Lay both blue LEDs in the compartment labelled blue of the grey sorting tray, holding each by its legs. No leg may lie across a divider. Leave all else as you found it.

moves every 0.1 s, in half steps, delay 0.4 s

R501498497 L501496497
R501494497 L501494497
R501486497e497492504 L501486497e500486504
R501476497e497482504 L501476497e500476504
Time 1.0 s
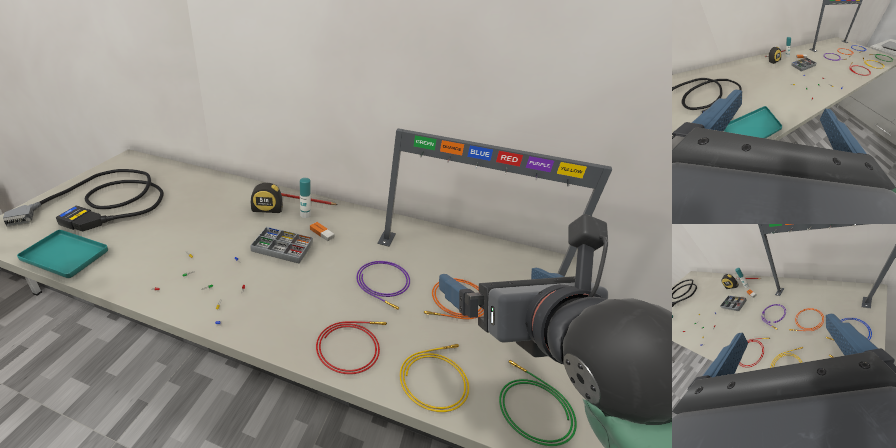C535 R549589350488545589599500513110e595649217 L360599394582529549546517413110e268659278

R503466496e496470502 L500464496e502466504
R503458496e497464504 L502456495e500458504
R501448497e499456507 L503446496e497450508
R501446497e498454510 L501444497e497448511
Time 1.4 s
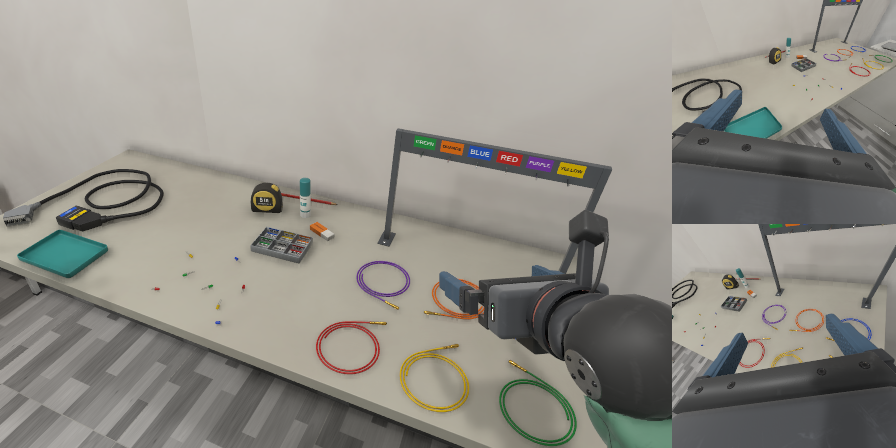C535 R549587350488545589599500513110e595648218 L360598394582529549546517413110e268658278

R501450497e499456507 L499450498e500452509
R501454497e497460504 L501454497e501456506
R501456497e497462504 L503456496e501456506
R503452496e497460506 L503452496e499454507
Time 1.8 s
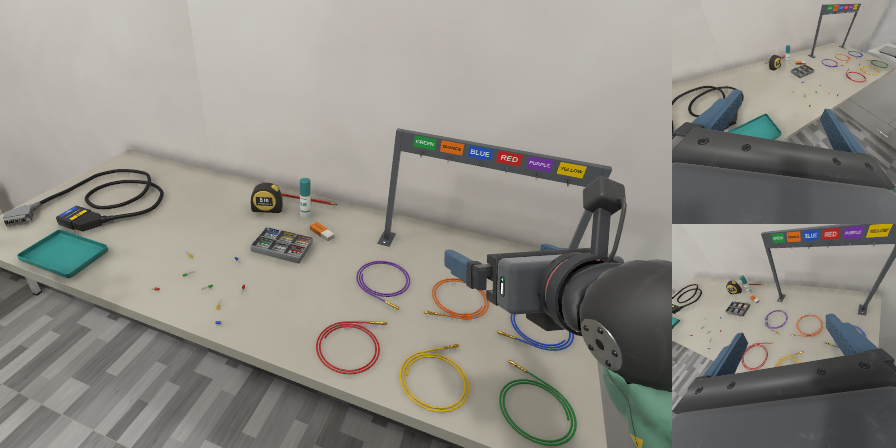C535 R549578350488545589599500513110e595640218 L360588393582529549546517413110e268650278

R503458496e497462504 L501456497e501458506
R501456497e498460505 L501454497e501456506
R501458497e496462505 L501456497e500456504
R501454497e496460505 L501454497e500454504
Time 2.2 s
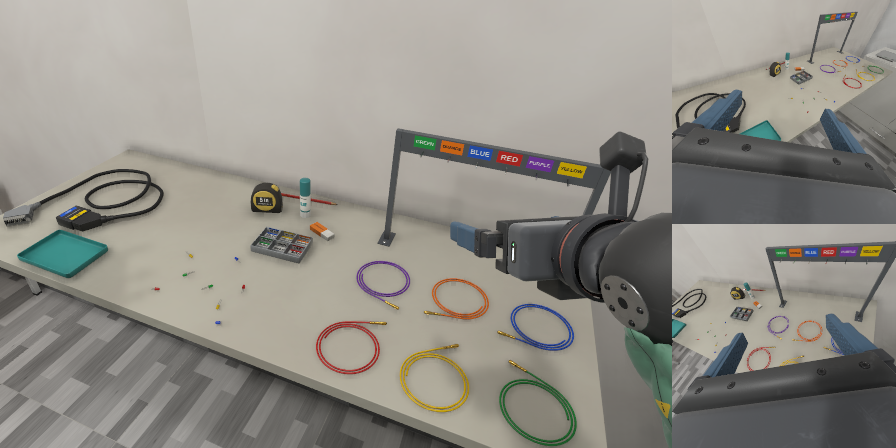C535 R549569350488545589599500513110e596630218 L360579394582529549546517413110e268640278

R500454496e497460504 L501454497e501454506
R500454496e497460504 L501454497e501454506
R503454496e498460505 L500452496e501454506
R503454496e497460506 L500452496e501454506
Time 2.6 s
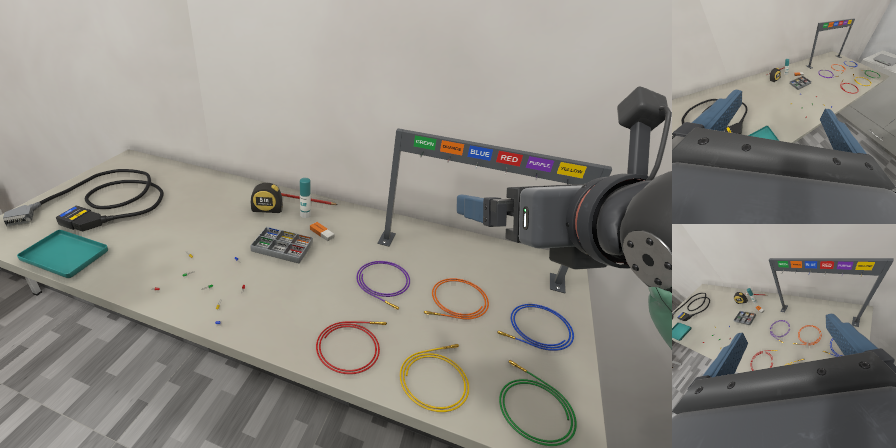C535 R549560350488545589599500513110e596621218 L360570394582529549546517413110e268631278

R501458497e497462504 L503456496e500456504
R501456497e497460504 L503456496e501454506
R503454496e498460505 L501454497e501454506
R503454496e497460506 L501454497e501454506
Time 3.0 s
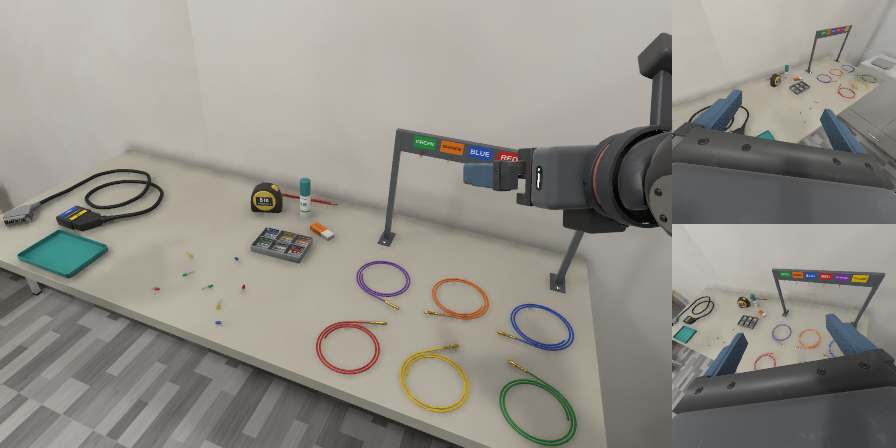C535 R549550350488545589599500513110e596612218 L360561394582529549546517413110e268622278

R501456497e496462505 L501456497e501454506
R501462497e496462502 L503460496e502458504
R501470497e496468497 L500468496e503464501
R502480495e496482500 L500478496e501476502
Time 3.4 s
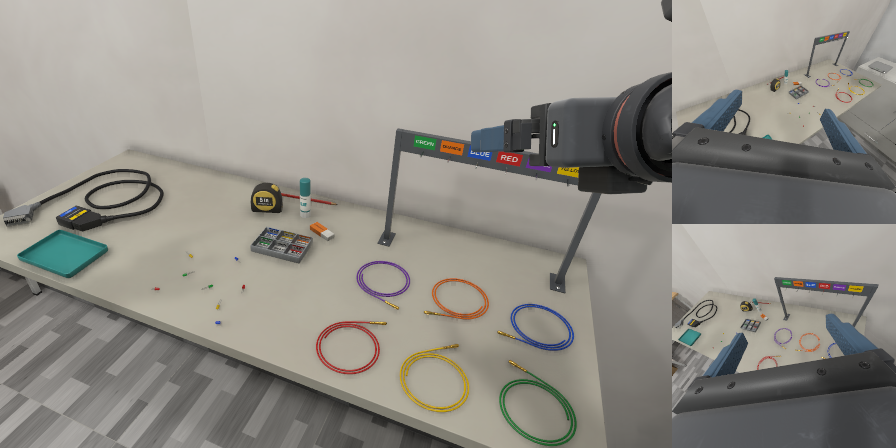C535 R549541350488545589599500513110e596603218 L360552394582529549546517413110e268613278

Re496496505
R501498497
hold
hold
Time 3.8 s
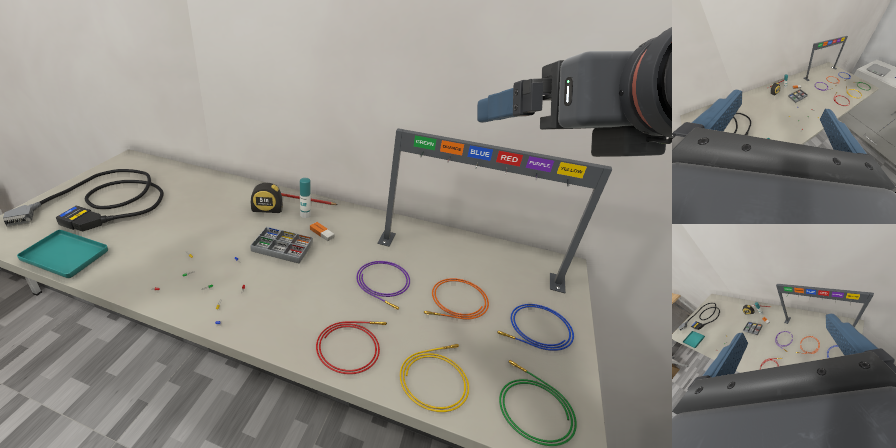C535 R549534350488545589599500513110e595595217 L360545394582529549546517413110e268605277

hold
R495504498500496500460
R483516502499492498460
R466536509498482496460
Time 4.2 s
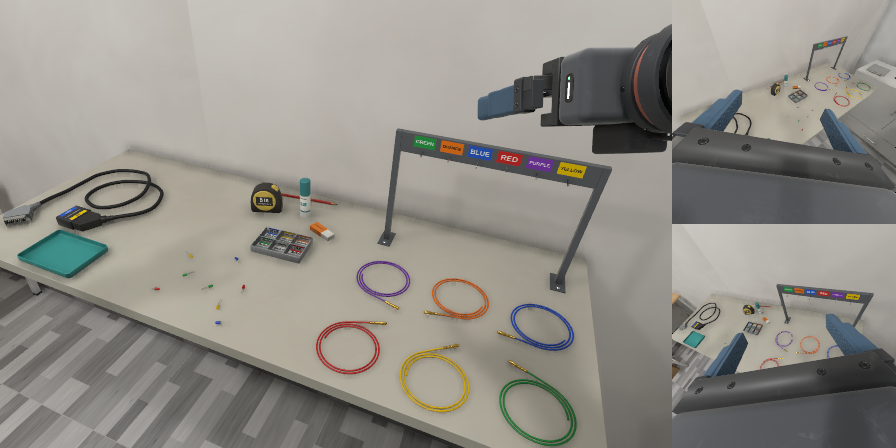C535 R549534350488545589599500513110e595594217 L360544394582529549546517413110e268604277

R450552513495474496460
R437566517495468494460
R431572518495466494472
R429576519495466494500
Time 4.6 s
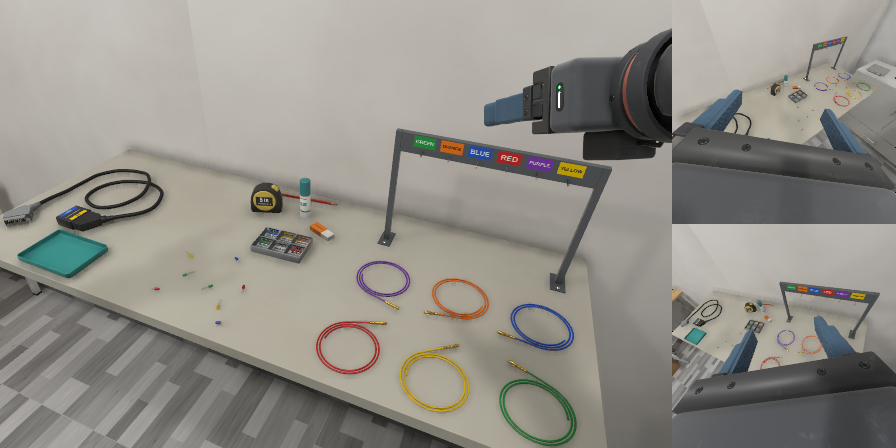C535 R547537351485545588599499517070e595595217 L360544394582529549546517413110e268604277

R429576519492464493500
R429574519492464493500
R430574521495466494500
R429576519495466494500
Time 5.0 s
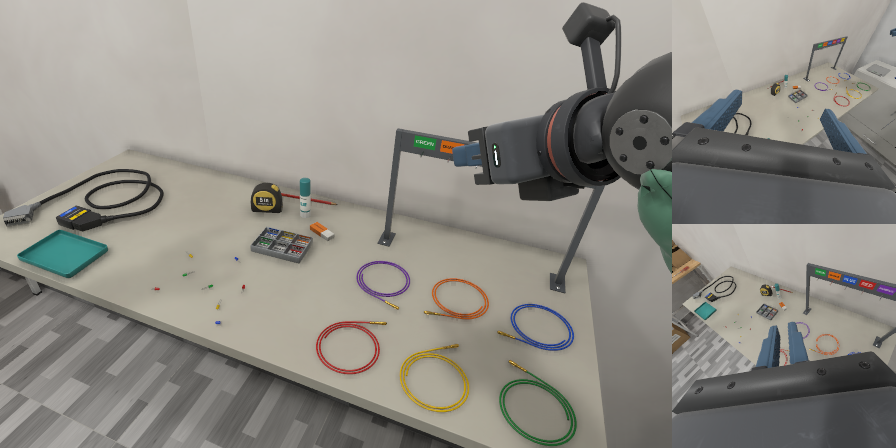C535 R533552356468550581592496539013e592599218 L360544394582529549546517413110e268604277

R432574517495466494500 L503496496
R431576518493464495500e462524547
R431574518493466495500
R428574517494466492500
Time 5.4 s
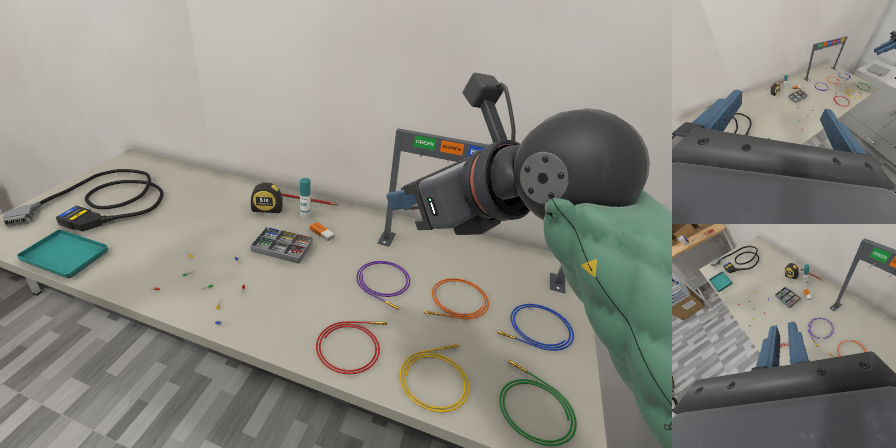C535 R518568361452555568579494561013e587603224 L360544394582529549546517413110e268604277

R431572518494466492500
R431574518495466494500
R432576517495466494500
R430576516495466494500
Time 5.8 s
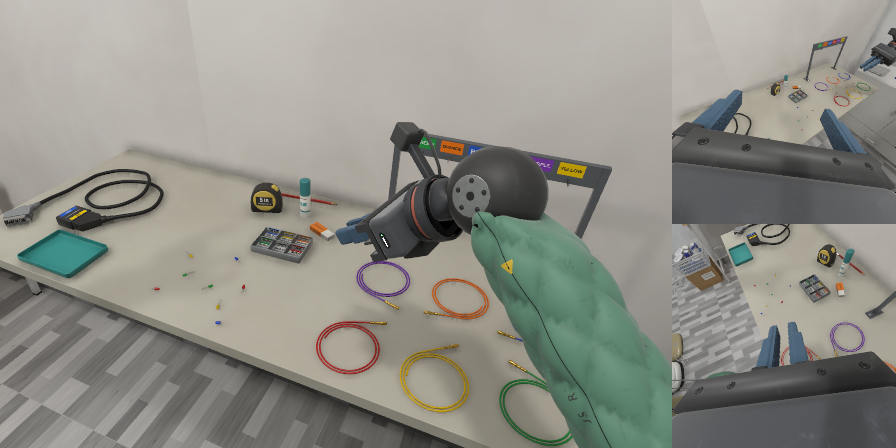C535 R503585365439561551561495579013e580608232 L360544394582529549546517413110e268604277

R432572517495468494500e446514560
R434574516495470494500e443512559
R434574516495470494500e443508559
R444564514495474494500e449504554
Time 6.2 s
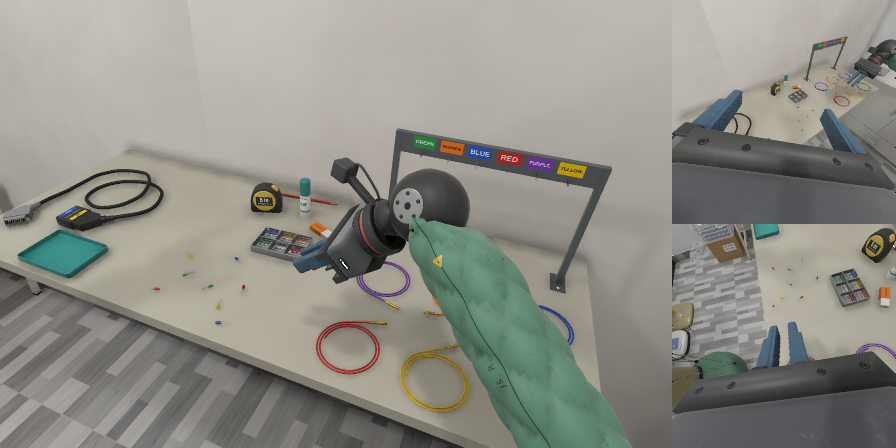C535 R487602370432566531538496592013e572610242 L360544394582529549546517413110e268604277

R455552510497480495500
R467536506498488496500
R476526501499492498500
R488516499499496498500
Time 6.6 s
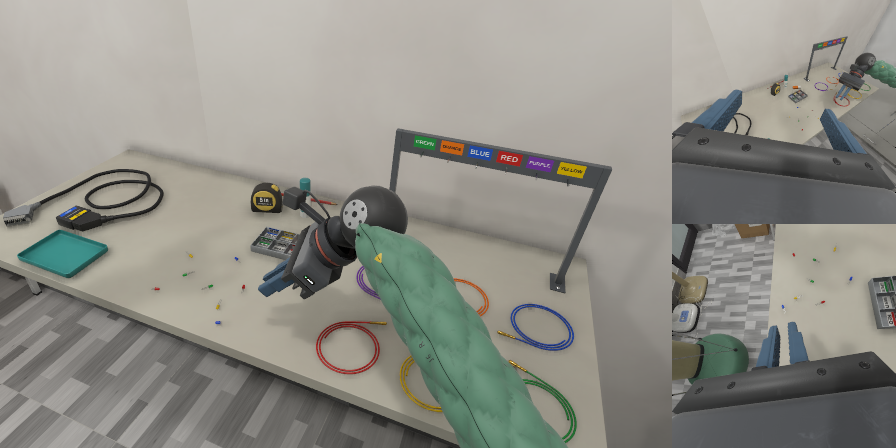C535 R473618374430570512516499599013e562613254 L360544394582529549546517413110e268604277

R495510498
R497502499500500500500
hold
hold
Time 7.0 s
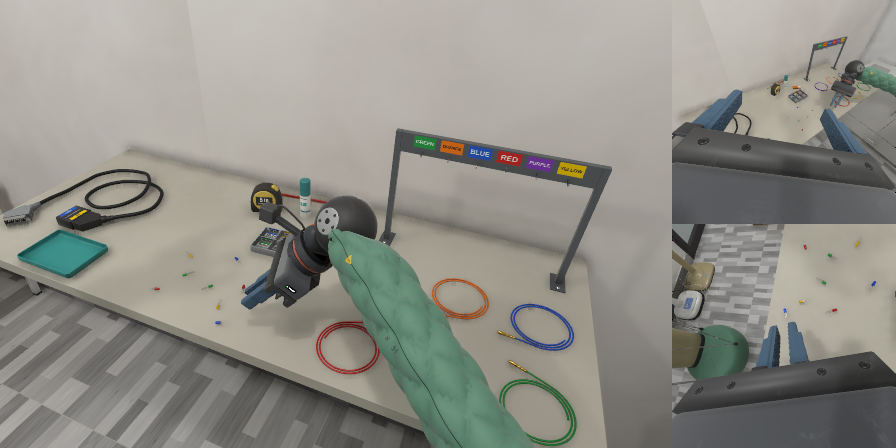C535 R466626375430572505507500600013e555614259 L360544394582529549546517413110e268604277

hold
hold
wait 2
R502494495
hold
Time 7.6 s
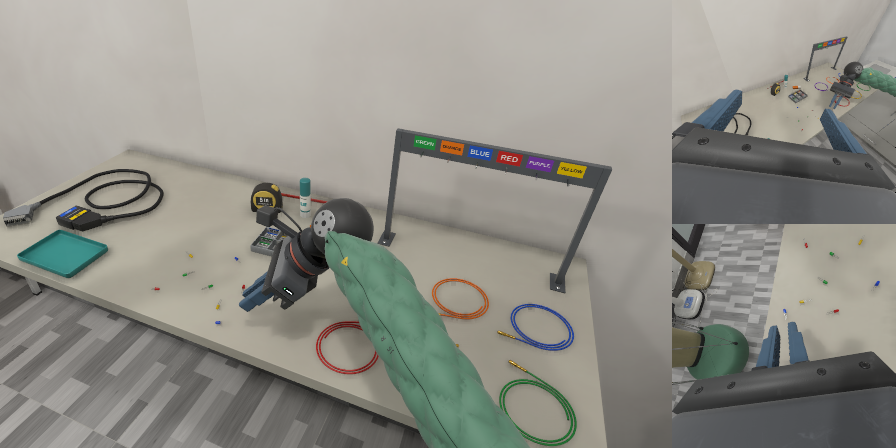C535 R465627376431572504507500600013e554614260 L360544394582529549546517413110e268604277

R503496496
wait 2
R495502498500498500500
R486510498
R471522501500496500500
R461532503
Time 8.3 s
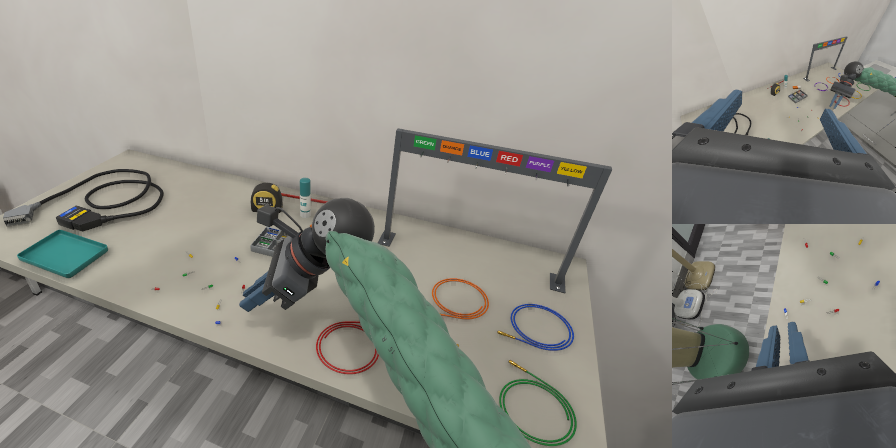C535 R466627375430572504507500600013e555614260 L360544394582529549546517413110e268604277

R462536502502496499500
R469534501
R478526500500498500500
R488520499
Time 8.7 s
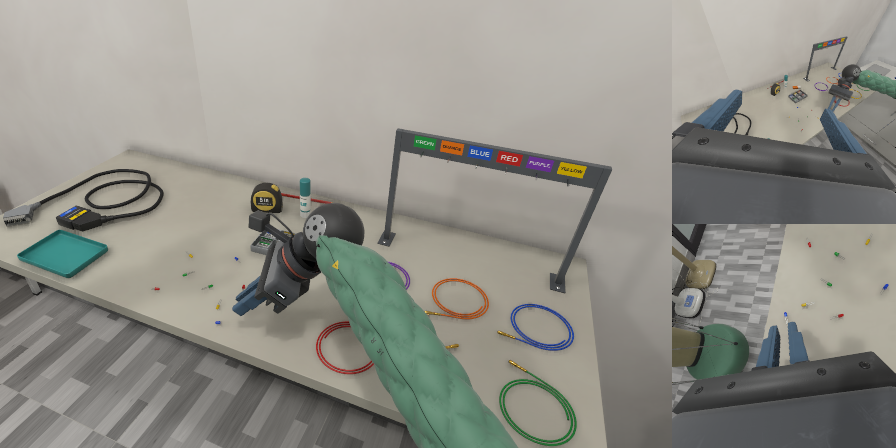C535 R461631376430572503504501600013e552615261 L360544394582529549546517413110e268604277

R495514498
R496508497
hold
hold
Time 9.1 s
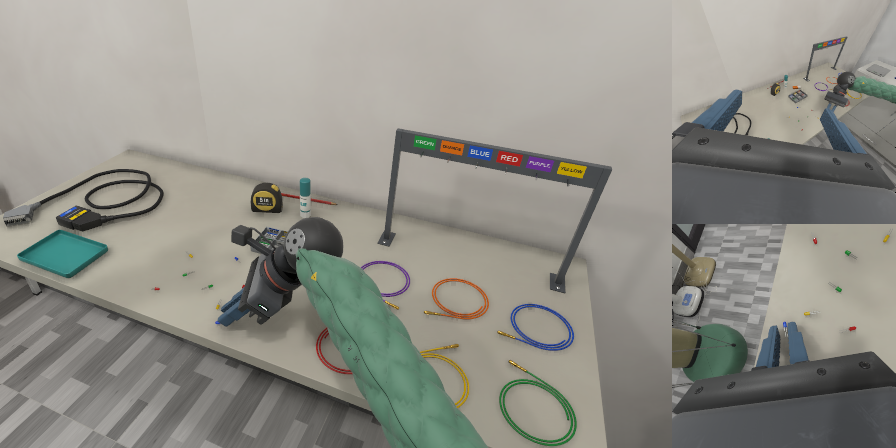C535 R455638377431572501503501600013e548617262 L360544394582529549546517413110e268604277

R501496497500500500497
hold
hold
R501496497502500499497
hold
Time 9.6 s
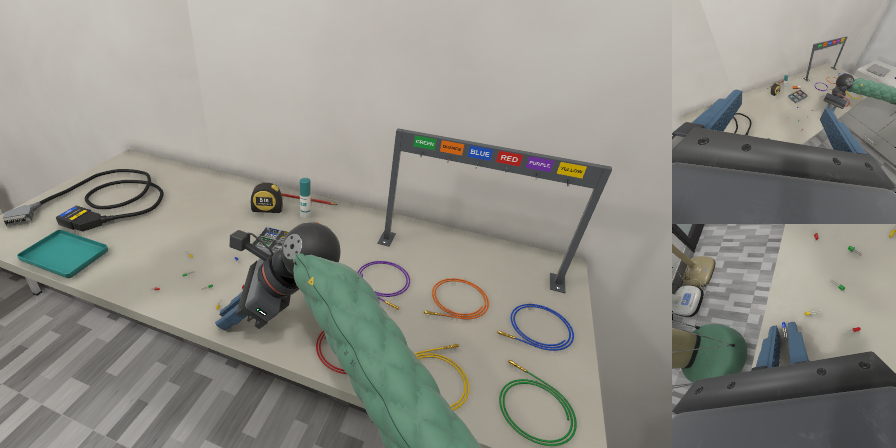C535 R454640377431572501503500600013e547618262 L360544394582529549546517413110e268604277

R501498497500500500497
R501498497
hold
hold
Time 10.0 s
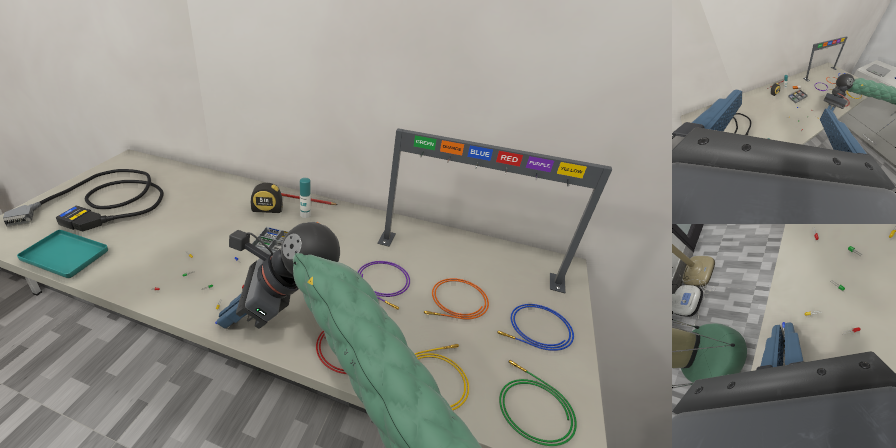C535 R454640377431572502503500600005e547618262 L360544394582529549546517413110e268604277

hold
R502488499500500500508
R502476504
R505458522500504496500e487482532
R509450543500506491500
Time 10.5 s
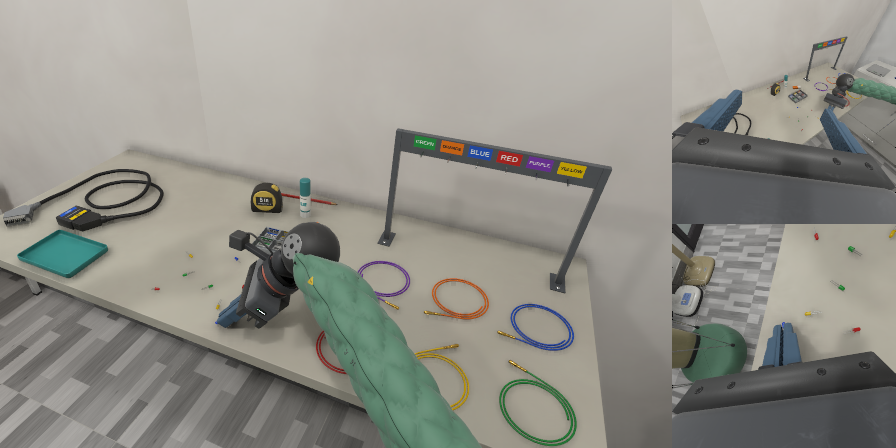C535 R454640377431572502503500600002e547618262 L360544394582529549546517413110e268604277

R513454568498510488500
R520464589498514483500
R521478600497516481500
R522488602497516481500
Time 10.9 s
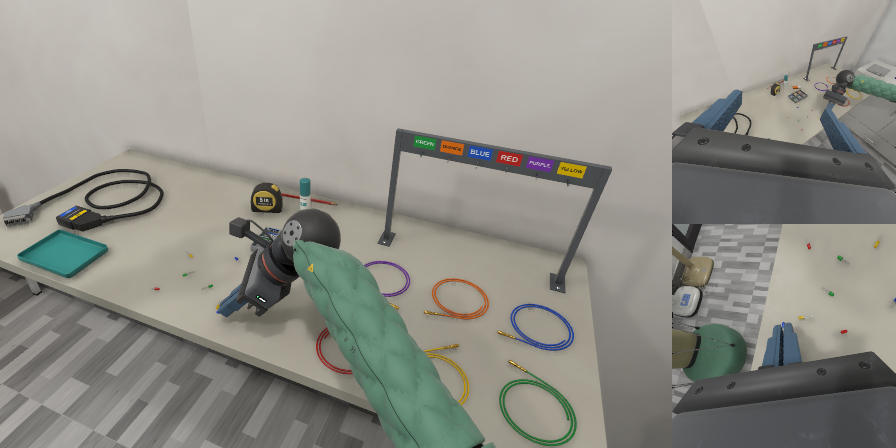C535 R455634380432574502504501600003e547616265 L360544394582529549546517413110e268604277

R522494602499516480500e444440579
R523496601499516480500e434438577
R522502603499516480500
R523504601499516480500
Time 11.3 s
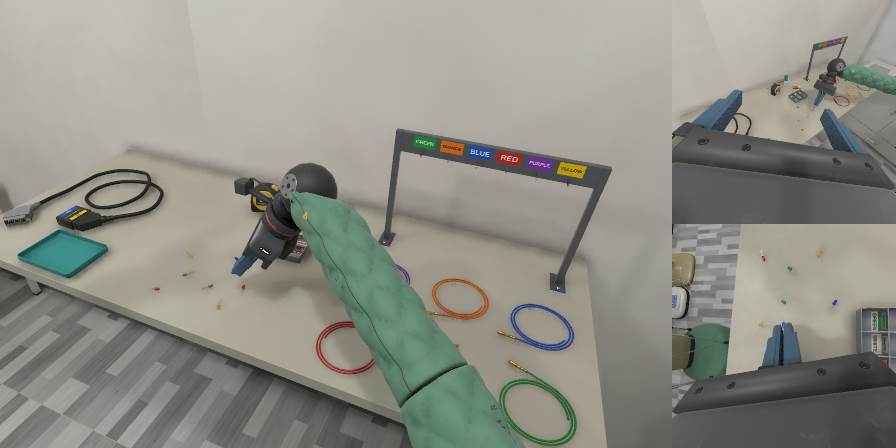C535 R458629400442581506514502599003e542604279 L360544394582529549546517413110e268604277

R519506587500514482500
R516506570499512485500
R514508549501508488500
R510508533501506493500
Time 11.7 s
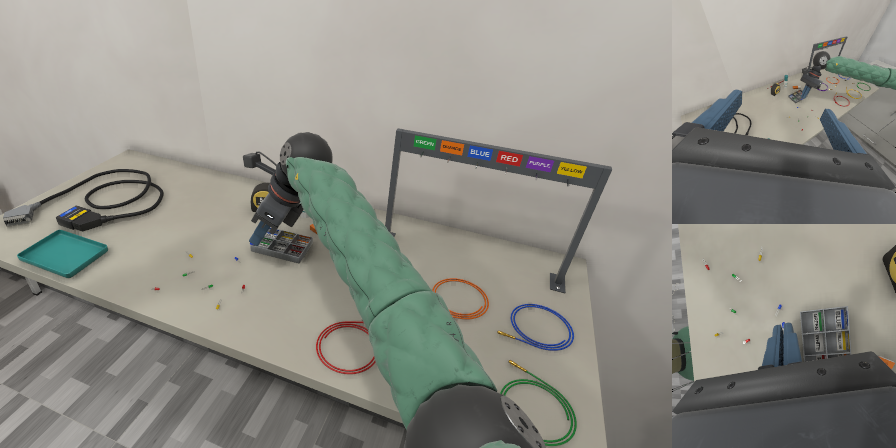C535 R463629422454588510525502597003e531591294 L360544394582529549546517413110e268603277

R507510517
R503506505501502497500
hold
hold
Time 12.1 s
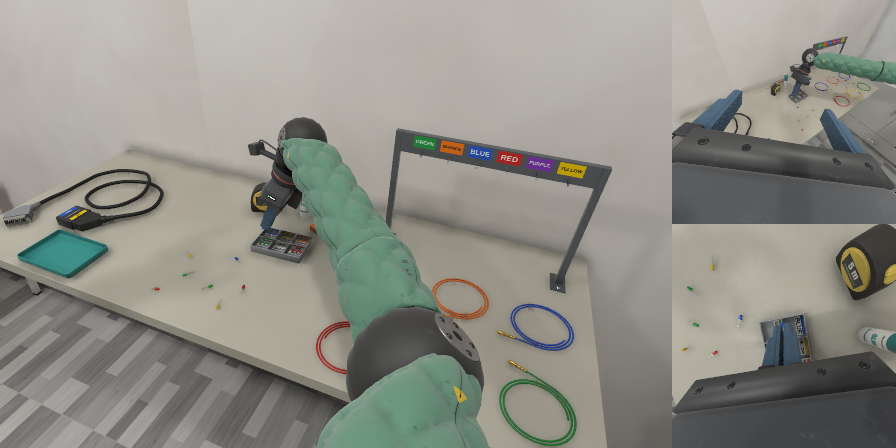C535 R466632436463592512532501595003e519579305 L360544394582529549546517413110e268603277

hold
hold
R501496497
hold
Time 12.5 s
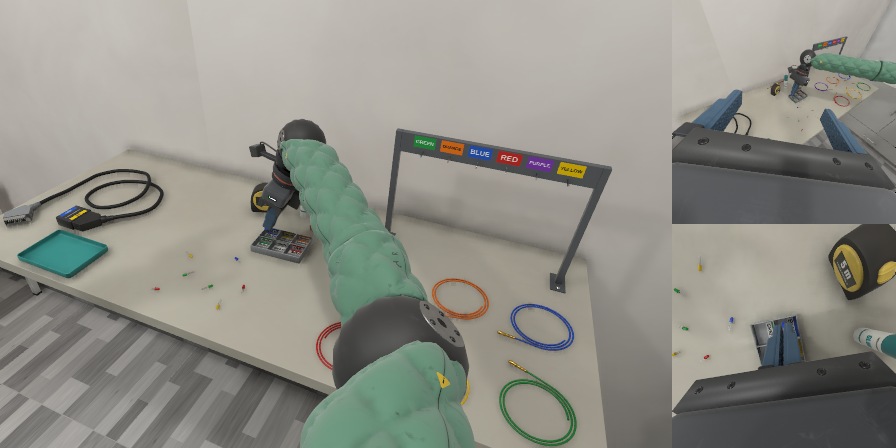C535 R466633438465593512533500594003e516577307 L360544394582529549546517413110e268603277

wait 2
R500500496
R500506496
R500512496
R501514497
R501514497
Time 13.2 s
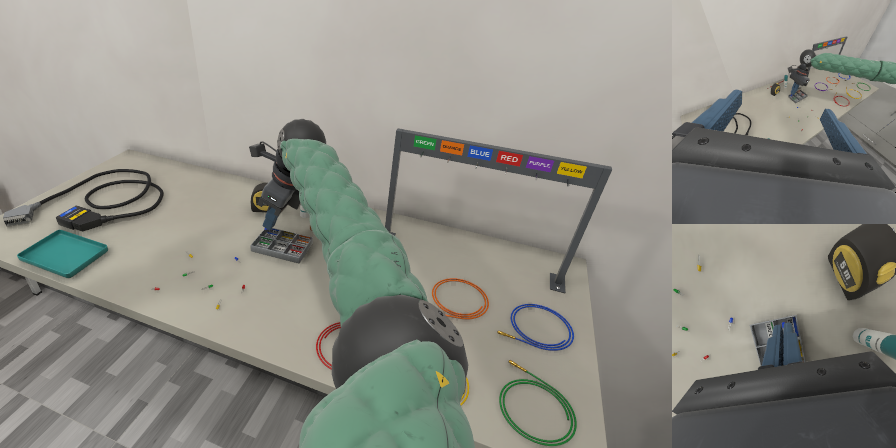C535 R466633438465593512533500594003e515577307 L360544394582529549546517413110e268603277

R500510496
R500504496
R500500496
R500498496
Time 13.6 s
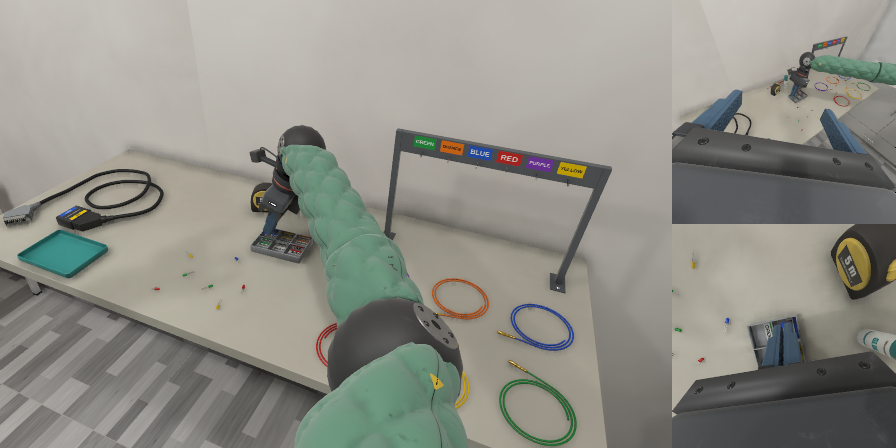C535 R466637438465593512533500594003e514578307 L360544394582529549546517413110e268603277

R500498496501500502510
R501496497501500502506
hold
hold
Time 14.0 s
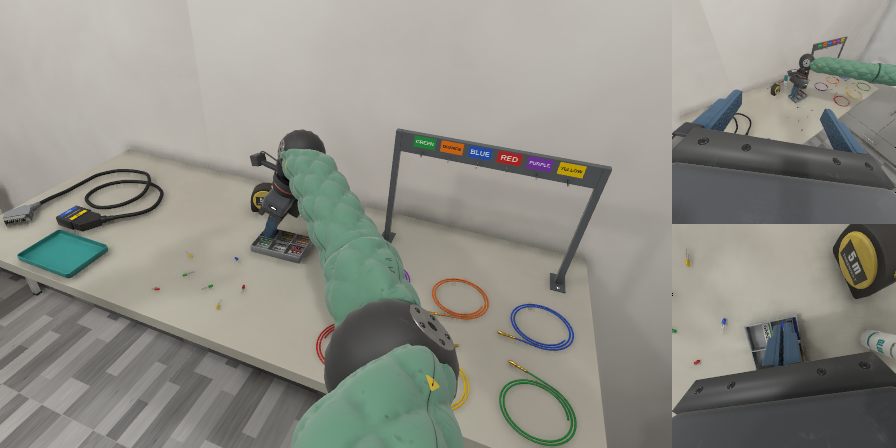C535 R466638438465593512533500594003e514579307 L360544394582529549546517413110e268603277

R502496495
hold
hold
hold
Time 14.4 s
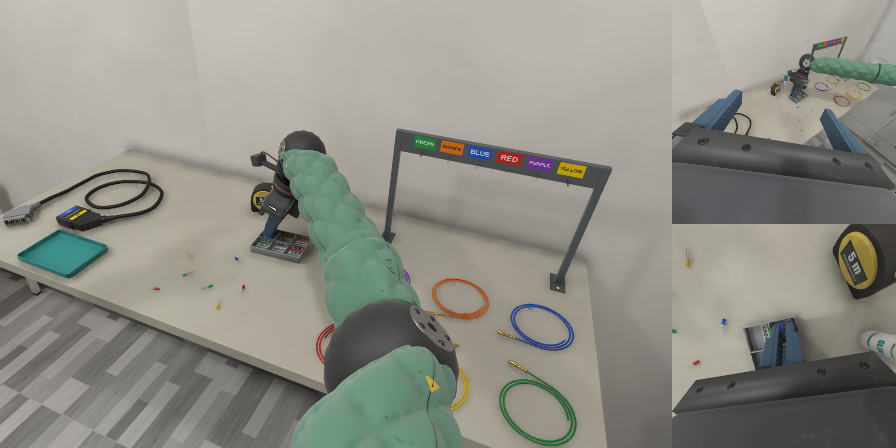C535 R466639438464593512533500594007e514579307 L360544394582529549546517413110e268603277

hold
R500486496
R499472494
R498454483501504502500
R495446469503508505500e527514486
R493458456507518510500e542546464
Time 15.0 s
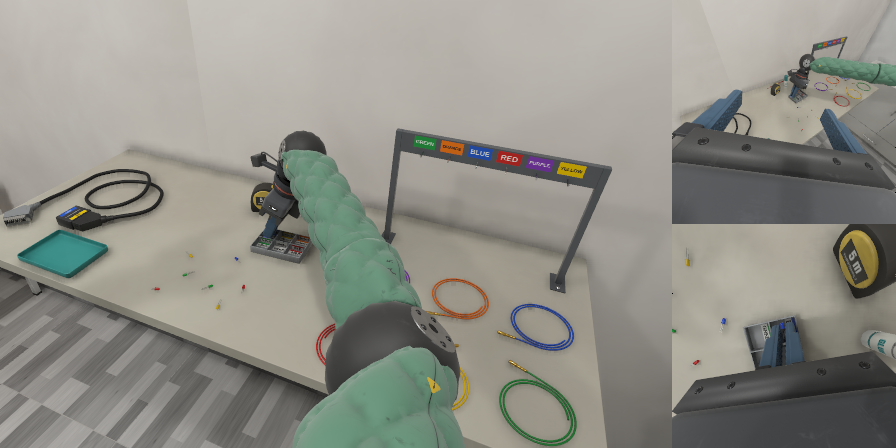C535 R466639438464593512533500594007e514579307 L360544394582529549546517413110e268603277

R488480447511526517506e550566449
R488492443513530520500e550572440
R487496446513530520500e540570438
R487498446513530520500e532572436
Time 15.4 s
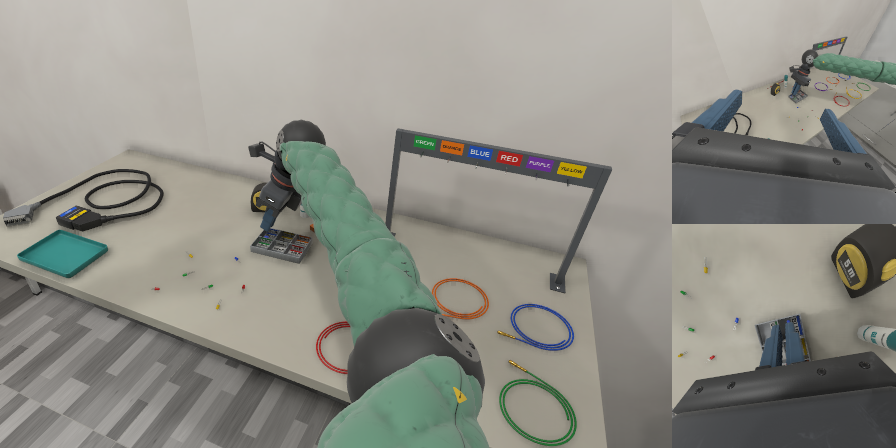C535 R465631435464592514536500593007e520580304 L360544394582529549546517413110e268604277

R488500447513530520500
R491500453512528519500
R491502457511526517500
R494500467509520513500
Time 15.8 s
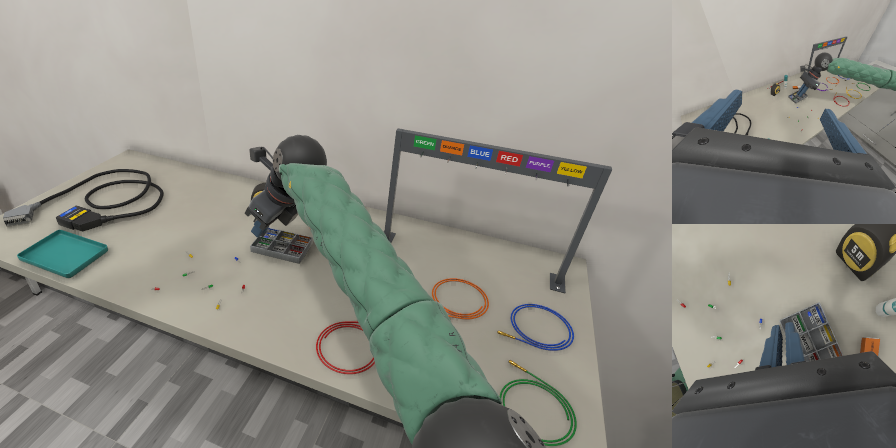C535 R463628424457585530554497584007e534596290 L360544394582529549546517413110e268604277

R494500476506512508500
R496498484505508504500
R498498488502506504500
hold
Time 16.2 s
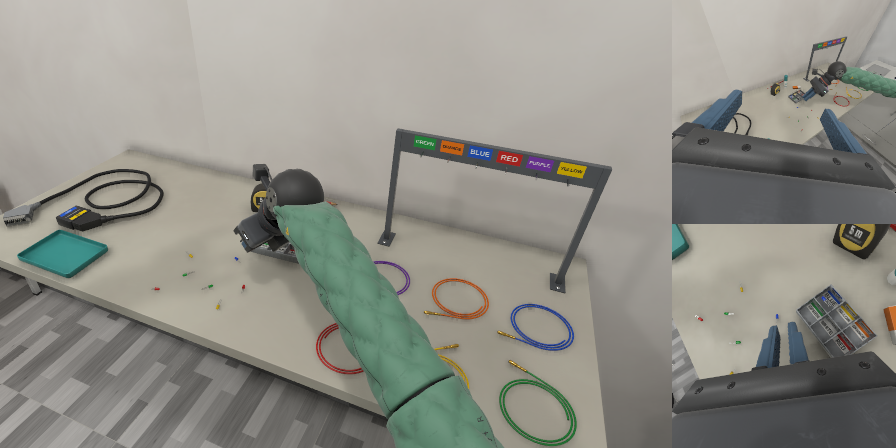C535 R460629415455576547571499570013e540609276 L360544394582529549546517413110e268604277

hold
R501496497
hold
hold
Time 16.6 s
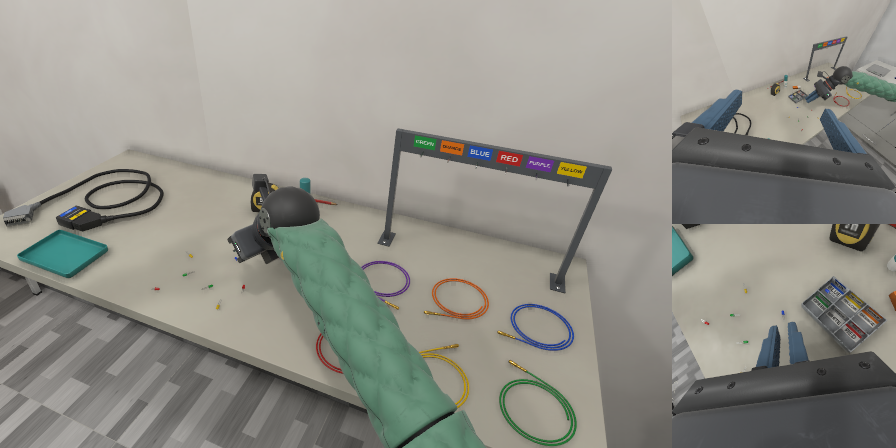C535 R460629411455572553576500565013e541614271 L360544394582529549546517413110e268604277

R496502502
R490508507501498502500
R483518516
R478528523500498500500
R479532525500496500500
R481528519
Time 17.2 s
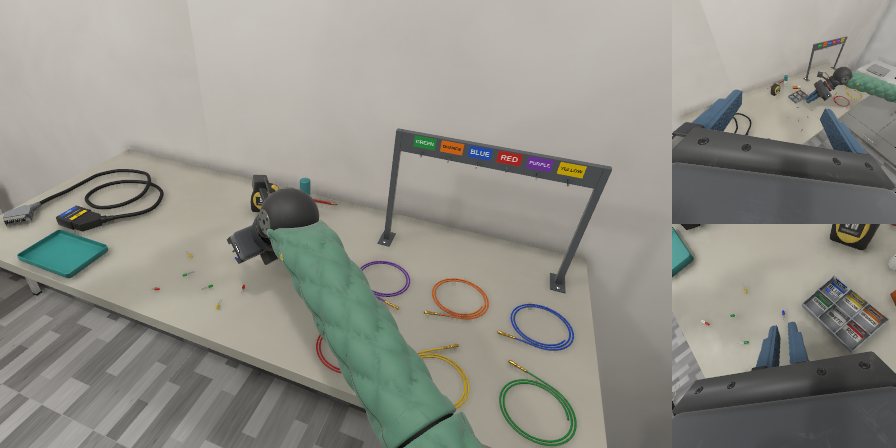C535 R459630412455572553576500565013e541614271 L360544394582529549546517413110e268604277

R488524511
R494516505
R497510504
R498504501
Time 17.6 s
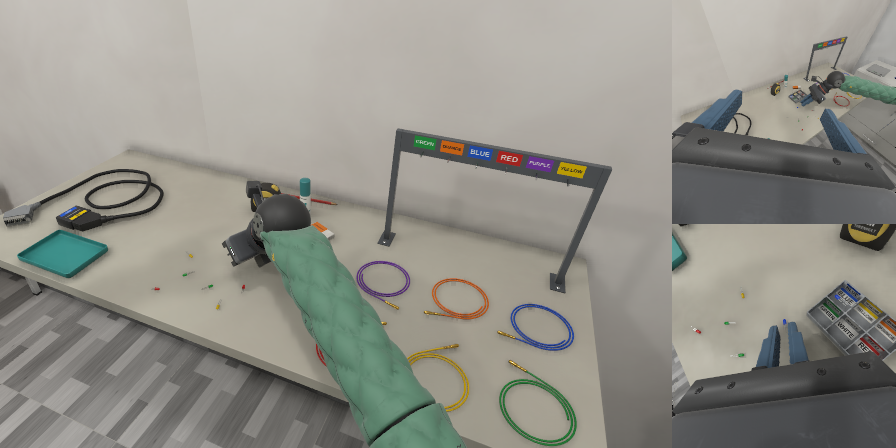C535 R455636417453572551574501567013e536614275 L360544394582529549546517413110e268604277

hold
hold
R501496497502500499497
hold
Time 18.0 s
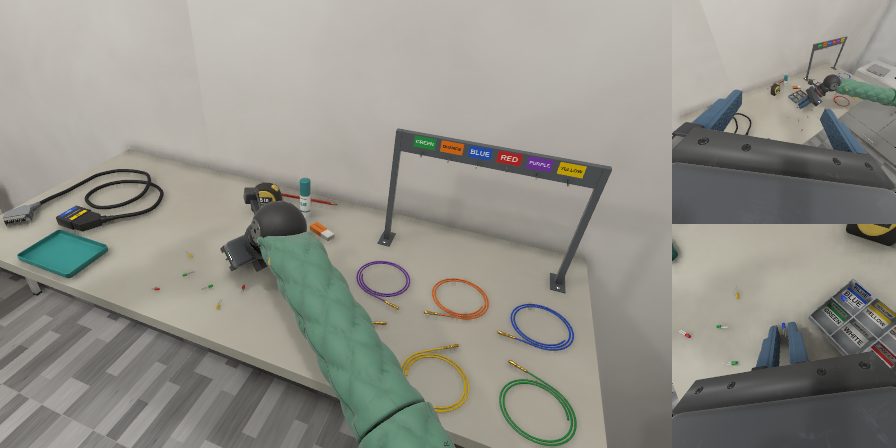C535 R453640418453572552574501567013e533614276 L360544394582529549546517413110e268604277

R501496497500500500500
R501496497500500500497
hold
R501496497500500500497
hold
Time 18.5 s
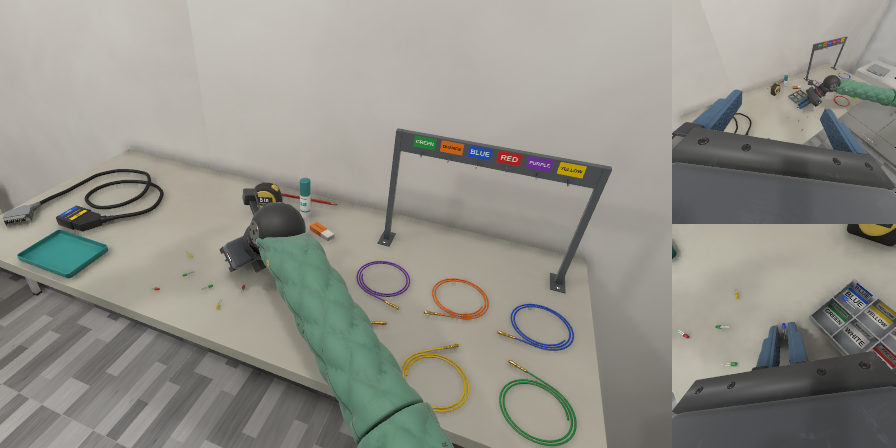C535 R453640419454572552574500567010e532615276 L360544394582529549546517413110e268604277

R501496497
hold
hold
R501488497500500500508
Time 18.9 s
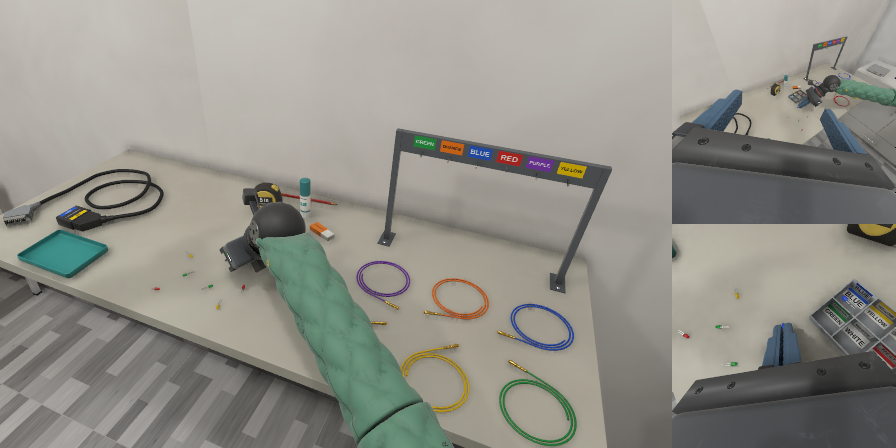C535 R453640419454572552574500567002e532615276 L360544394582529549546517413110e268604277

R504474498500498500500
R508454507497492495500
R515442519493486490500
R520448530491478487500
R525470534489472483500
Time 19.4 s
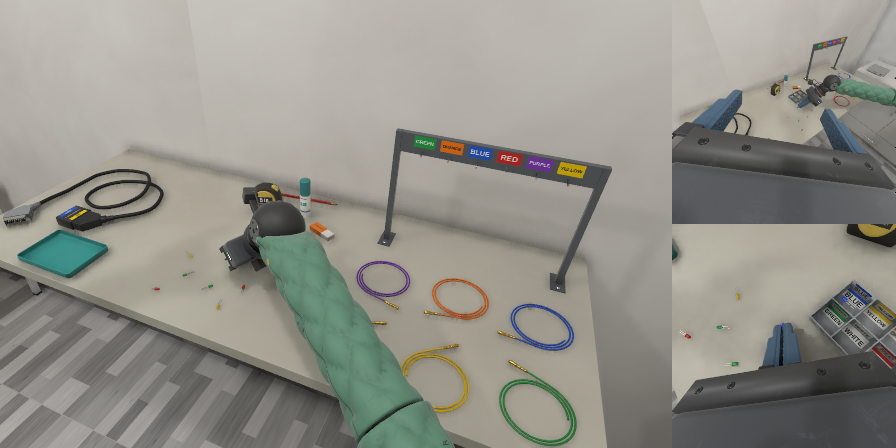C535 R453639418454572552574500567002e533614276 L360544394582529549546517413110e268604277

R528484540488470481500
R527492538488472481500
R528498537488472481500 L500496496
R528500537488472481500
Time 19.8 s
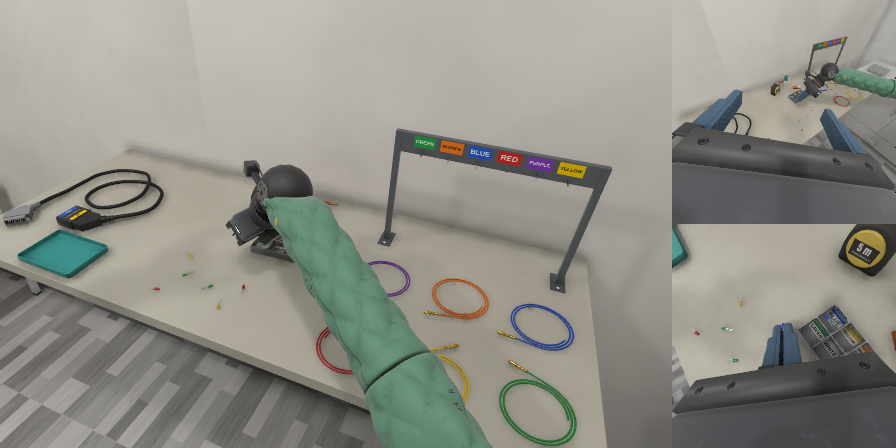C535 R456630424453578542565498576003e534605284 L360544394582529549546517413110e268604277

R525502530489476483500
R522506525492480484500
R516508517494484488500
R510508511496488493500
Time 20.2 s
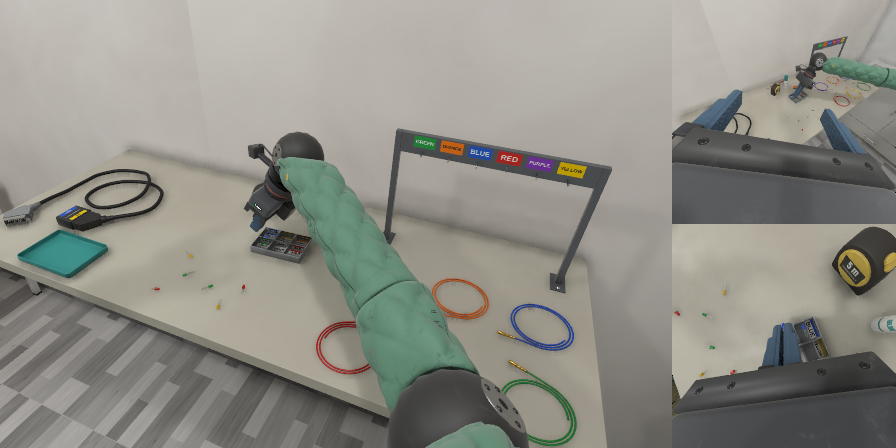C535 R462629433457587525547498588003e528590297 L360544394582529549546517413110e268604277

R507508505498494496500
R504504500
R503502496
hold
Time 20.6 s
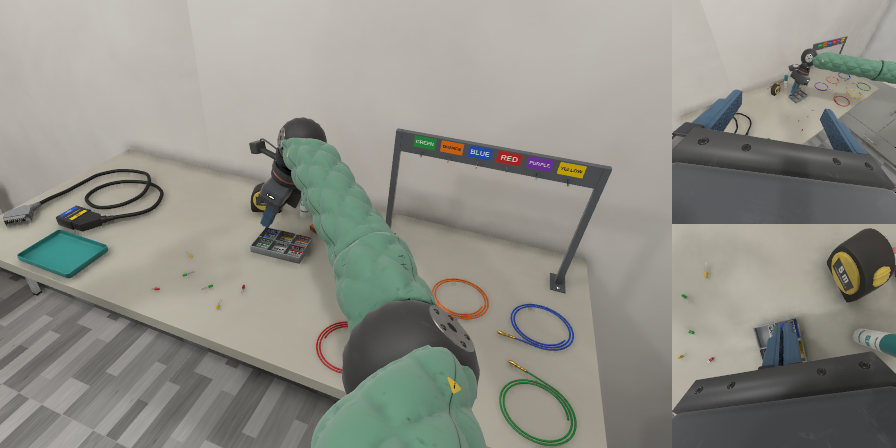C535 R465632438463592513534500594003e518578306 L360544394582529549546517413110e268604277

hold
hold
hold
hold
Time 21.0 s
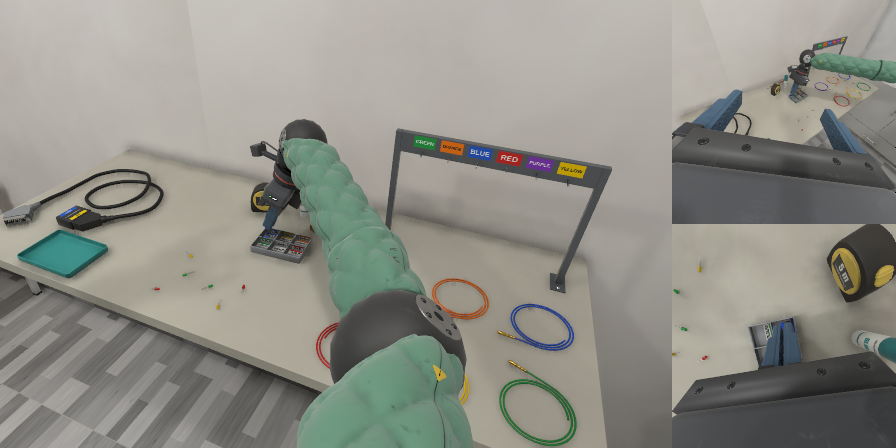C535 R466634439464592512532500595003e515576308 L360544394582529549546517413110e268604277

hold
R502494495
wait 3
R501500497499500498500
R501504497
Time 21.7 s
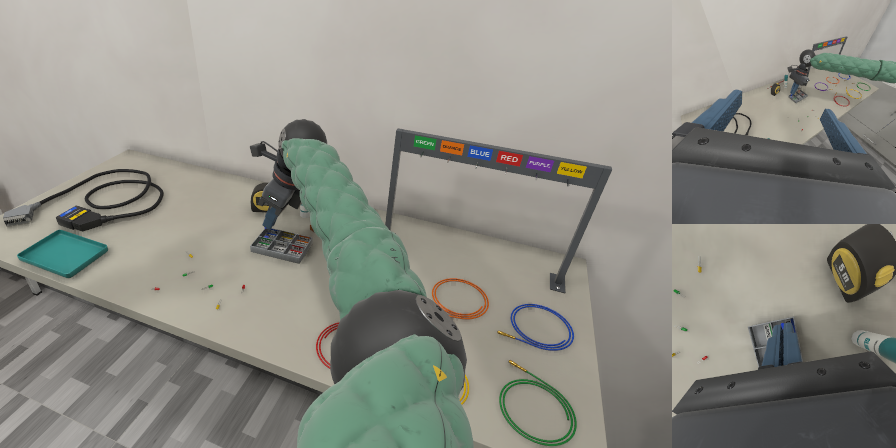C535 R466633439464592512532500595003e515576308 L360544394582529549546517413110e268604277

R500510496
R502514495502500499500
R502514495
R501510497
R501504497
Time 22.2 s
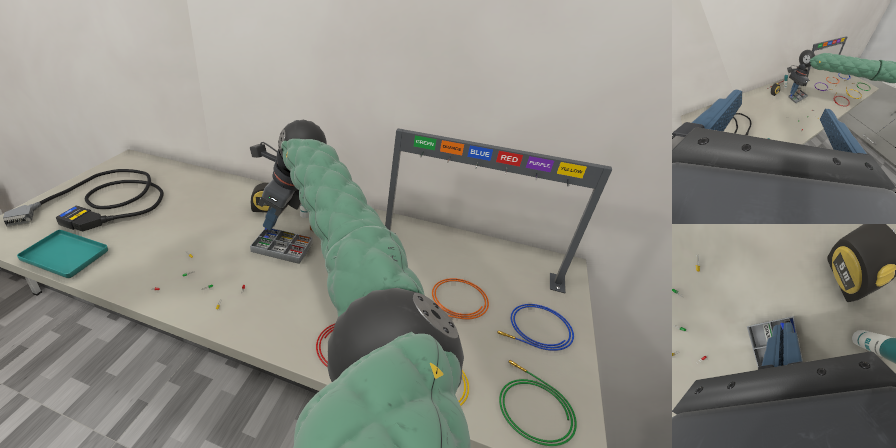C535 R466634439465593512532501595003e514576308 L360544394582529549546517413110e268604277

R500500496
hold
R500496496500500500510
R501494497500500500506
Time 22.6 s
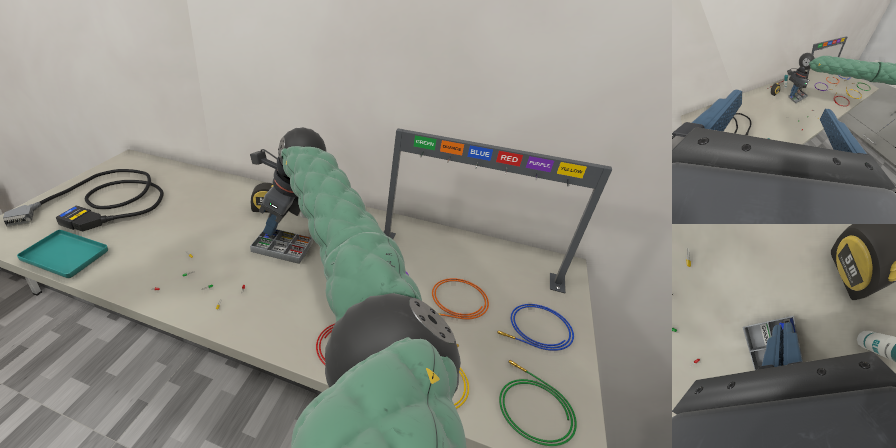C535 R466638439465593512532500595003e514577308 L360544394582529549546517413110e268604277

hold
hold
R502496495
hold
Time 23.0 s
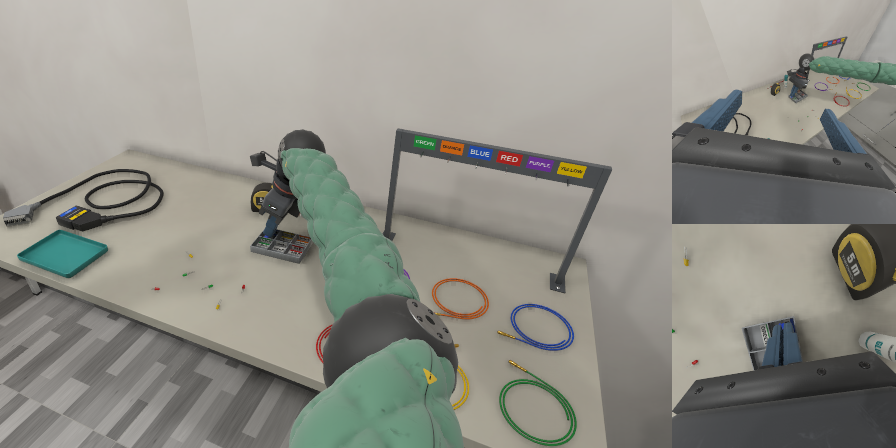C535 R466639439465593512532500595003e513577308 L360544394582529549546517413110e268604277

hold
hold
hold
R501486497
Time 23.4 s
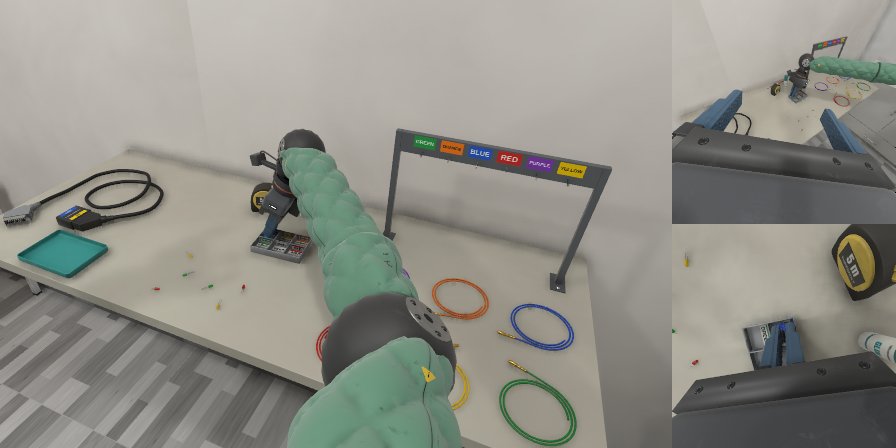C535 R466638439465593512532500595007e513577308 L360544394582529549546517413110e268604277

R503474496
R508454494e485484510
R515436490502500504500
R531422486505500513500
R549416481507500521540
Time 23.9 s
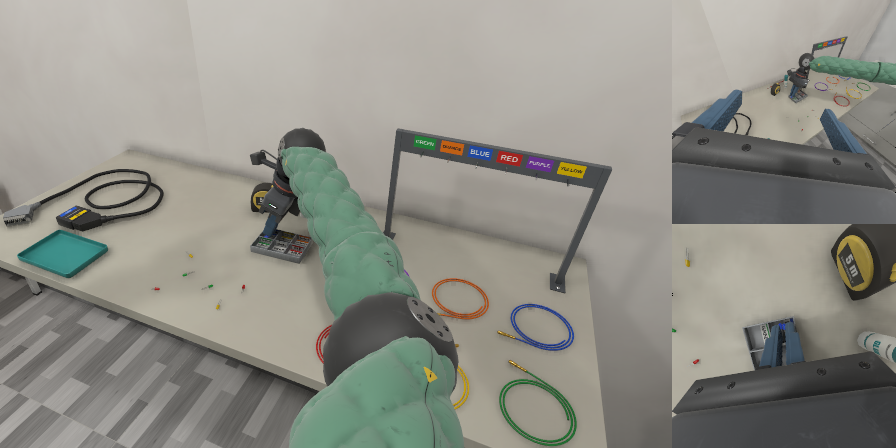C535 R466637439465593512532500595007e513577308 L360544394582529549546517413110e268604277

R551428480508500523540
R543440482507500521540 L503496496
R529454487504498516540
R522466491504498512533 L499498498
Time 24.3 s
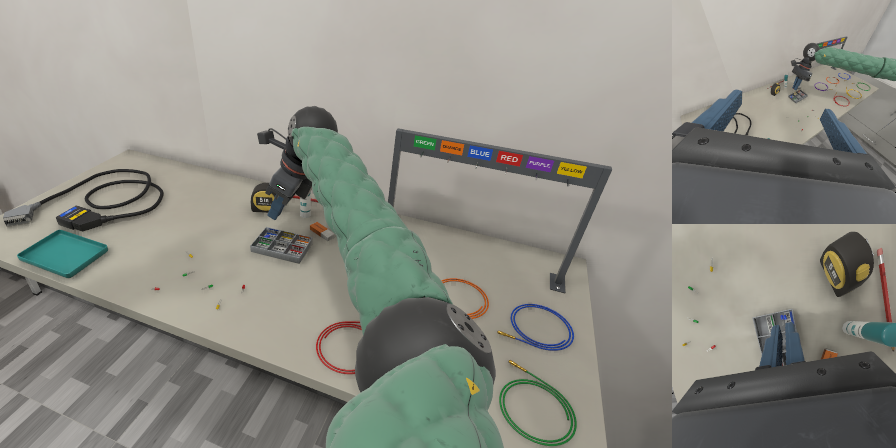C535 R471624437460590514533500595007e521577306 L360544394582529549546517413110e268604277

R514478493502500508500
R512486494501500506500
R503490494502500504500
hold
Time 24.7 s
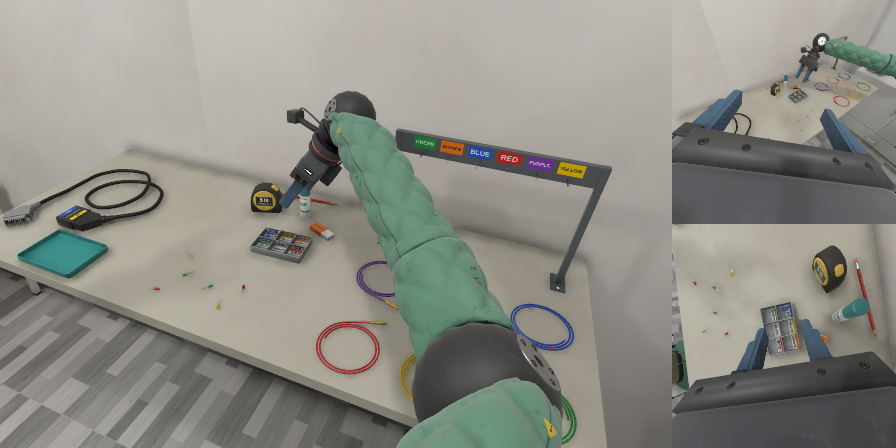C535 R479613435448584517532500595057e532578301 L360544394582529549546517413110e268604277

hold
hold
R501496497
hold
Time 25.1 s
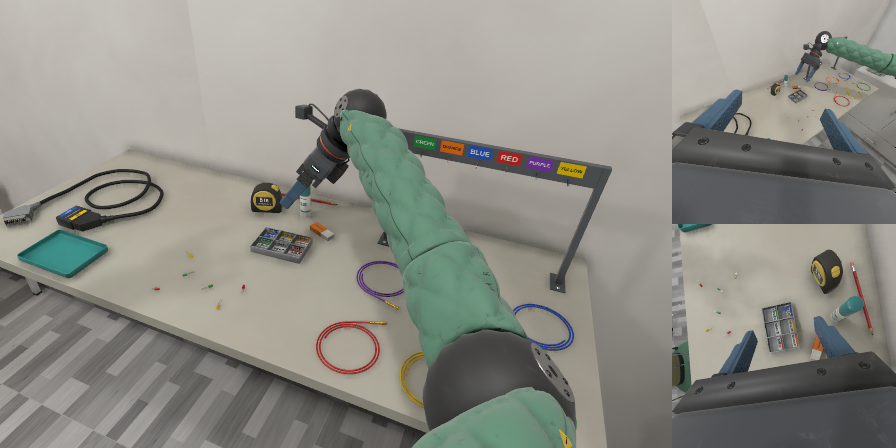C535 R481610434445582519532500595080e535579299 L360544394582529549546517413110e268604277

R501496497 L503496496
hold
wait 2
R499498498
hold
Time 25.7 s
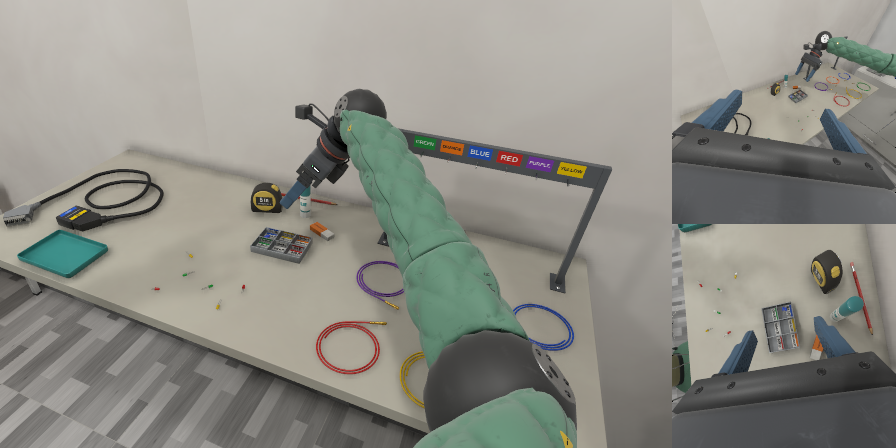C535 R481610434445582519532500595080e535579299 L360544394582529549546517413110e268604277

R501496497
hold
hold
hold
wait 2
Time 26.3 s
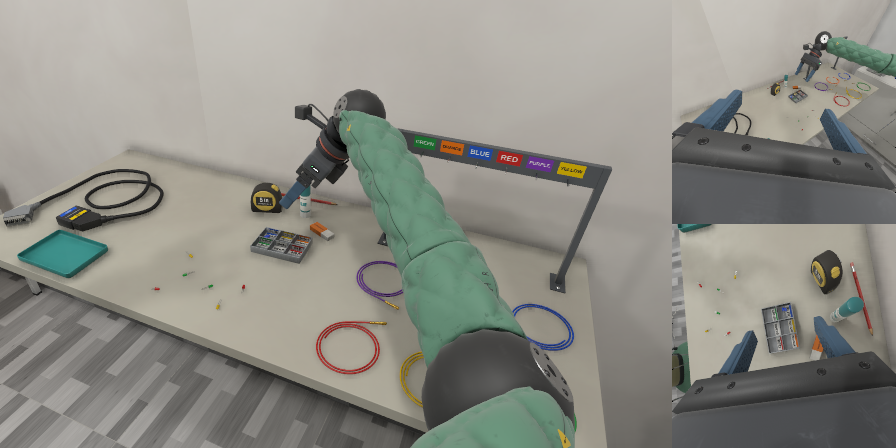C535 R480611434445582519532500595080e534579299 L360544394582529549546517413110e268604277

hold
R500496496
hold
hold
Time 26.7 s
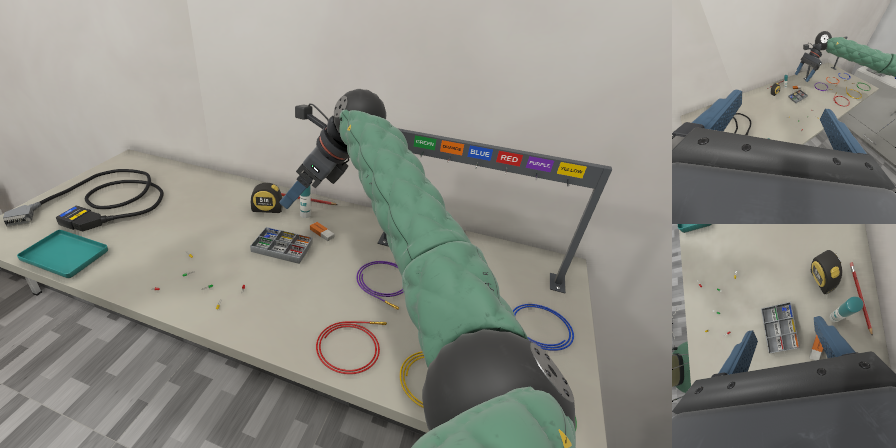C535 R481611434445582519532500595080e535579299 L360544394582529549546517413110e268604277

hold
hold
hold
hold
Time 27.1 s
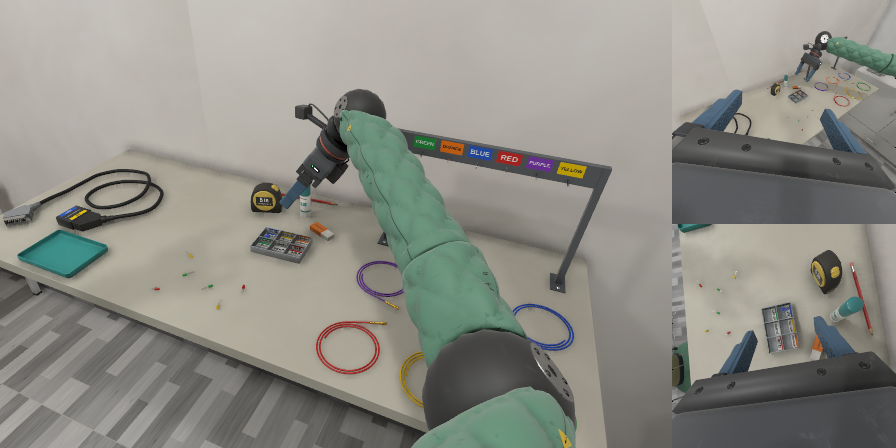C535 R480611434445582519532500595080e535579299 L360544394582529549546517413110e268604277

done
